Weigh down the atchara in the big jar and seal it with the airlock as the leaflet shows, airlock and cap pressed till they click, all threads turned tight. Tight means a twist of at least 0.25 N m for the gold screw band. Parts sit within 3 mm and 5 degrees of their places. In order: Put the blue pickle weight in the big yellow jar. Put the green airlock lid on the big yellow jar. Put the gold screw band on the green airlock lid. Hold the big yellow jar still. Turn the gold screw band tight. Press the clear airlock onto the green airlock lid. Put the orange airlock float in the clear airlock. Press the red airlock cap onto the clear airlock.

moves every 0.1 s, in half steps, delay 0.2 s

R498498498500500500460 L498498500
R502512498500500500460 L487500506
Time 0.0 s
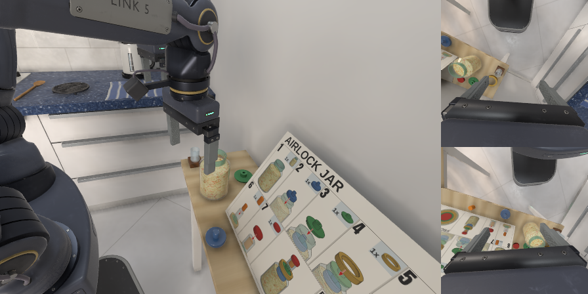C534 R490565337500600500434500575110e446492273 L454556413500600500434500575110e378494396

R510532497500500500460 L470502516
R517556494500500500460 L452502531
R523572493500500500460 L437502541
R529586492500500498464 L426502548
R531590490 L424502550
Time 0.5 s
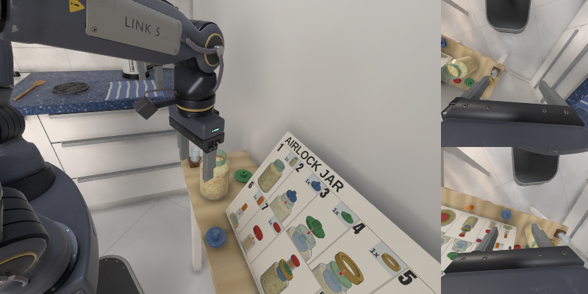C534 R493574336499600500434500575065e448492275 L447557418500600500433500575110e373493397

R529588490 L428502548
R531590490 L427502546
R529584492 L440502536
R527584490 L453502528
R521572491 L472500516
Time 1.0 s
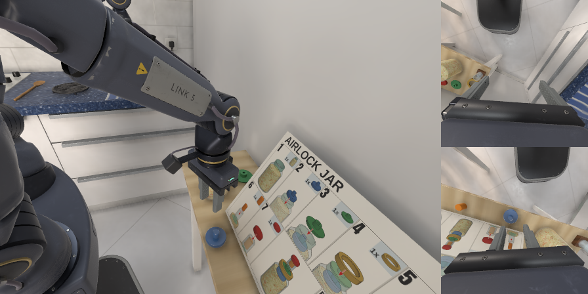C534 R502599334500600499434500575037e458494285 L427558431500600500434500575110e358492397

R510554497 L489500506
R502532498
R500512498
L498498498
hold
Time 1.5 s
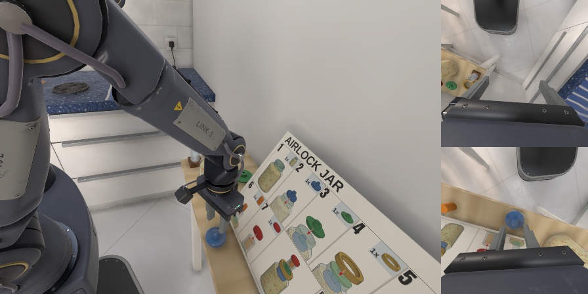C534 R506615332500600500434500575037e468499293 L423558435500600500434500575110e355492396

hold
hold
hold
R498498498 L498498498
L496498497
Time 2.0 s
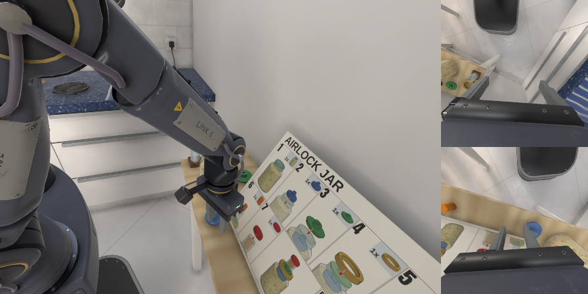C534 R506615333500600500434500575037e468499293 L422558435500600500434500575110e355492396

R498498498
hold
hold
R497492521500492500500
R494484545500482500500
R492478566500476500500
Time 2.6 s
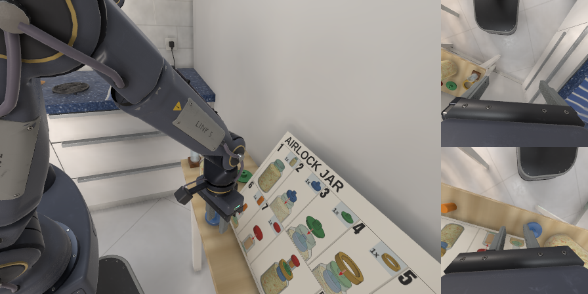C534 R506614332500600500434500575037e468499293 L422558434500600500434500575110e354492396

R491480572500474500500
R492502549502480500500
R495522525502490500500
R499518508
hold
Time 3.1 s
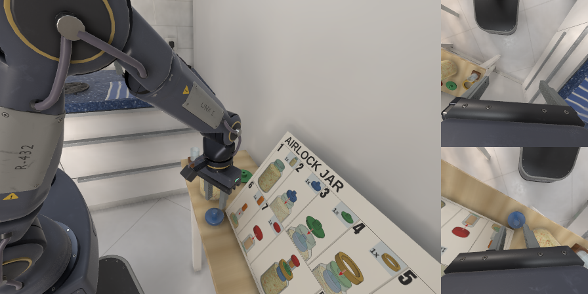C534 R504611347500600500420500560037e470500300 L422558434500600500434500575110e354492396

R498500498500500500500
hold
hold
R500498498
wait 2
R500522500
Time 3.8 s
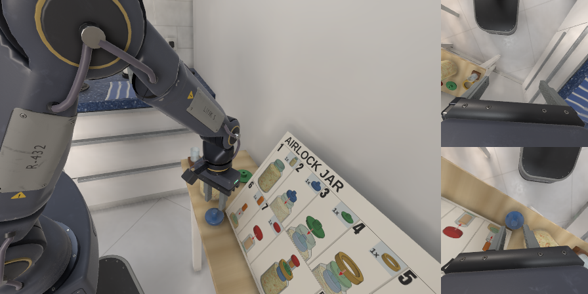C534 R504614349500600500420500559037e472502301 L422558434500600500434500575110e354492396

R500544502
R500552502
R500542500
R498524498
hold
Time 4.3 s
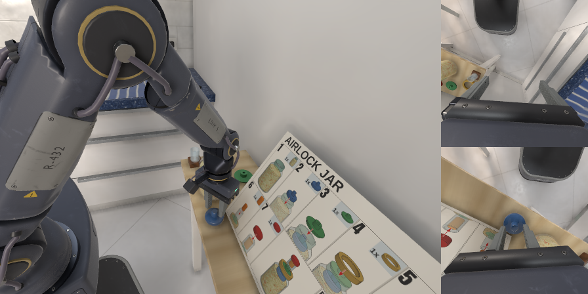C534 R504623349500600500419500559037e475505305 L422558434500600500434500575110e354492396

hold
R500498498500500500471
hold
hold
hold
hold
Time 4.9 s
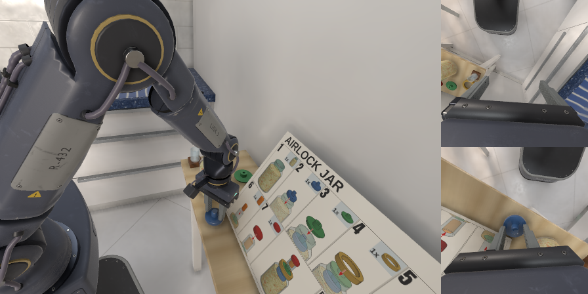C534 R504625349500600500420500559037e477506307 L422558434500600500434500575110e354492396

hold
hold
hold
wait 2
R498476500
R498450500
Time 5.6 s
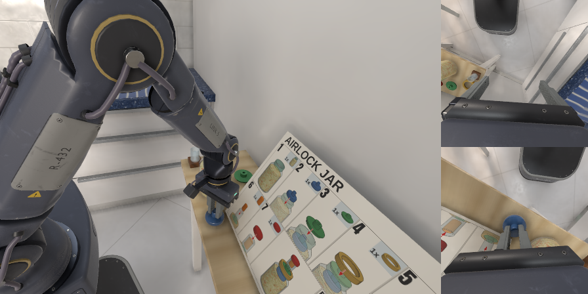C534 R504625349500600500420500559017e477506307 L422558434500600500434500575110e354492396

R498426498
R498410498
R500404498
R500400500
R498400500
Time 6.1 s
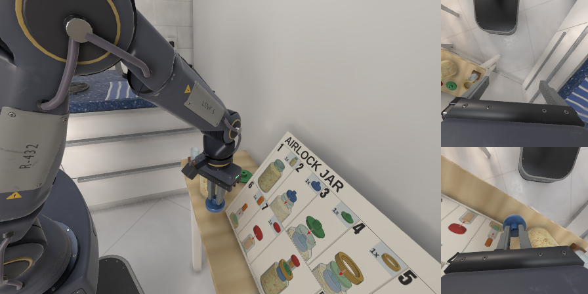C534 R504608349500600500420500559017e470500300 L422558434500600500434500575110e354492396

R498404502
R498406514
R496416533
R496440559
R494464581
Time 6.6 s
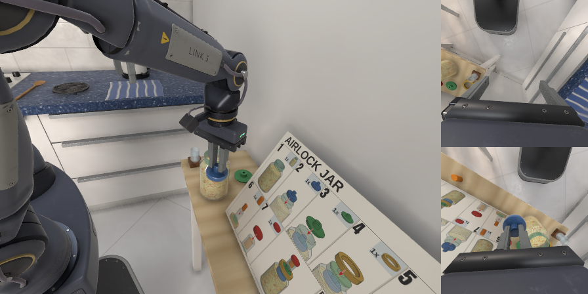C534 R504581351500600500420500559017e461495292 L422558434500600500434500575110e354492396

R494484592
R493498584
R494508563
R497514537
R498510516
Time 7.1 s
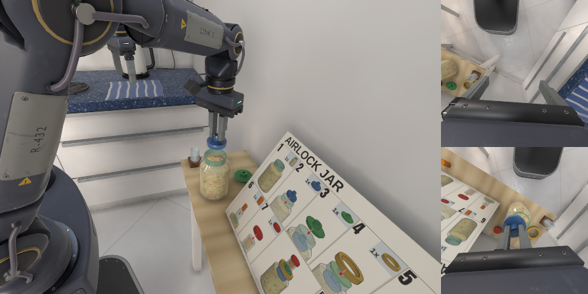C534 R503575373500600500420500559017e465498305 L422558434500600500434500575110e354492396

L500498498
hold
hold
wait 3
R498520498
R498542498
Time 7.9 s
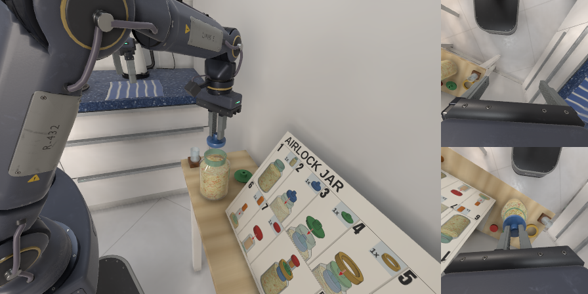C534 R503577376500600500420500559017e466500309 L422558434500600500434500575110e354492396

R500546498
R500538498
R500532498
R500532498
R498538498
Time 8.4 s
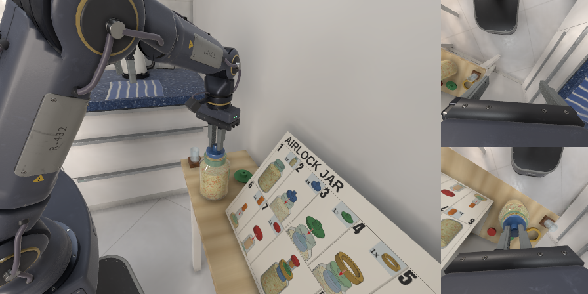C534 R503587377500600500420500559017e468501311 L422558434500600500434500575110e354492396

R498542498
R500534498
R498526498
R498512498
hold
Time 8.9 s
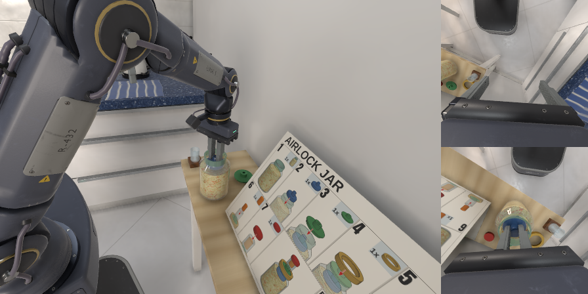C534 R503597376500600500420500559017e470503314 L422558434500600500434500575110e354492396

hold
R498504498500500500510
R498504498500500500506
hold
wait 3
R500492498
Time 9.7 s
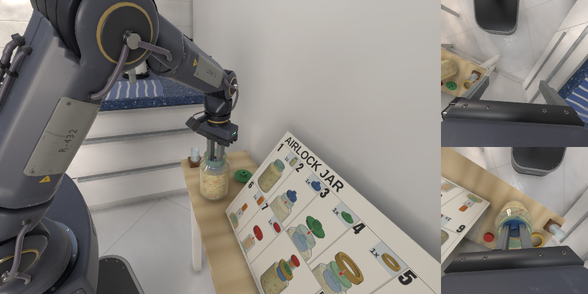C534 R503599376500600500420500559023e471504314 L422558434500600500434500575110e354492396

R500472498
R500448500500498500525
R511426509500494500500
R527420519500490500500
R551440534500480500500
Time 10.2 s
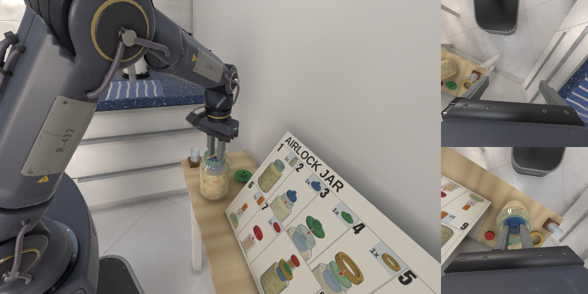C534 R503593376500600500419500559023e469503313 L422558434500600500434500575110e354492396

R569470548500472500500
R566520546500468500500
R555562537500468498500
R544586529500470498500
R540594525502470500500
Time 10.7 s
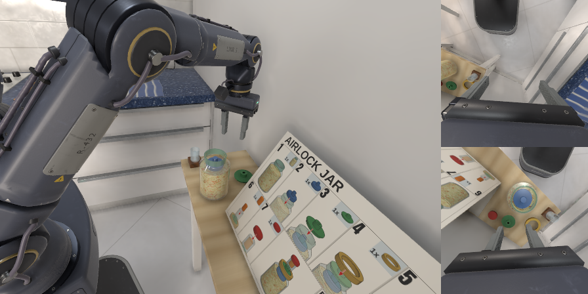C534 R517582386499600500409499541048e475510321 L422558435500600500434500575110e354492396

R537596523502470500500
R533590522500472498500
R520572514500484498500
R509554505502494500500
R502528500502498500500
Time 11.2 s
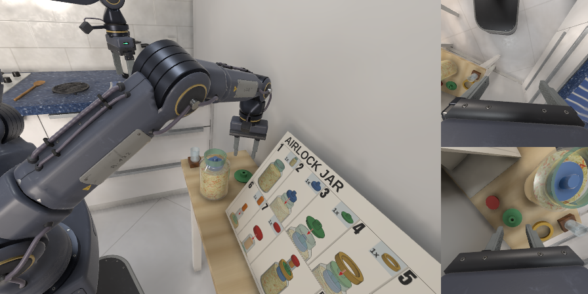C534 R528607394500600500401500514048e485527332 L422558434500600500434500575110e354492396

hold
hold
R498498498
hold
hold
R500516498
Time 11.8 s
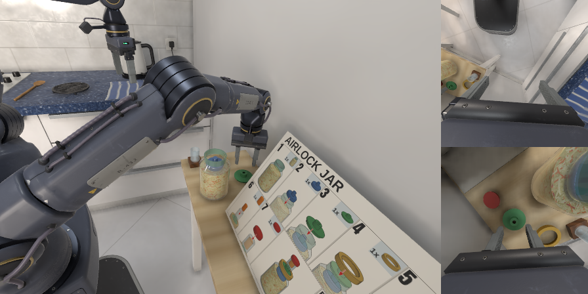C534 R529615395500600500401500511048e487531333 L422558434500600500434500575110e354492396

R500534498
R500542498
R500540498
R500536498
R498530498
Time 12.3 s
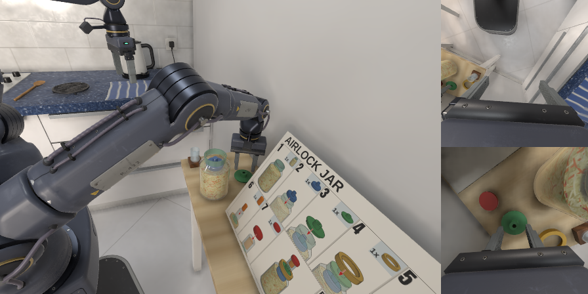C534 R529622395500600500401500511048e488534334 L422558434500600500434500575110e354492396

R498518498
hold
hold
R498496500500500498465
hold
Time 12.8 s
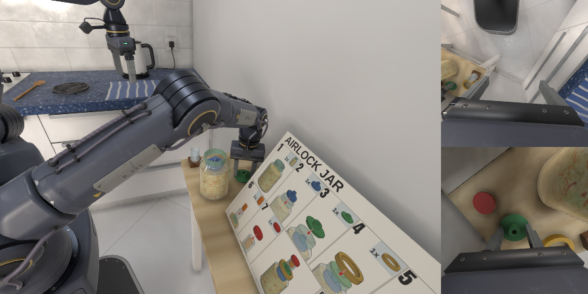C534 R529628394500600500401500511048e489537335 L422558434500600500434500575110e354492396

R498498498500500500500
hold
hold
hold
hold
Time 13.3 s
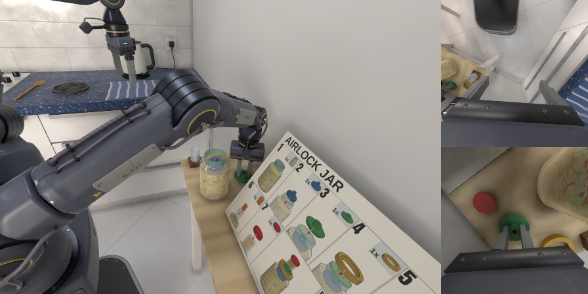C534 R529627395500600500401500511022e488536335 L422558434500600500434500575110e354492396

hold
R500476498
R500448498
R498424498
R498408498
R500402498
R500400500
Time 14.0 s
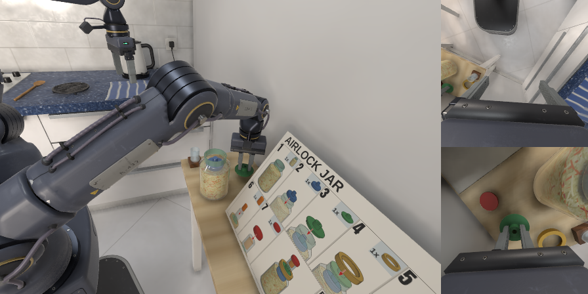C534 R529618395500600500401500511022e487532334 L422558434500600500434500575110e354492396

R498398498
R494400497
R480404488
R463414479
R439438468
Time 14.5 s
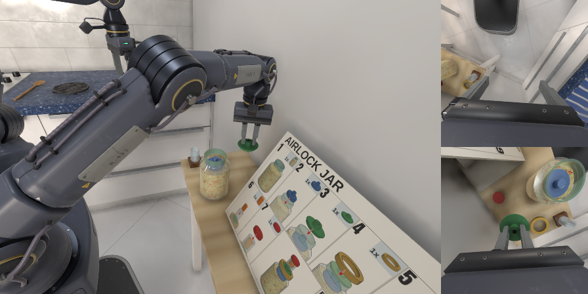C534 R529590394500600500401500511022e482523331 L422558434500600500434500575110e354492396

R422466458
R415486455e469444435
R420496456
R441508467
R465514480
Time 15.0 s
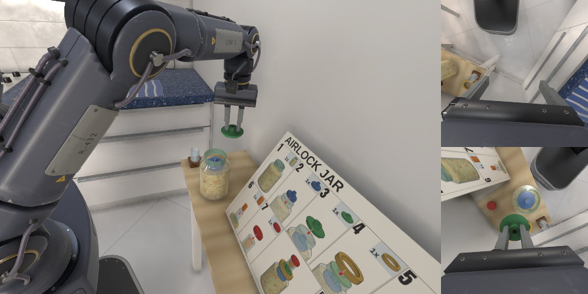C534 R512576386501600500401501511022e473507318 L422558434500600500434500575110e354492396

R483512490
hold
hold
hold
hold
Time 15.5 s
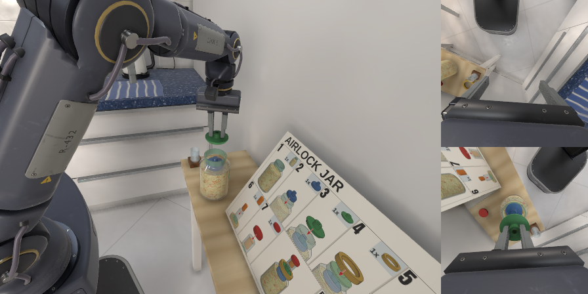C534 R503579381500600500401500511022e470503312 L422558434500600500434500575110e354492396

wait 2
R498514488
R497530480
R497536478
R497536480
R498530486
R497522494
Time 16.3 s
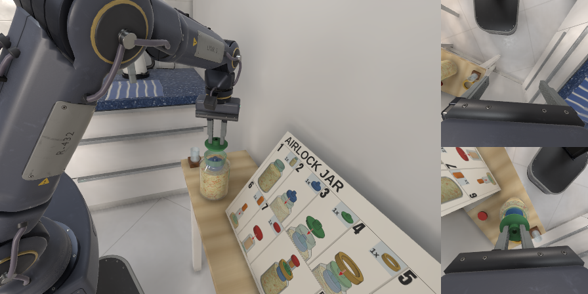C534 R503584378500600500401500511022e470502310 L422558434500600500434500575110e354492396

R498518498
R498514498
R500506498
hold
hold
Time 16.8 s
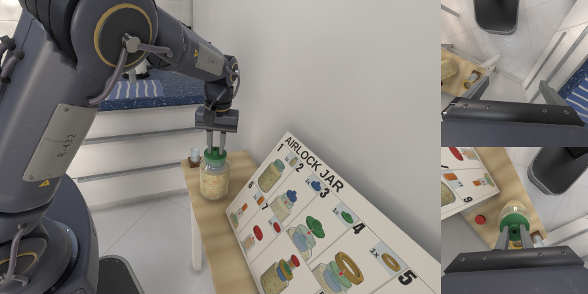C534 R503591376500600500401500511022e471503310 L422558434500600500434500575110e354492396

hold
R498500498
R498502498500500500518
hold
R500500498
hold
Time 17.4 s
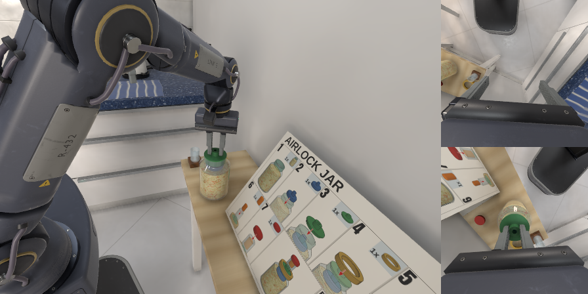C534 R503591376500600500401500511022e472503310 L422558434500600500434500575110e354492396

hold
hold
R498496498
R498476500 L501504494496492501500
R499456506500502500540 L504508487490486503500
R502460530500512500540 L510512483484480504500
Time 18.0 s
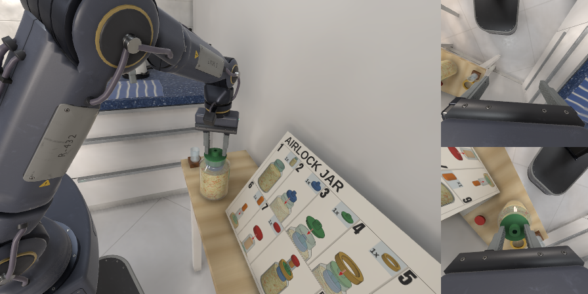C534 R503591376500600500401500511040e472503310 L422558434500600499433500574110e354492396

R503476556500524500540 L514516480479474507500
R505494572500532500540 L514518480477470507500
R506508574500534500532 L513516478479470507500
R502526564502534500500 L513514476479472507500
R504542558502534500500 L515516478479470507500
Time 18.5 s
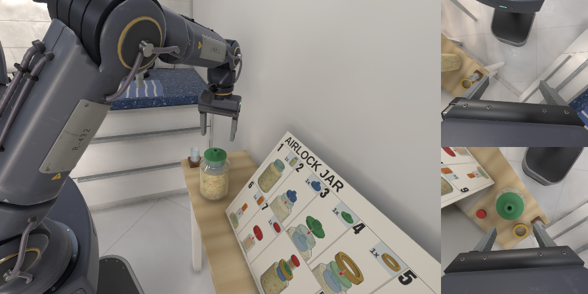C534 R504584389500600499405500530086e471506318 L426562430496598481417508556110e361493399

R504556550500536500500 L515516478477470507500
R504566546500536498500 L515516478477472507500
R501568542502534498500 L515516478479472507500
R501568542502534500500 L515514478479470507500
R503568540502534500500 L515514478479470507500
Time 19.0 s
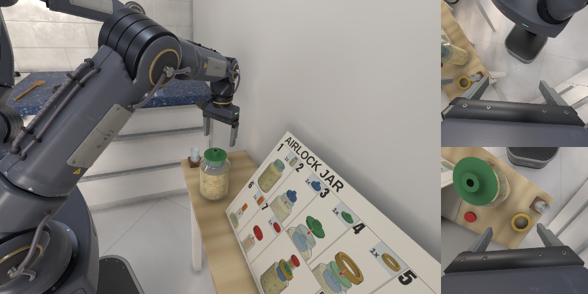C534 R505599404500600499420500560096e473517335 L430567424498592460405510529110e368495403

R503566536502530500500 L517514478479470507500
R501554522500518500500 L517514478479472507500
R501544508500508500500 L517514478477472507500
R500524500 L518514480477470507500
R500508498 L518514480478470505500
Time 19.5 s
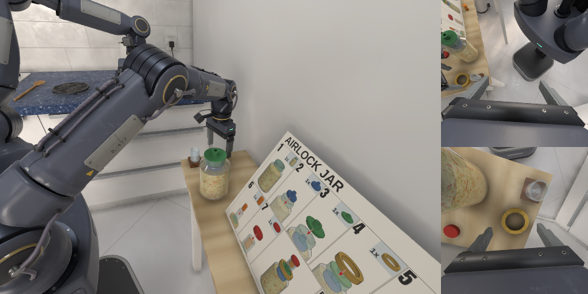C534 R506616413500600499437500578096e473529347 L435571419505582443400506500110e372498407

L519514479480470499500
L522514481481470492500
L522514483482472488500
L522512481484472484500
L522512483484470484500
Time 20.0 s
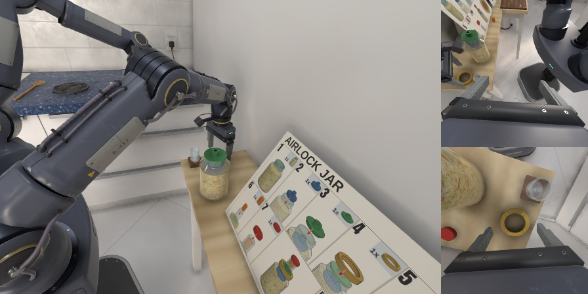C534 R506618414500600500438500578096e474531348 L441576414524568431404503471110e373499410

L522512483482470484500
L522512485482472484500
L522512485484472484500
L522512485484470484500
L520512485484470484500
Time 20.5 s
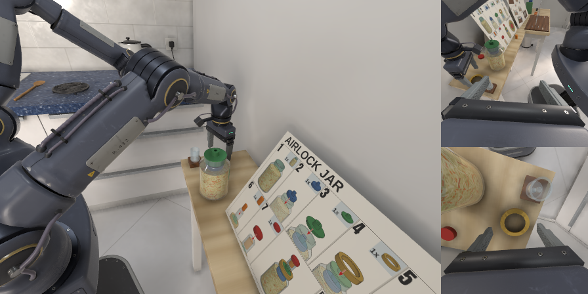C534 R506618414500600500438500578096e474531348 L447579410552551431417509445110e369500412

L520512485484472484500
L521512487482472486500
L521512487482470484500
L521510487484470484500
L521510487484472484500
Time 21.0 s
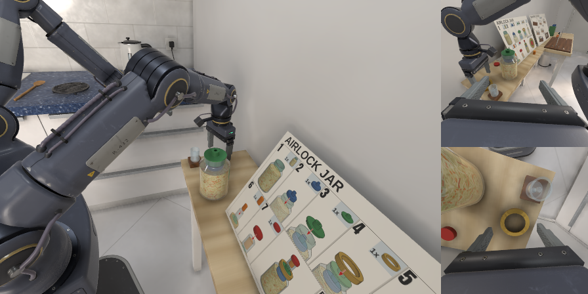C534 R506618414500600500438500578096e474531348 L454583406576531443437509422110e368502415

L521512487482470484500
L519514487482470484500
L522516485484472486500e540536529
L535534471491482491500
L549556455496492497500
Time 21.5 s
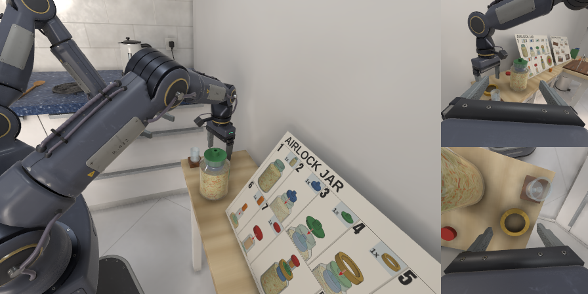C534 R506618414500600500438500578096e474531348 L459587403592511463463502407110e371509423

L558566446498498498500
L557568442
L557568440
L556562446
L549542459
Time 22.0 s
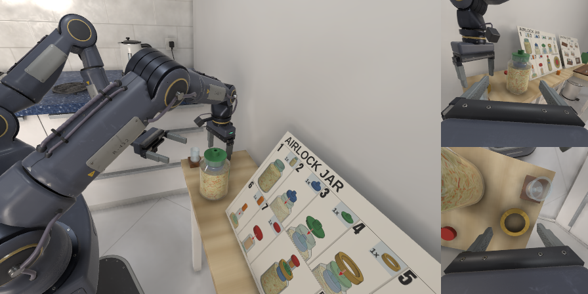C534 R506618414500600500438500578096e474531348 L474604390595507468468500405110e392526430

L541522472
L524508485
hold
hold
hold
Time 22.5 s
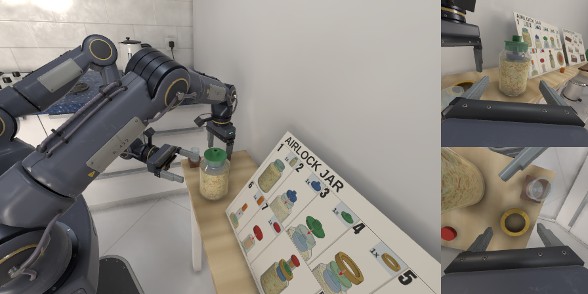C534 R506618413500600500438500578096e474531348 L484612382595507468468500405110e407538428

R498514500
R498528500
R498536498
R500534498
R498530500
R498526500
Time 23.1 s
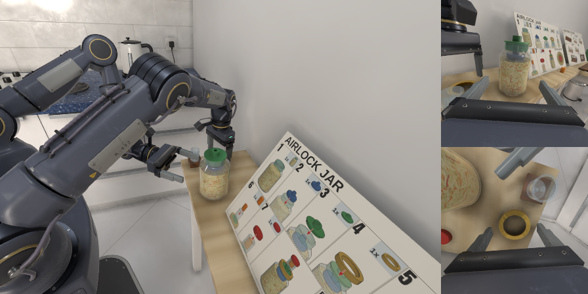C534 R506624414500600500438500578096e474533349 L484612383595507468468500405110e407538428

R500514498
hold
hold
R498498498502500500469
hold
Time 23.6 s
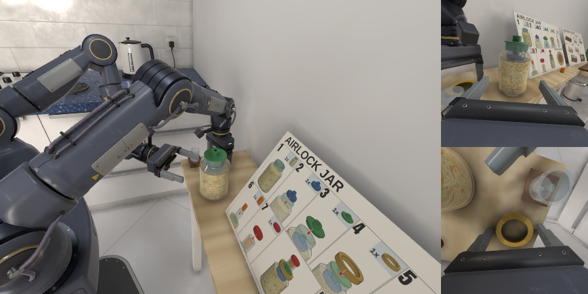C534 R506629414500600500438500578096e475536350 L484612383595507468468500405110e407538428

hold
hold
hold
hold
hold
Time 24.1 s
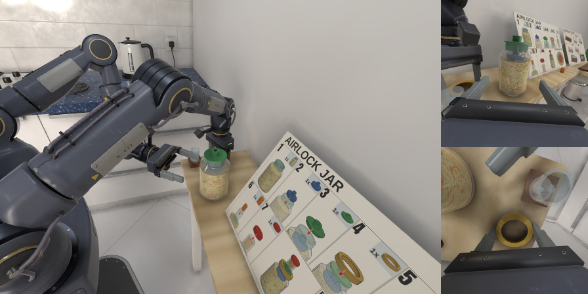C534 R506629414500600501438499578076e475536350 L484612383595507468468500405110e407538428

hold
R500474498
R499446494500496500500
R496420482500484500500
R494406469500474500500
R495402462498470500500
R497400462498470500500
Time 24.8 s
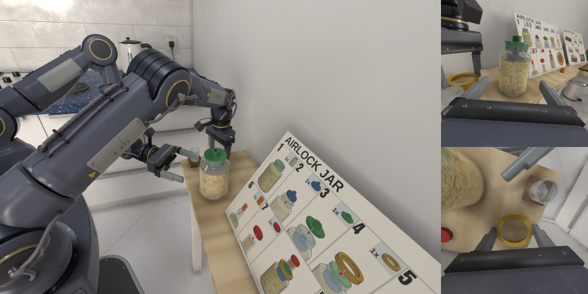C534 R506619412500600501433499575076e474529346 L484612383595507468468500405110e407538428

R495400464500470500500
R495398462500468500500
R495400462498468500500
R495404460498468500500
R495420448500466500500
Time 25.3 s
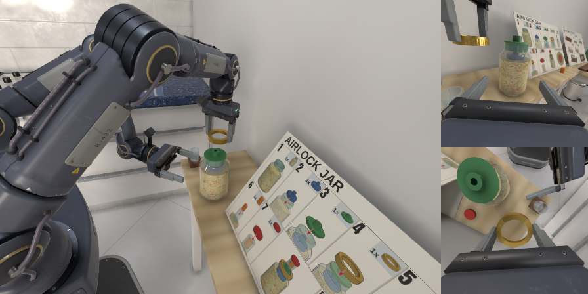C534 R505591402500600501414500552076e472514333 L484612383595507468468500405110e407538428

R493448432500466500500
R493484418500468500500
R491516412500470500500
R493530432498478500500
R495528460498488500500
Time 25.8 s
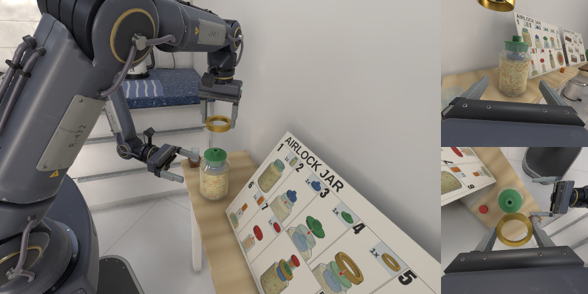C534 R504575386500600501403500523076e469503316 L484612382595507468468500405110e407538428

R498518482
R497504494500498500500
hold
hold
hold
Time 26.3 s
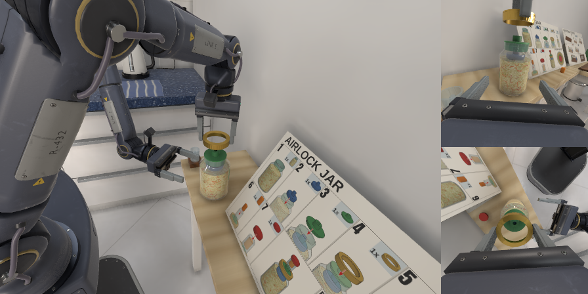C534 R503581376500600500401500511076e469501308 L484612383595507468468500405110e407538428

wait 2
L519500493
L539502487
L548502482
L552502481
L552502481
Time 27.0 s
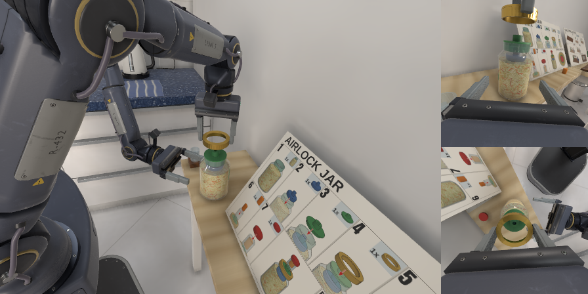C534 R503581376500600500401500511076e469501308 L490613381595507468468500405110e409539426

L552502481
L546502482
L538502485
L519500491
L504498497
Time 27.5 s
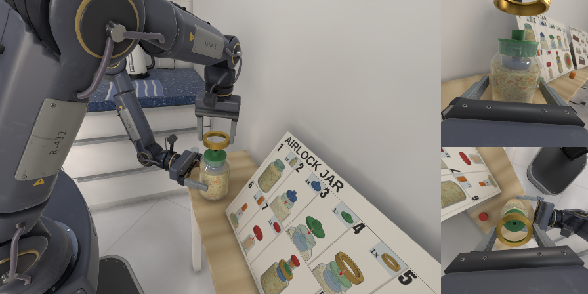C534 R503581376500600500401500511076e469501308 L504613376595507468468500405110e417542421

hold
L498498500500500500476
hold
hold
hold
hold
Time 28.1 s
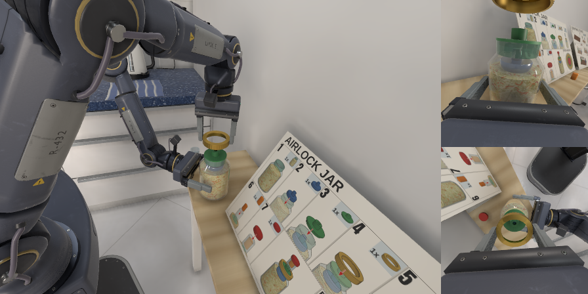C534 R503581376500600500401500511076e469501308 L506613375594507468468500405104e418543420

hold
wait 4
R498520498
R498542498
R500546498
R500536498
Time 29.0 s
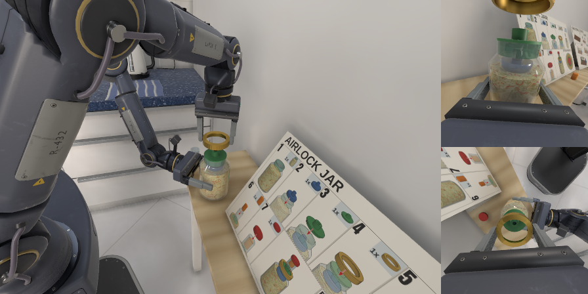C534 R503582376500600500401500511076e469501309 L506613375595507468468500405095e418543420

R498526498
R496516501
R496508501
hold
hold
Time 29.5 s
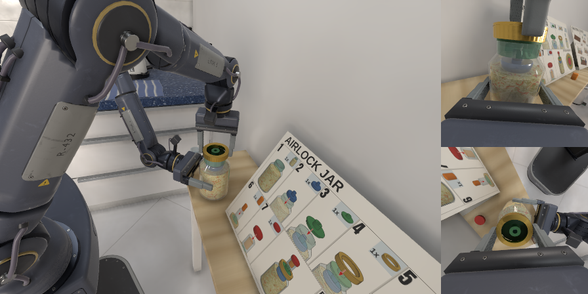C534 R503591376499600500401499511076e471503310 L506613375595507468468500405095e418543420

R498500498
R498494498
hold
R496494501
R496502501
R498510500
R498508498
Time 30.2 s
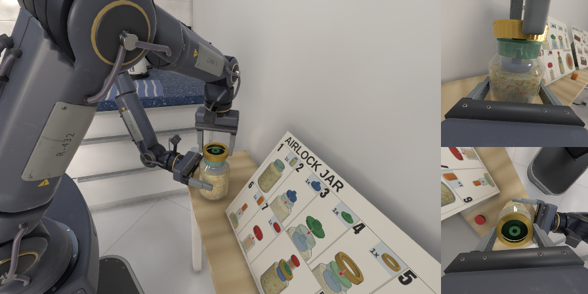C534 R503591376500600500401500511076e471503310 L506613375595507468468500405095e418543420

hold
hold
hold
R498504500
R498508500500508500500
R498506500500542500500
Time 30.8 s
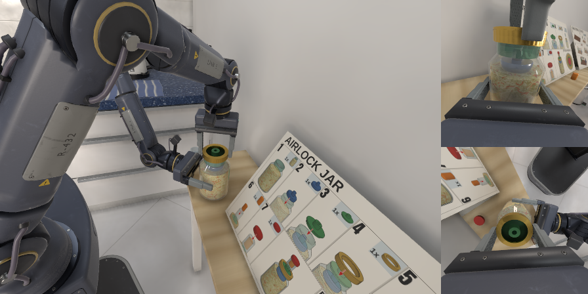C534 R503592376500600500401500511076e471503311 L506613375595507468468500405095e418543420

R498504500500580500500
R498502500500596500500
R498502500500600500500
R498502500500602500500
R498502500500600500500
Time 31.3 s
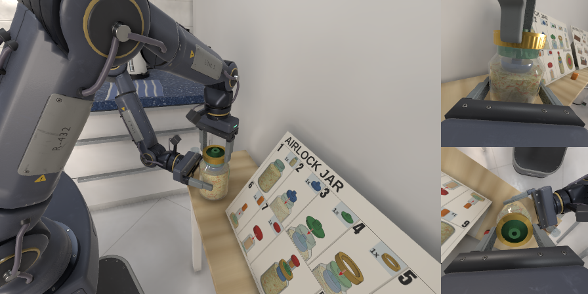C534 R502593376500600500423500564076e469502313 L506613375595507468468500405095e418543420

R500502500500600502500
R500502500500600502500
R500502500500600500500
R500502500500602500500e488498516
R500502498500600500500
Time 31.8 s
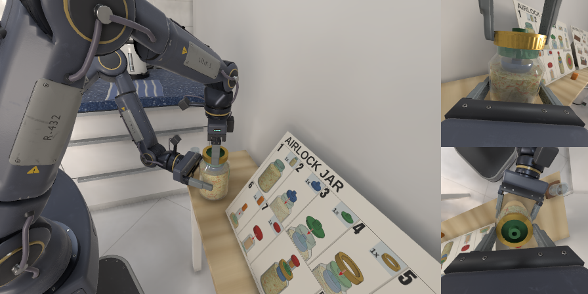C534 R502593376499600500506500600076e464500317 L506613375595507468468500405095e418543420

R500502498500600500500
R500502498500600500500
R500502498500600500500
R500502498500600500500
R500502498500600502500
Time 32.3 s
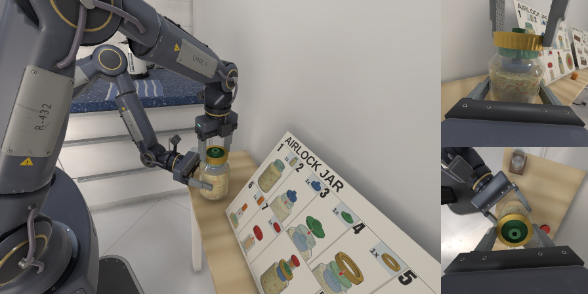C534 R502593377500600501585500553076e459499321 L506613375595507468468500405095e418543420

R500502498498598502500
R498502498498596502500
R498500498500580502500
R498500498500558502500
R498500498500532502500
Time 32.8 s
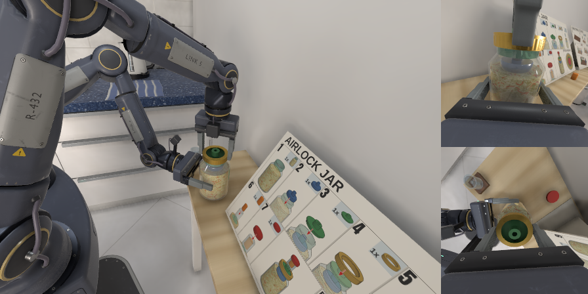C534 R503594377500600501594500466076e453499327 L506613375595507468468500405095e418543420

hold
hold
R498500498500500502511
hold
hold
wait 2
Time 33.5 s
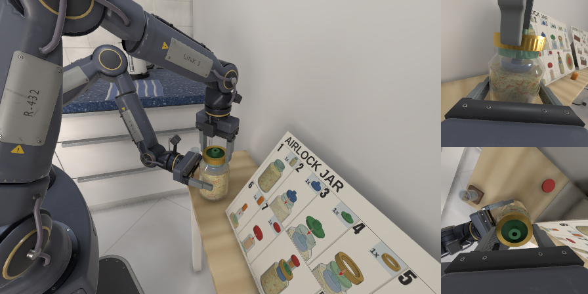C534 R503594377500600500585500448076e451500329 L506613375595507468468500405095e418543420

hold
hold
hold
R498496498500492500500
R498496498500454500500
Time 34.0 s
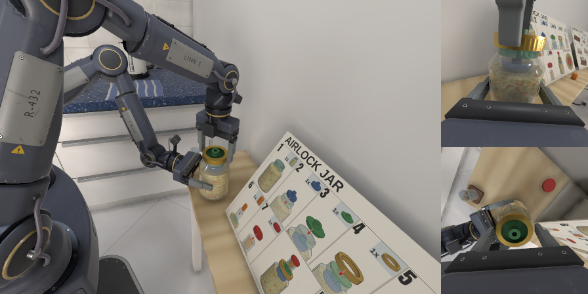C534 R503594376499600500585501448087e451500329 L506613375595507468468500405095e418543420

R498498498500414500500
R498498498502396500500
R498498500502392500500
R498498500502394498500
R498498498500394498500
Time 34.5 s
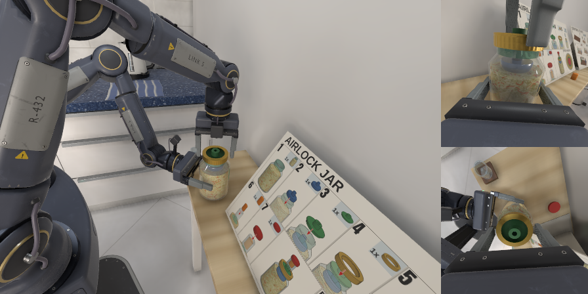C534 R503593376499600501599501510087e455499325 L506613375595506468468500405095e418543420

R498498498500392500500
R498500498500392500500
R498500498500394500500
R498498498500392500500
R500498498502392500500
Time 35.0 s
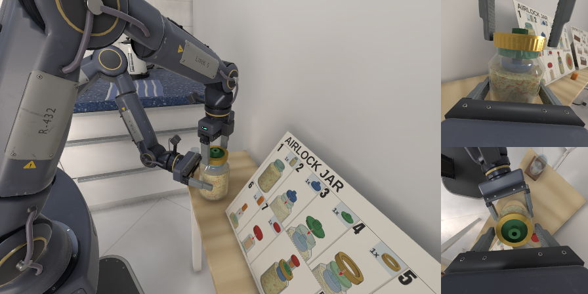C534 R503594376500600500544500590087e461500320 L506613375595507468468500405095e418543420

R498498498502392500500
R498498498500394500500
R498498498500394498500
R498500500500392498500
R498500500500392500500
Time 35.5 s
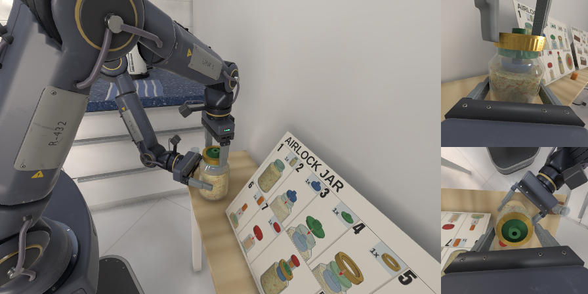C534 R503593376499600500446499584087e467501315 L506613375595506468468500405095e418543420

R500498500500394500500
R500498498500394500500
R498498498500394500500
R498500498502394500500
R498500500502392500500
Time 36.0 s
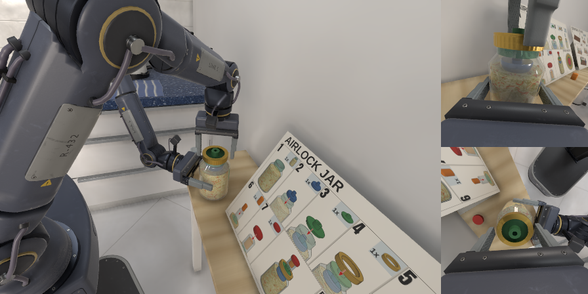C534 R503593376499600500400499497087e472504311 L506613375595506468468500405095e418543420

R498498500500394498500
R498498500500392498500
R498498498500396500500
R498500498500414500500
R498498500502438500500
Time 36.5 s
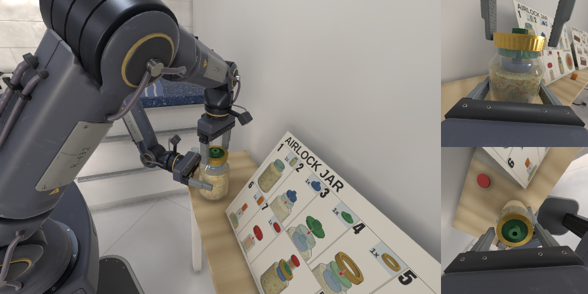C534 R503593376499600500449500414087e477506308 L506613375595506468468500405095e418543420

R498498500500468500500
hold
hold
R498498498502502500484
hold
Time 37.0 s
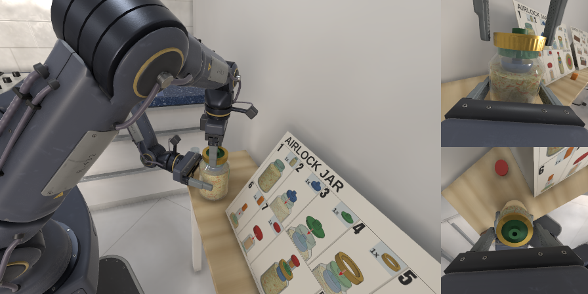C534 R503593376499600500486500401087e479508306 L506613375595506468468500405095e418543420

R498498498500500500500
hold
hold
hold
R498500500500508500500
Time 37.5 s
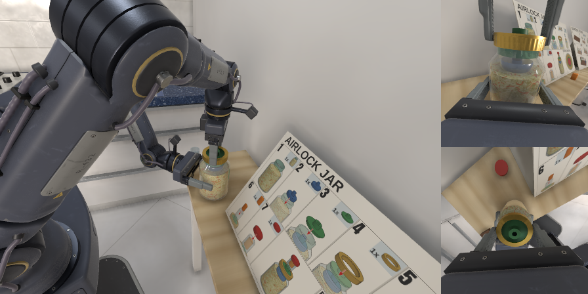C534 R503593376499600500486500401076e479508306 L506613375595506468468500405095e418543420

R498500500500546500494
R498500498500586500500
R498500498500604500500e489494509
R498500500498606500500
R498500500498606500500
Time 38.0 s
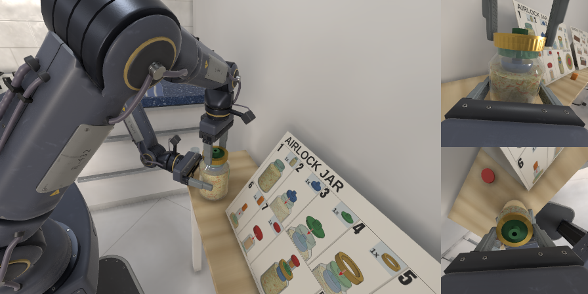C534 R503594376499600501445500416076e477507307 L506613375595506468468500405095e418543420

R498500500500604500500
R498500500500606500500
R498500500500608502500
R498500500500610502500
R498500500500608502500
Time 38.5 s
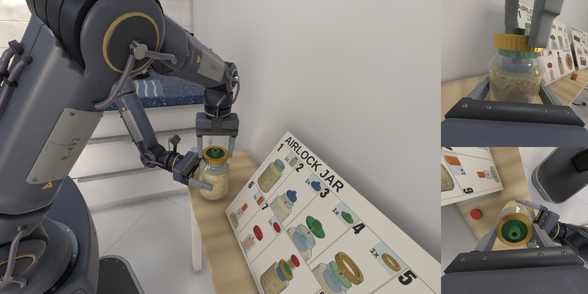C534 R503594376500600500400500502076e473504310 L506613375595506468468500405095e418543420

R498500500500606502500
R498500500500608502500
R498500500500606500500
R498500500500606500500
R500500500500606500500
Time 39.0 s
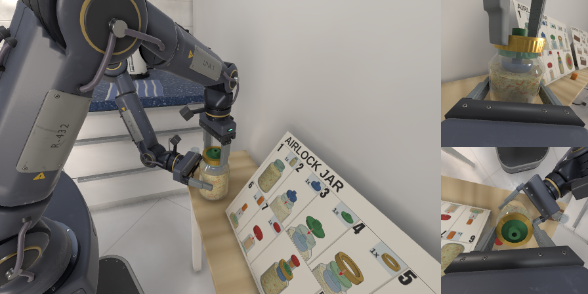C534 R502594376500600500450500587076e468502314 L506613375594507468468500405095e418543420

R500500500500606500500
R500500500500604500500
R500500500500606500500
R500500500500606500500
R500500498500608500500
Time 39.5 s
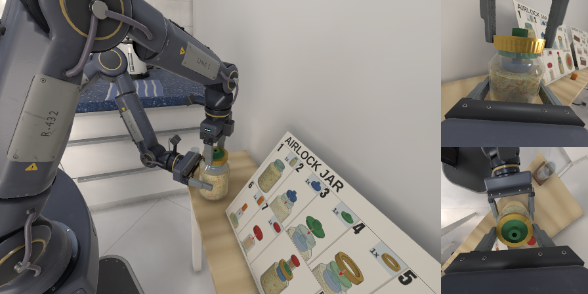C534 R502594376499600500547500588076e462500319 L506613375594506468468500405095e418543420

R500500498498606500500
R500500498498604500500
R498500498498582500500
R498500498500562500500
R498500498500534500500
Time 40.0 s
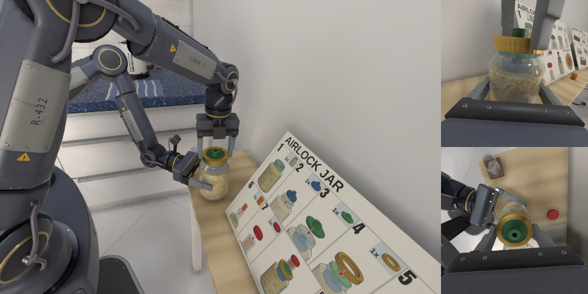C534 R503594376499600500599501510077e456500324 L506613375594506467467500405095e418543420

hold
hold
R500498498500504500515 L498498500502496500515
hold
hold
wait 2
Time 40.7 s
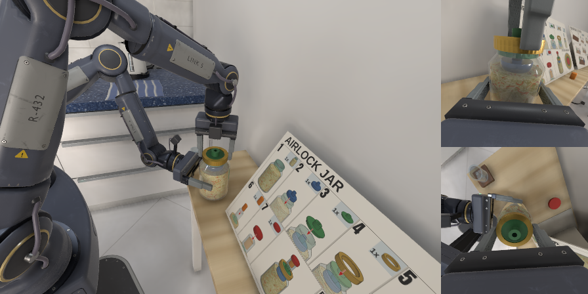C534 R503594376499600500599501490076e454499326 L506613375594507467467500406095e418543420

R496500501
R496500501500500500500 L494500501
L473498508
L448494517
L423490526
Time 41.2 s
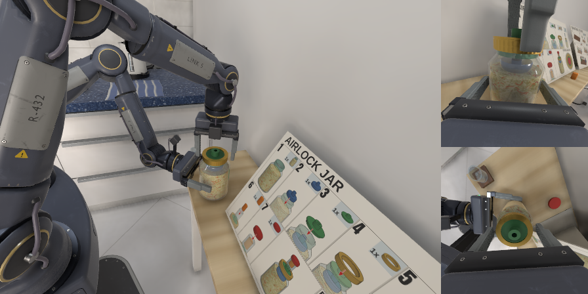C534 R503595376499600500599501489091e454500326 L506613375595507468468501405110e418543420

R498494498 L409486532500500502500e451468529
R498472498 L414474537504500514500e439434512
R497452504500498500464 L427460542507500525500
R482450529500494500500 L437450544510500531500
R465462559500490498500 L442444548513500535500
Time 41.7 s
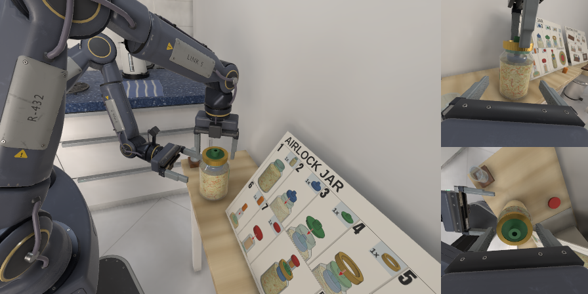C534 R503592376499600500599501489091e453499325 L486610383594512469469500405110e406533425

R456488578500486498500 L443444546513502537500
R451510585500482500500 L443442546511502537500
R457530574500484500500 L447448545510500533500e400436448
R464540563502486500500 L453454542512498531500e429446437
R467546557502486500500 L457454540512500529500e450450426
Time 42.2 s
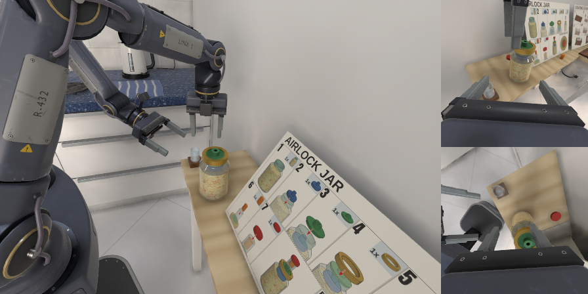C534 R494586393500600500600500500060e450501333 L469596396585544471467500405110e376505416

R469550553500486500500 L457452538510500529500e460460425
R472552550500486500500 L453450538510500531500e459470437
R480550533 L447446543513500535500e457480449
R490544515502496500500 L442442548513500537500
R496526503 L438440550513500537500
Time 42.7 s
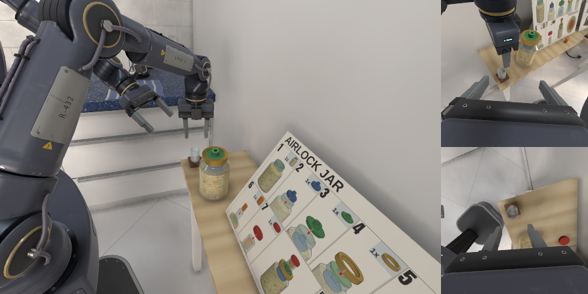C534 R485599409500600499599500513055e448511346 L456583407570568476468500405110e360492398

L438440550513500539500
R500498498 L438440550513498539500
L438436550513498539500
L438438548513500539500
L438440548513500539500
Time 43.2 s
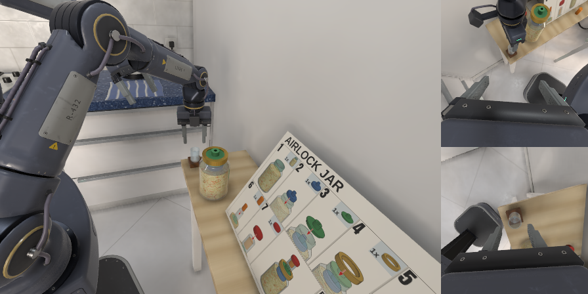C534 R483605411500600500599500515055e449513349 L440567421543589486468500405110e350490391

L445456543513500539500
L456478532511500537500
L472504518510500529500
L487522508507502521500
L494518501504502514500
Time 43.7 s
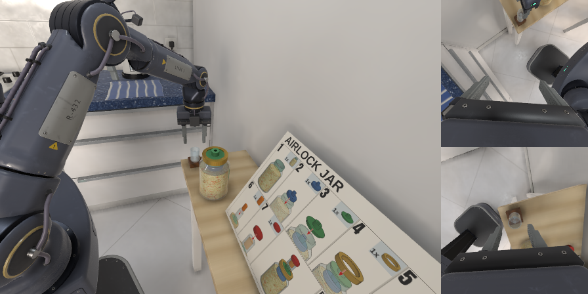C534 R483605411500600500599500515055e449513349 L424555434510599497469500405110e354490391

hold
hold
hold
hold
hold
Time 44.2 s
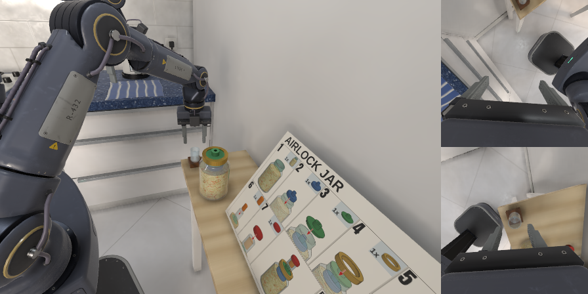C534 R483605411500600500599500515055e449513349 L423558435500600500468500405110e358490391

L501498496
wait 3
R500520498
R500544500
R500552498
R500546498
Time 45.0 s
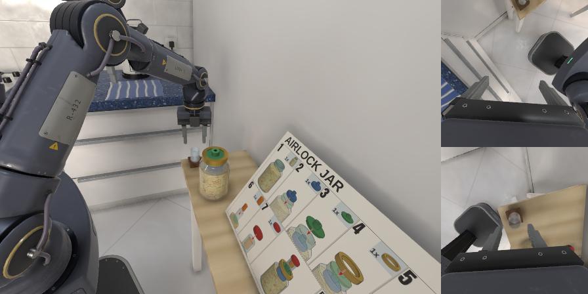C534 R483607411500600500599500515055e449514349 L423558435500600500468500405110e358490391

R500542498
R500538498
R500522498
hold
hold
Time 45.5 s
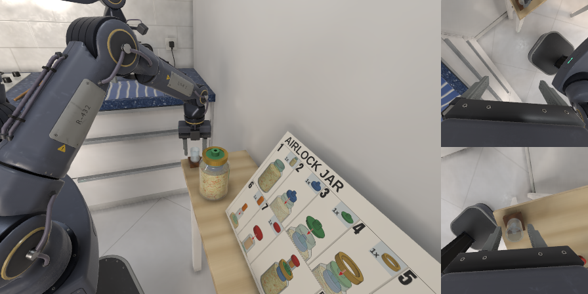C534 R484620411500600500599500515055e450519354 L423558435500600500468500405110e358490391

R500498498500500500469
hold
hold
hold
hold
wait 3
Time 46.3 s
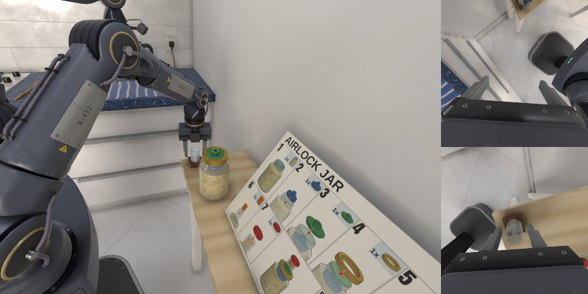C534 R484621412500600500599500515048e450520354 L423558435500600500468500405110e358490391

hold
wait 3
R499474496
R499448496
R505432489
R509424479
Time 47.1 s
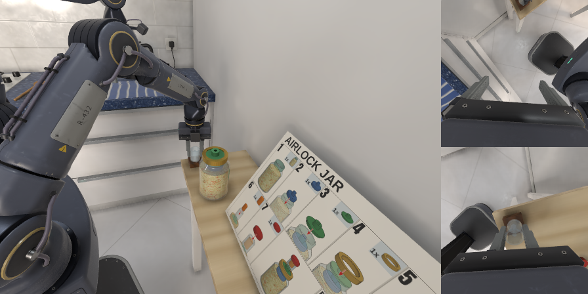C534 R484619411500600500599500515034e450519353 L423558435500600500468500405110e358490391

R514414468
R517406461e505458449
R521402457
R521400457
R521400457
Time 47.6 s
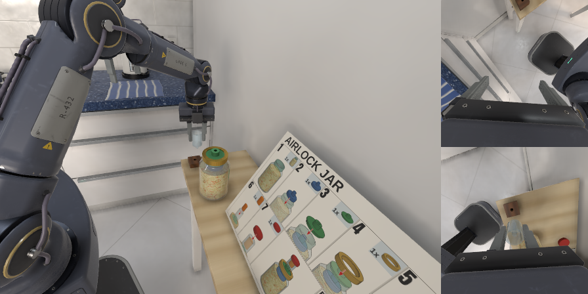C534 R487597405500600500599500515034e449508343 L423558435500600500468500405110e358490391

R520404455
R527416444
R533434431
R542460418
R545484413
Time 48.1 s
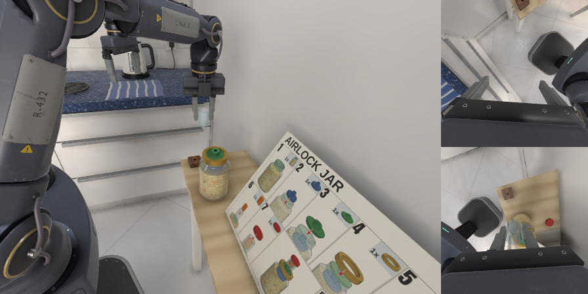C534 R493571393500600500599500515034e450499328 L423558435500600500468500405110e358490391

R534506433
R521514457
R509510479
hold
hold
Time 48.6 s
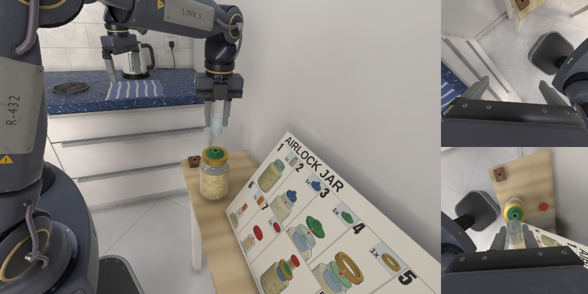C534 R503568374500600500599500515034e452495316 L423558435500600500468500405110e358490391

hold
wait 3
R496516503
R497534508
R497540510
R497540508
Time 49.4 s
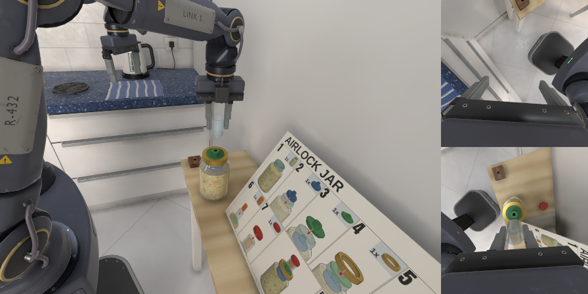C534 R503570374500600500599500515034e452495317 L423558435500600500468500405110e358490391

R497532504
R498524500
R500516498
R500512498
R498506498
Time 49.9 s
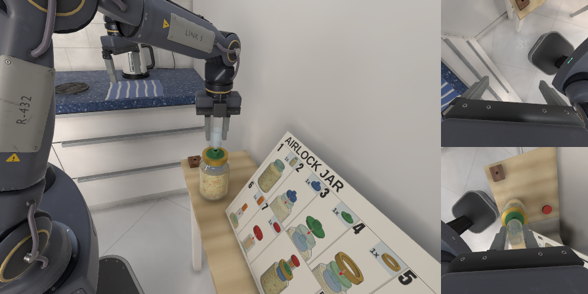C534 R503580377500600500599500515034e453497320 L423558435500600500468500405110e358490391

R498502498
hold
hold
R498508498
R500518498
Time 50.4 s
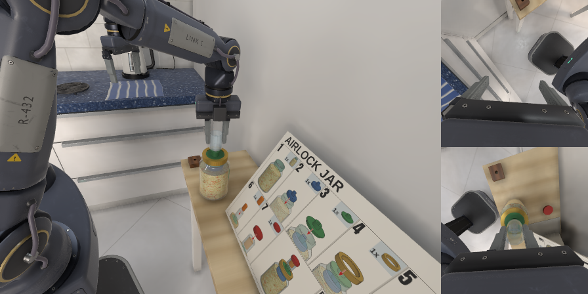C534 R502582376500600500599500515034e454497321 L423558435500600500468500405110e358490391

R500520498
R498516498
R498522498
R498528498
hold
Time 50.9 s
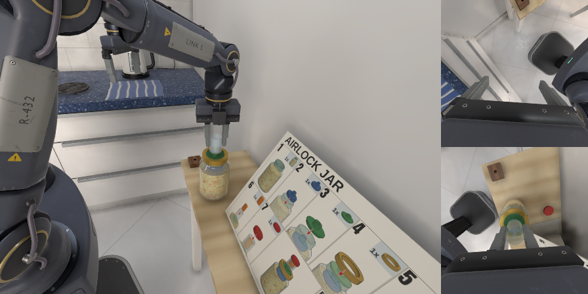C534 R503584376500600500599500515034e454497321 L423558435500600500468500405110e358490391

hold
R500518498
R498510498
R498502498
R498494498
hold
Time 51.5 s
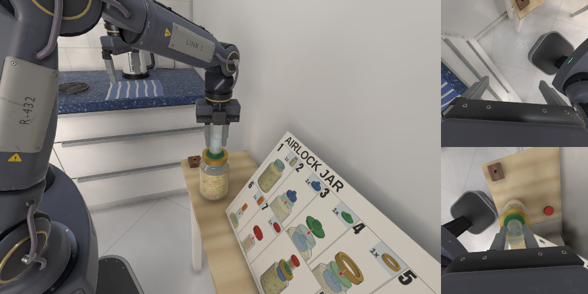C534 R503584377500600500599500515034e454498322 L423558435500600500468500405110e358490391

hold
hold
hold
R498492498500500500517
hold
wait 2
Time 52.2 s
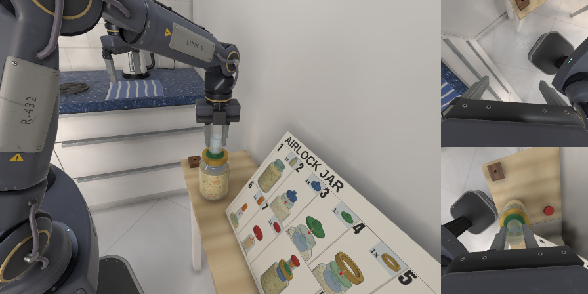C534 R502584377500600500599500515034e454498321 L423558435500600500468500405110e358490391

hold
R500502498
R500490498
R500464498
R502446482500504500491
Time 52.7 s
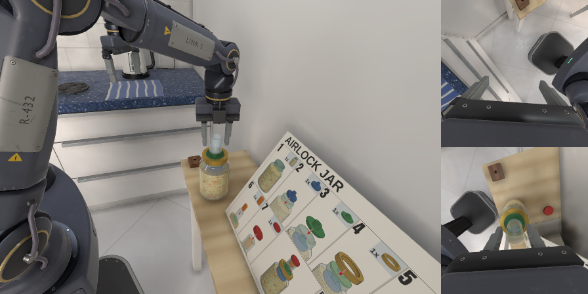C534 R503583377500600500599500515051e454497321 L423558435500600500468500405110e358490391

R508446455500510500500
R517460429500516500500
R523482410500520500500
R525496400500522500500
R525502396500522500500
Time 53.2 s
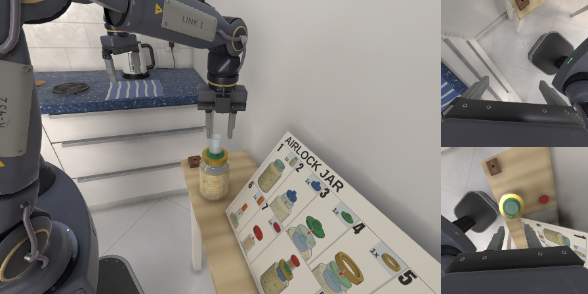C534 R505572365500600500600500506042e452494313 L423558435500600500468500405110e358490391

R525508396500524500500
R525516398500524500500
R522526402498524500500
R522538404498524500500
R520548409500524500500
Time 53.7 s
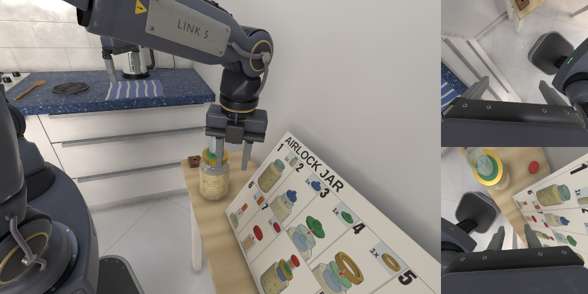C534 R512574338500600501599500484042e451491296 L423558435500600500468500405110e358490391

R519556417500524500500
R520564421500524498500
R518568421500524498500
R516566423500524500500
R518564425500522500500
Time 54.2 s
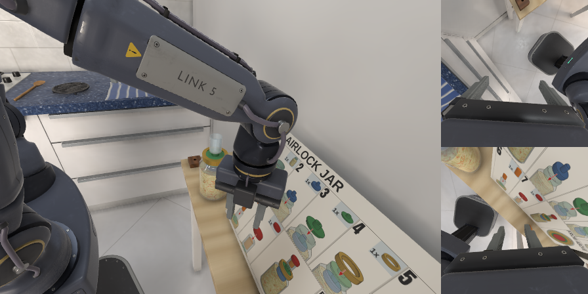C534 R518590314500600500592500462042e453492291 L423558435500600500468500405110e358490391

R518566425500522498500
R517566427500522498500
R513558444500518500500
R506550469
R500536488
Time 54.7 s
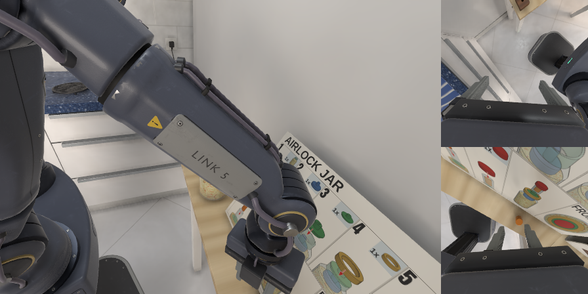C534 R523608294500600500582500443042e464496295 L423558435500600500468500405110e358490391

R497516496
hold
hold
hold
R500498500500502500500
hold
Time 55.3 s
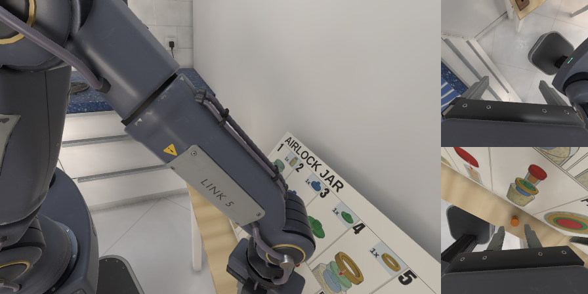C534 R524615291500600500581500441042e470500296 L423558435500600500468500405110e358490391

hold
hold
R498518500
R500536500
R500540500
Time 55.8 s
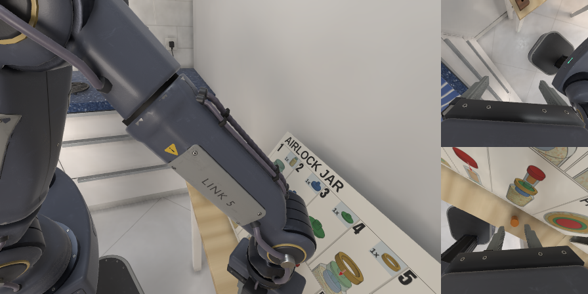C534 R524615292500600501580500440042e470500297 L423558435500600500468500405110e358490391

R500534500
R498520500500500498500
hold
hold
R498498498500500500469
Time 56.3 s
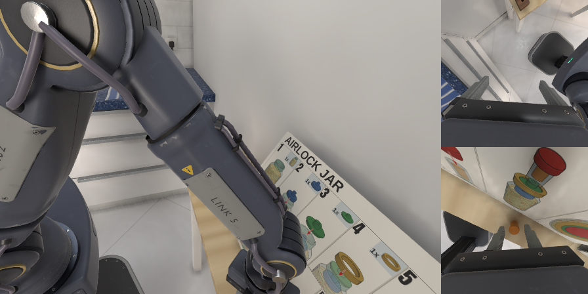C534 R524624292500600500580500440042e476504299 L423558435500600500468500405110e358490391

hold
hold
hold
hold
R498498500
hold
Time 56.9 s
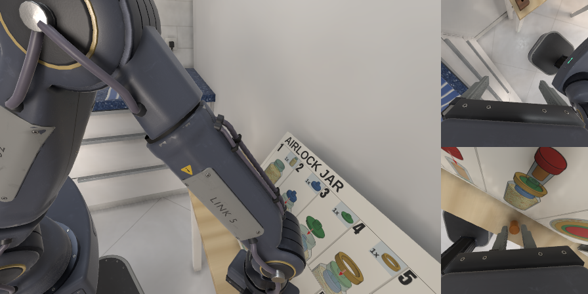C534 R524624292500600500580500440022e476504299 L423558435500600500468500405110e358490391

hold
R498472502
R495444511500498500500
R488426530500496500500
R484418548500494500500
R481412559500494500500
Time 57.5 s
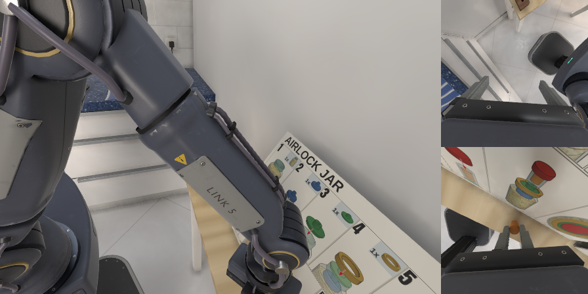C534 R524618293500600500581500441022e471501298 L423558435500600500468500405110e358490391

R480410563500494500500
R480410563500492500500
R481412559498492502500
R481412559500494502500
R482410563500494500500
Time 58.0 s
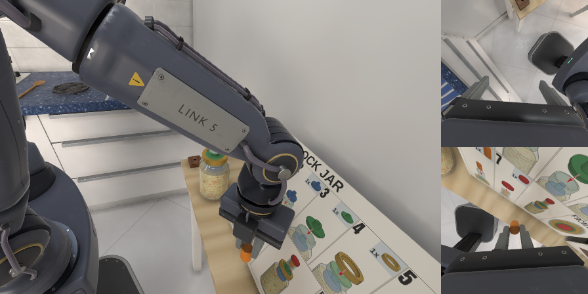C534 R520594308501600500584499446022e455492294 L423558435500600500468500405110e358490391

R480414563500492500500
R479414569500492502500
R478426576500492502500
R477438584500492500500
R472452594500492500500
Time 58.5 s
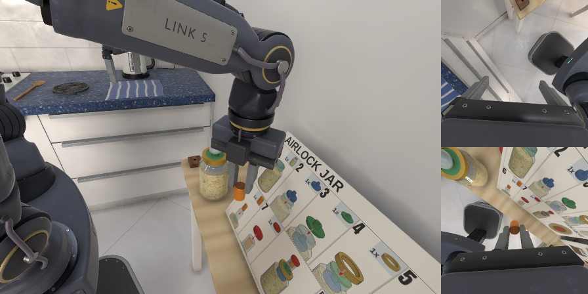C534 R515570326500600500588500452022e448490290 L423558435500600500468500405110e358490391

R471468599500492500500
R469482603500492500500
R471494603500494500500
R471498601502494500500
R470500597502492500500
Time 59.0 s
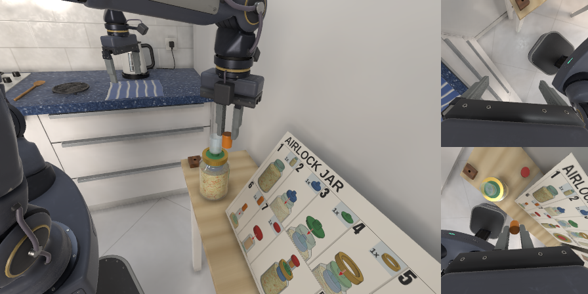C534 R508559352500600499591499459022e447491303 L423558435500600500468500405110e358490391

R477508572
R488514544
R494510517502498500500
hold
hold
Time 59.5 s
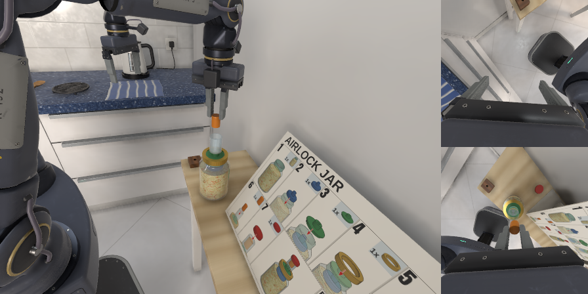C534 R502561374500600500593499463022e447494318 L423558435500600500468500405110e358490391

R500498498
hold
hold
hold
R503520504
R505538509
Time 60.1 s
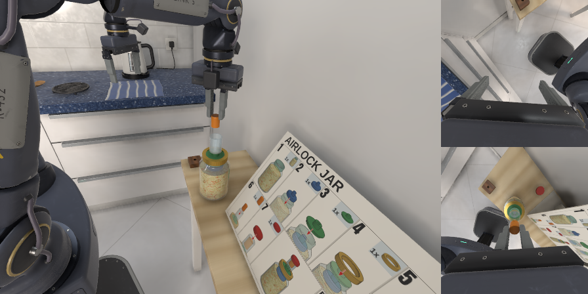C534 R502561375501600500593500464022e447494318 L423558435500600500468500405110e358490391

R503540508
R501534504
R500532500
R500532498
R498528498
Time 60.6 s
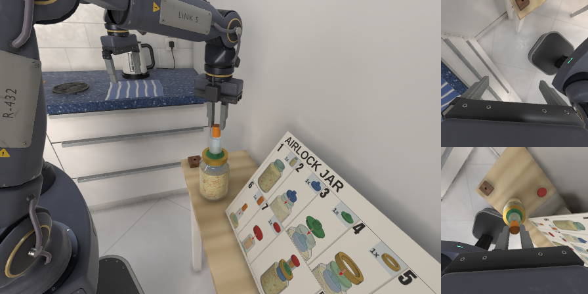C534 R503570376500600500593500464022e448495321 L423558435500600500468500405110e358490391

R498524498
hold
R500502498
hold
hold
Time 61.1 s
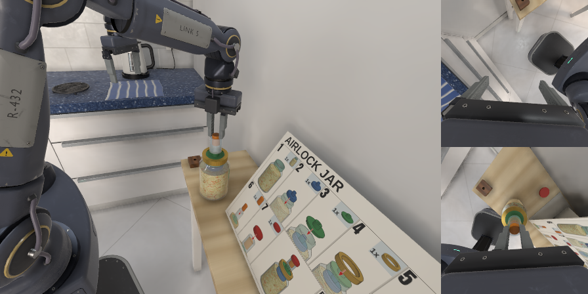C534 R503577376501600500593500464022e449496323 L423558435500600500468500405110e358490391

R498498498500500500510
R498498498500500500509
hold
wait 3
R500488498500500500533
R504466497
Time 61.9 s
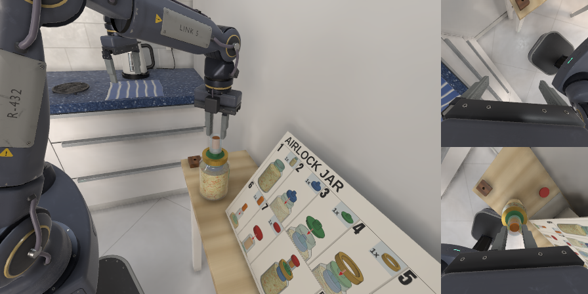C534 R503576376500600500593500464031e449496323 L423558435500600500468500405110e358490391

R520452499498492500500
R546456500496480503500
R565470502496470503500
R571482501494466501500
R565500502494466501500
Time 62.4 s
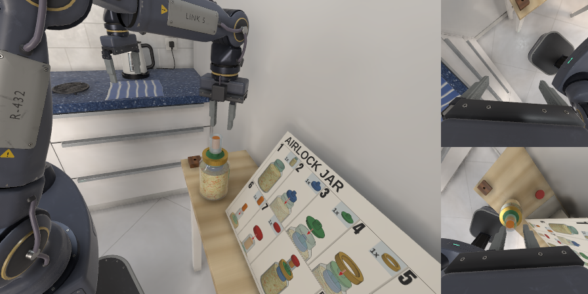C534 R508568377500600499596500471043e452498324 L423558435500600500468500405110e358490391

R555524501494466499500
R544546500496464499500
R536564499496466499500
R532574500496466497500
R530578500494466497500
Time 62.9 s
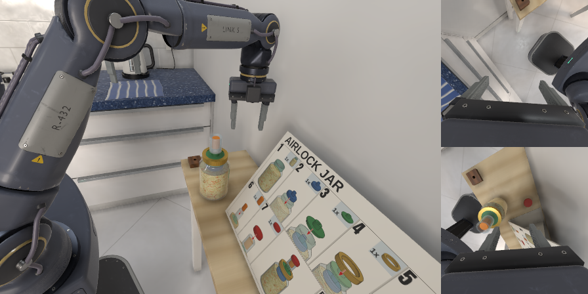C534 R524572377500600493600500503064e464507331 L423558435500600500468500405110e358490391

R528578498494466499500
R528580498496466499500
R528578500496468497500
R530578500496466497500
R530578500496466497500
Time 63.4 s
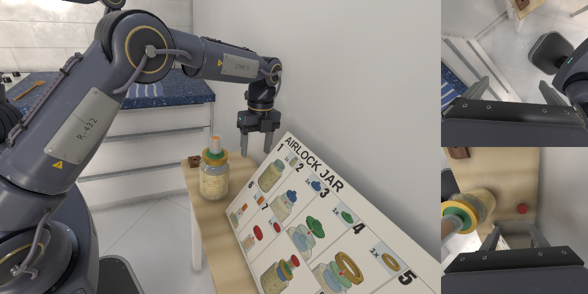C534 R533593378505599489594500535064e471516336 L423558435500600500468500405110e358490391

R528574498496468499500
R520564499496476499500
R510554499498488498500
R502534500
R498514498
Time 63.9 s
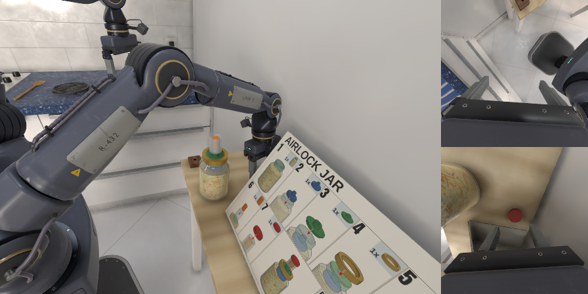C534 R541614378510599486579501561064e477527341 L423558435500600500468500405110e358490391

hold
hold
R500498500
hold
hold
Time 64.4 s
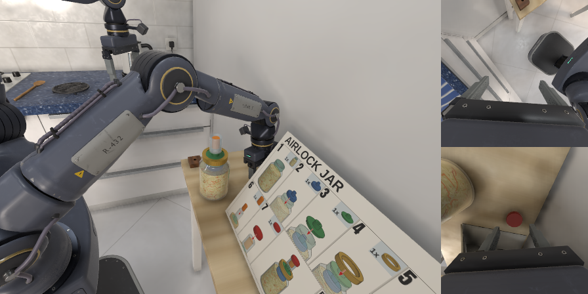C534 R541619378511598486578500562064e478529342 L423558435500600500468500405110e358490391

hold
R498520498
R498542498
R498546500
R498538500
R500522498
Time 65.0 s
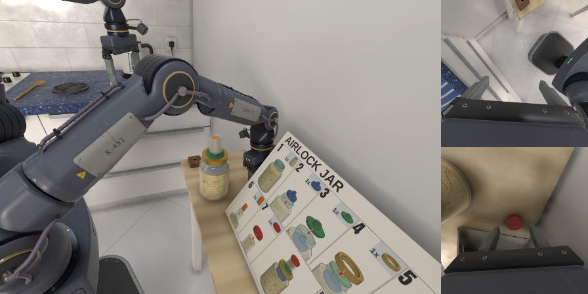C534 R541624378511598486578500562064e479531343 L423558435500600500468500405110e358490391

hold
hold
R498498500502498500469
hold
R500498498500500500500
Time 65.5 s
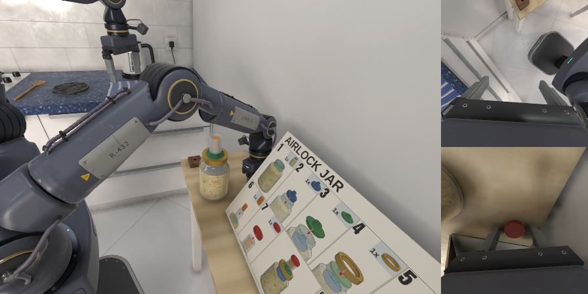C534 R541629378511598486578500562064e480534344 L423558435500600500468500405110e358490391

hold
hold
hold
hold
hold
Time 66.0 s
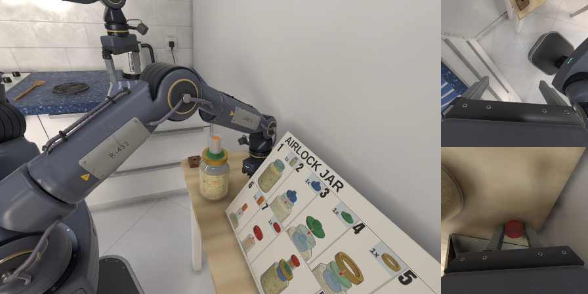C534 R541629378511598486578500562043e480534344 L423558435500600500468500405110e358490391

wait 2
R498474498
R494448499
R484426498
R475414497
R471404496
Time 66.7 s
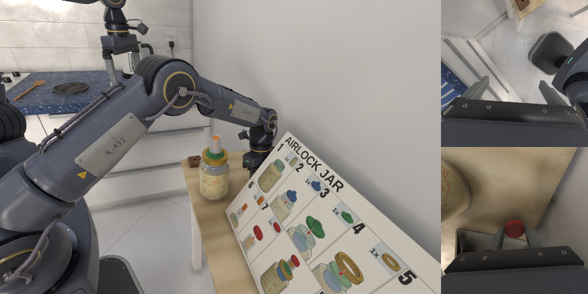C534 R540622378511599487578500562043e479531343 L423558435500600500468500405110e358490391

R469402496
R469402496
R469402496
R469406496
R467402496
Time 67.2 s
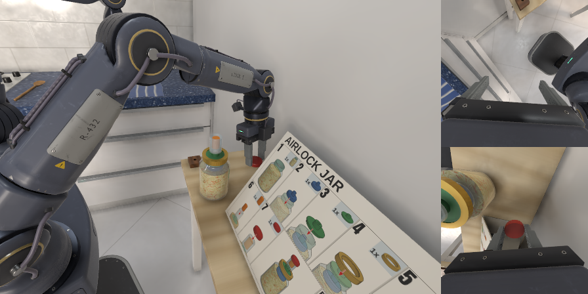C534 R533596378511598487578500563043e470516337 L423558435500600500468500405110e358490391

R469404496
R467404494
R453418494
R435430494
R418458492
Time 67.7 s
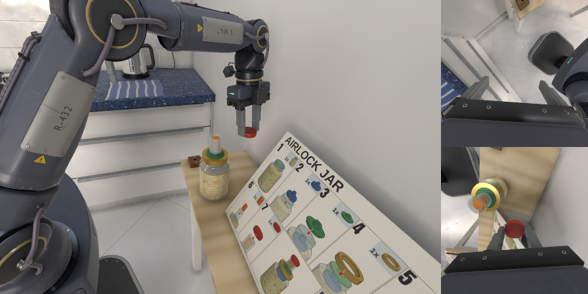C534 R524571377511599487578500563043e462506331 L423558435500600500468500405110e358490391

R416486491
R434504492
R459514495e490490483
R482510498
hold
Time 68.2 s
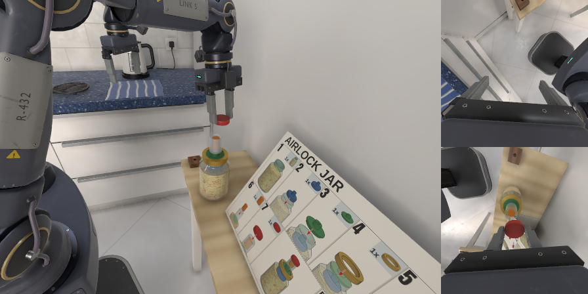C534 R505564375511598486578500562043e451497322 L423558435500600500468500405110e358490391

R498500498
hold
hold
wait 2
R496520501
R494542503
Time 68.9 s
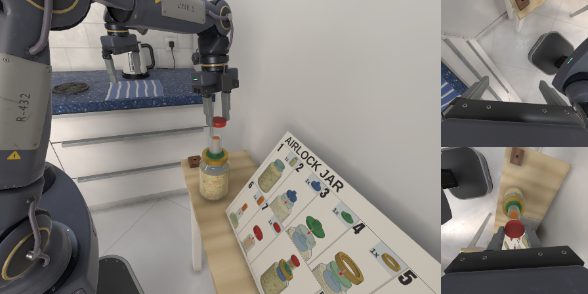C534 R503565375511598486578500562043e451496321 L423558435500600500468500405110e358490391

R494544503
R496534501
R498526498
R500518498
R500510498
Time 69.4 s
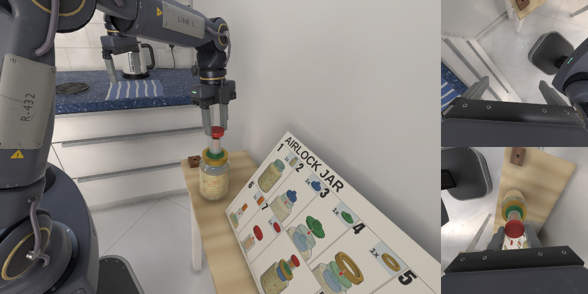C534 R503574376511598486578500563043e451497323 L423558435500600500468500405110e358490391

hold
hold
hold
R498506498
R498514498
R500516498
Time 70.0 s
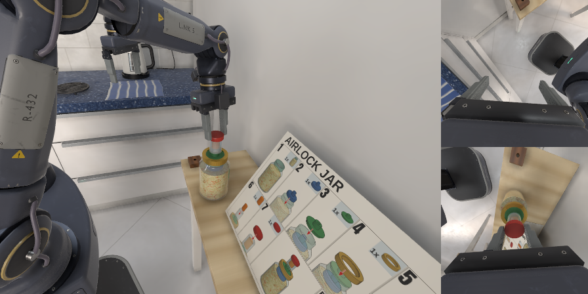C534 R503577376511598486578500562043e451497323 L423558435500600500468500405110e358490391

R500520498
hold
hold
R500514498
R498506498
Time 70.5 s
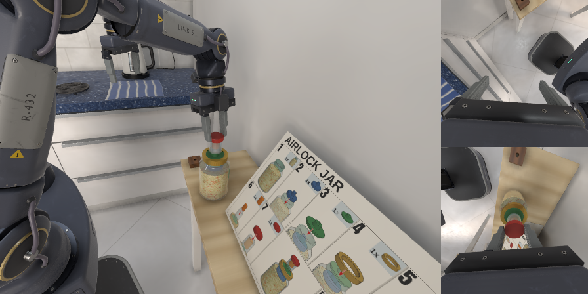C534 R503578376512598487578499562043e452498324 L423558435500600500468500405110e358490391

R498500498 L500498498
R498494498
R498492498
hold
hold
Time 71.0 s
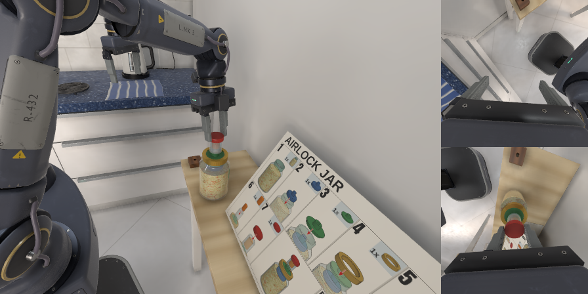C534 R503578376511598486578500562043e451498323 L423558435500600500468500405110e358490391

R498492498500500500517
hold
hold
hold
hold
hold
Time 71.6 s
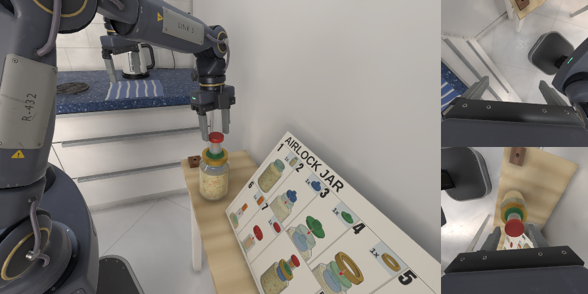C534 R502577376511598487578499562060e451497323 L423558435500600500468500405110e358490391

R499488496
R497464496
R475454495
R438460490
R411470485
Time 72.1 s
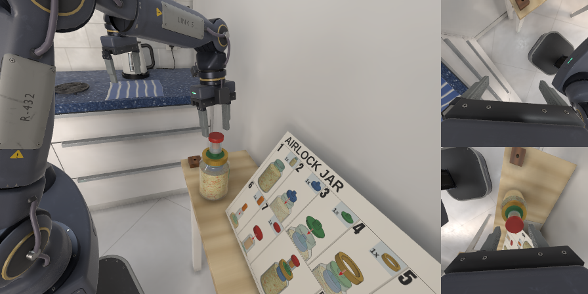C534 R502572376511598487578500562060e451497322 L423558435500600500468500405110e358490391

R403478484
R399482485
R405484486
R416486487
R436488488
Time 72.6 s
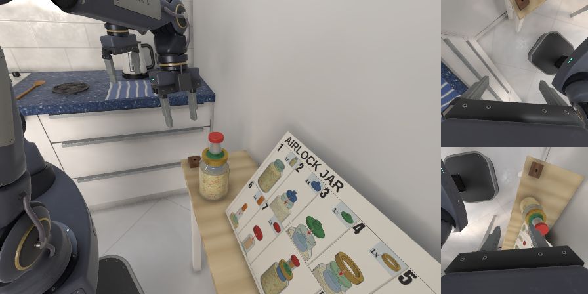C534 R477565373512598487578499563060e441491311 L423558435500600500468500405110e358490391

R459492491
hold
R496500499
hold
hold
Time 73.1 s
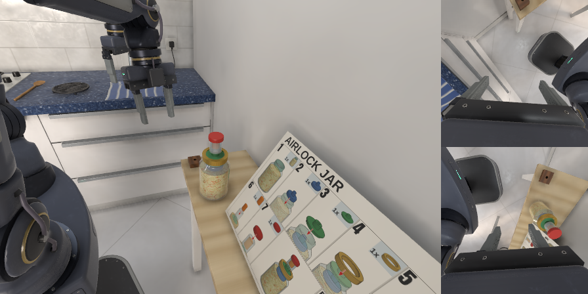C534 R465563371511598486578500562060e438489305 L423558435500600500468500405110e358490391

hold
hold
hold
hold
hold
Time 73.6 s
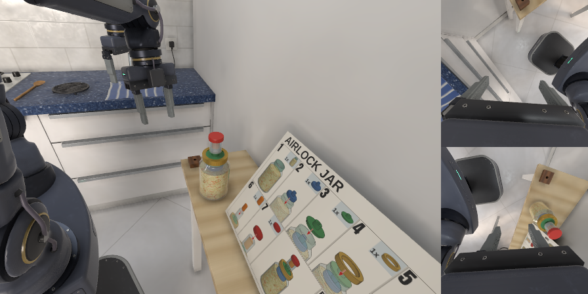C534 R465563371511598486578500562060e438489305 L423558435500600500468500405110e358490391

hold
hold
hold
hold
hold
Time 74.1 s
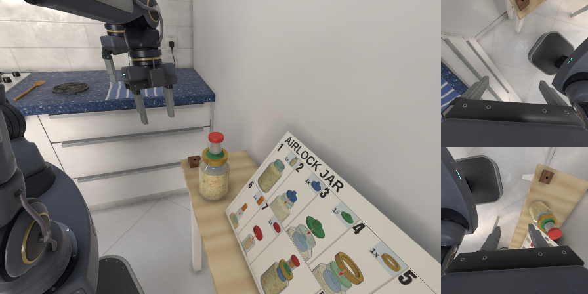C534 R465563371511598486578500562060e438489305 L423558435500600500468500405110e358490391

done
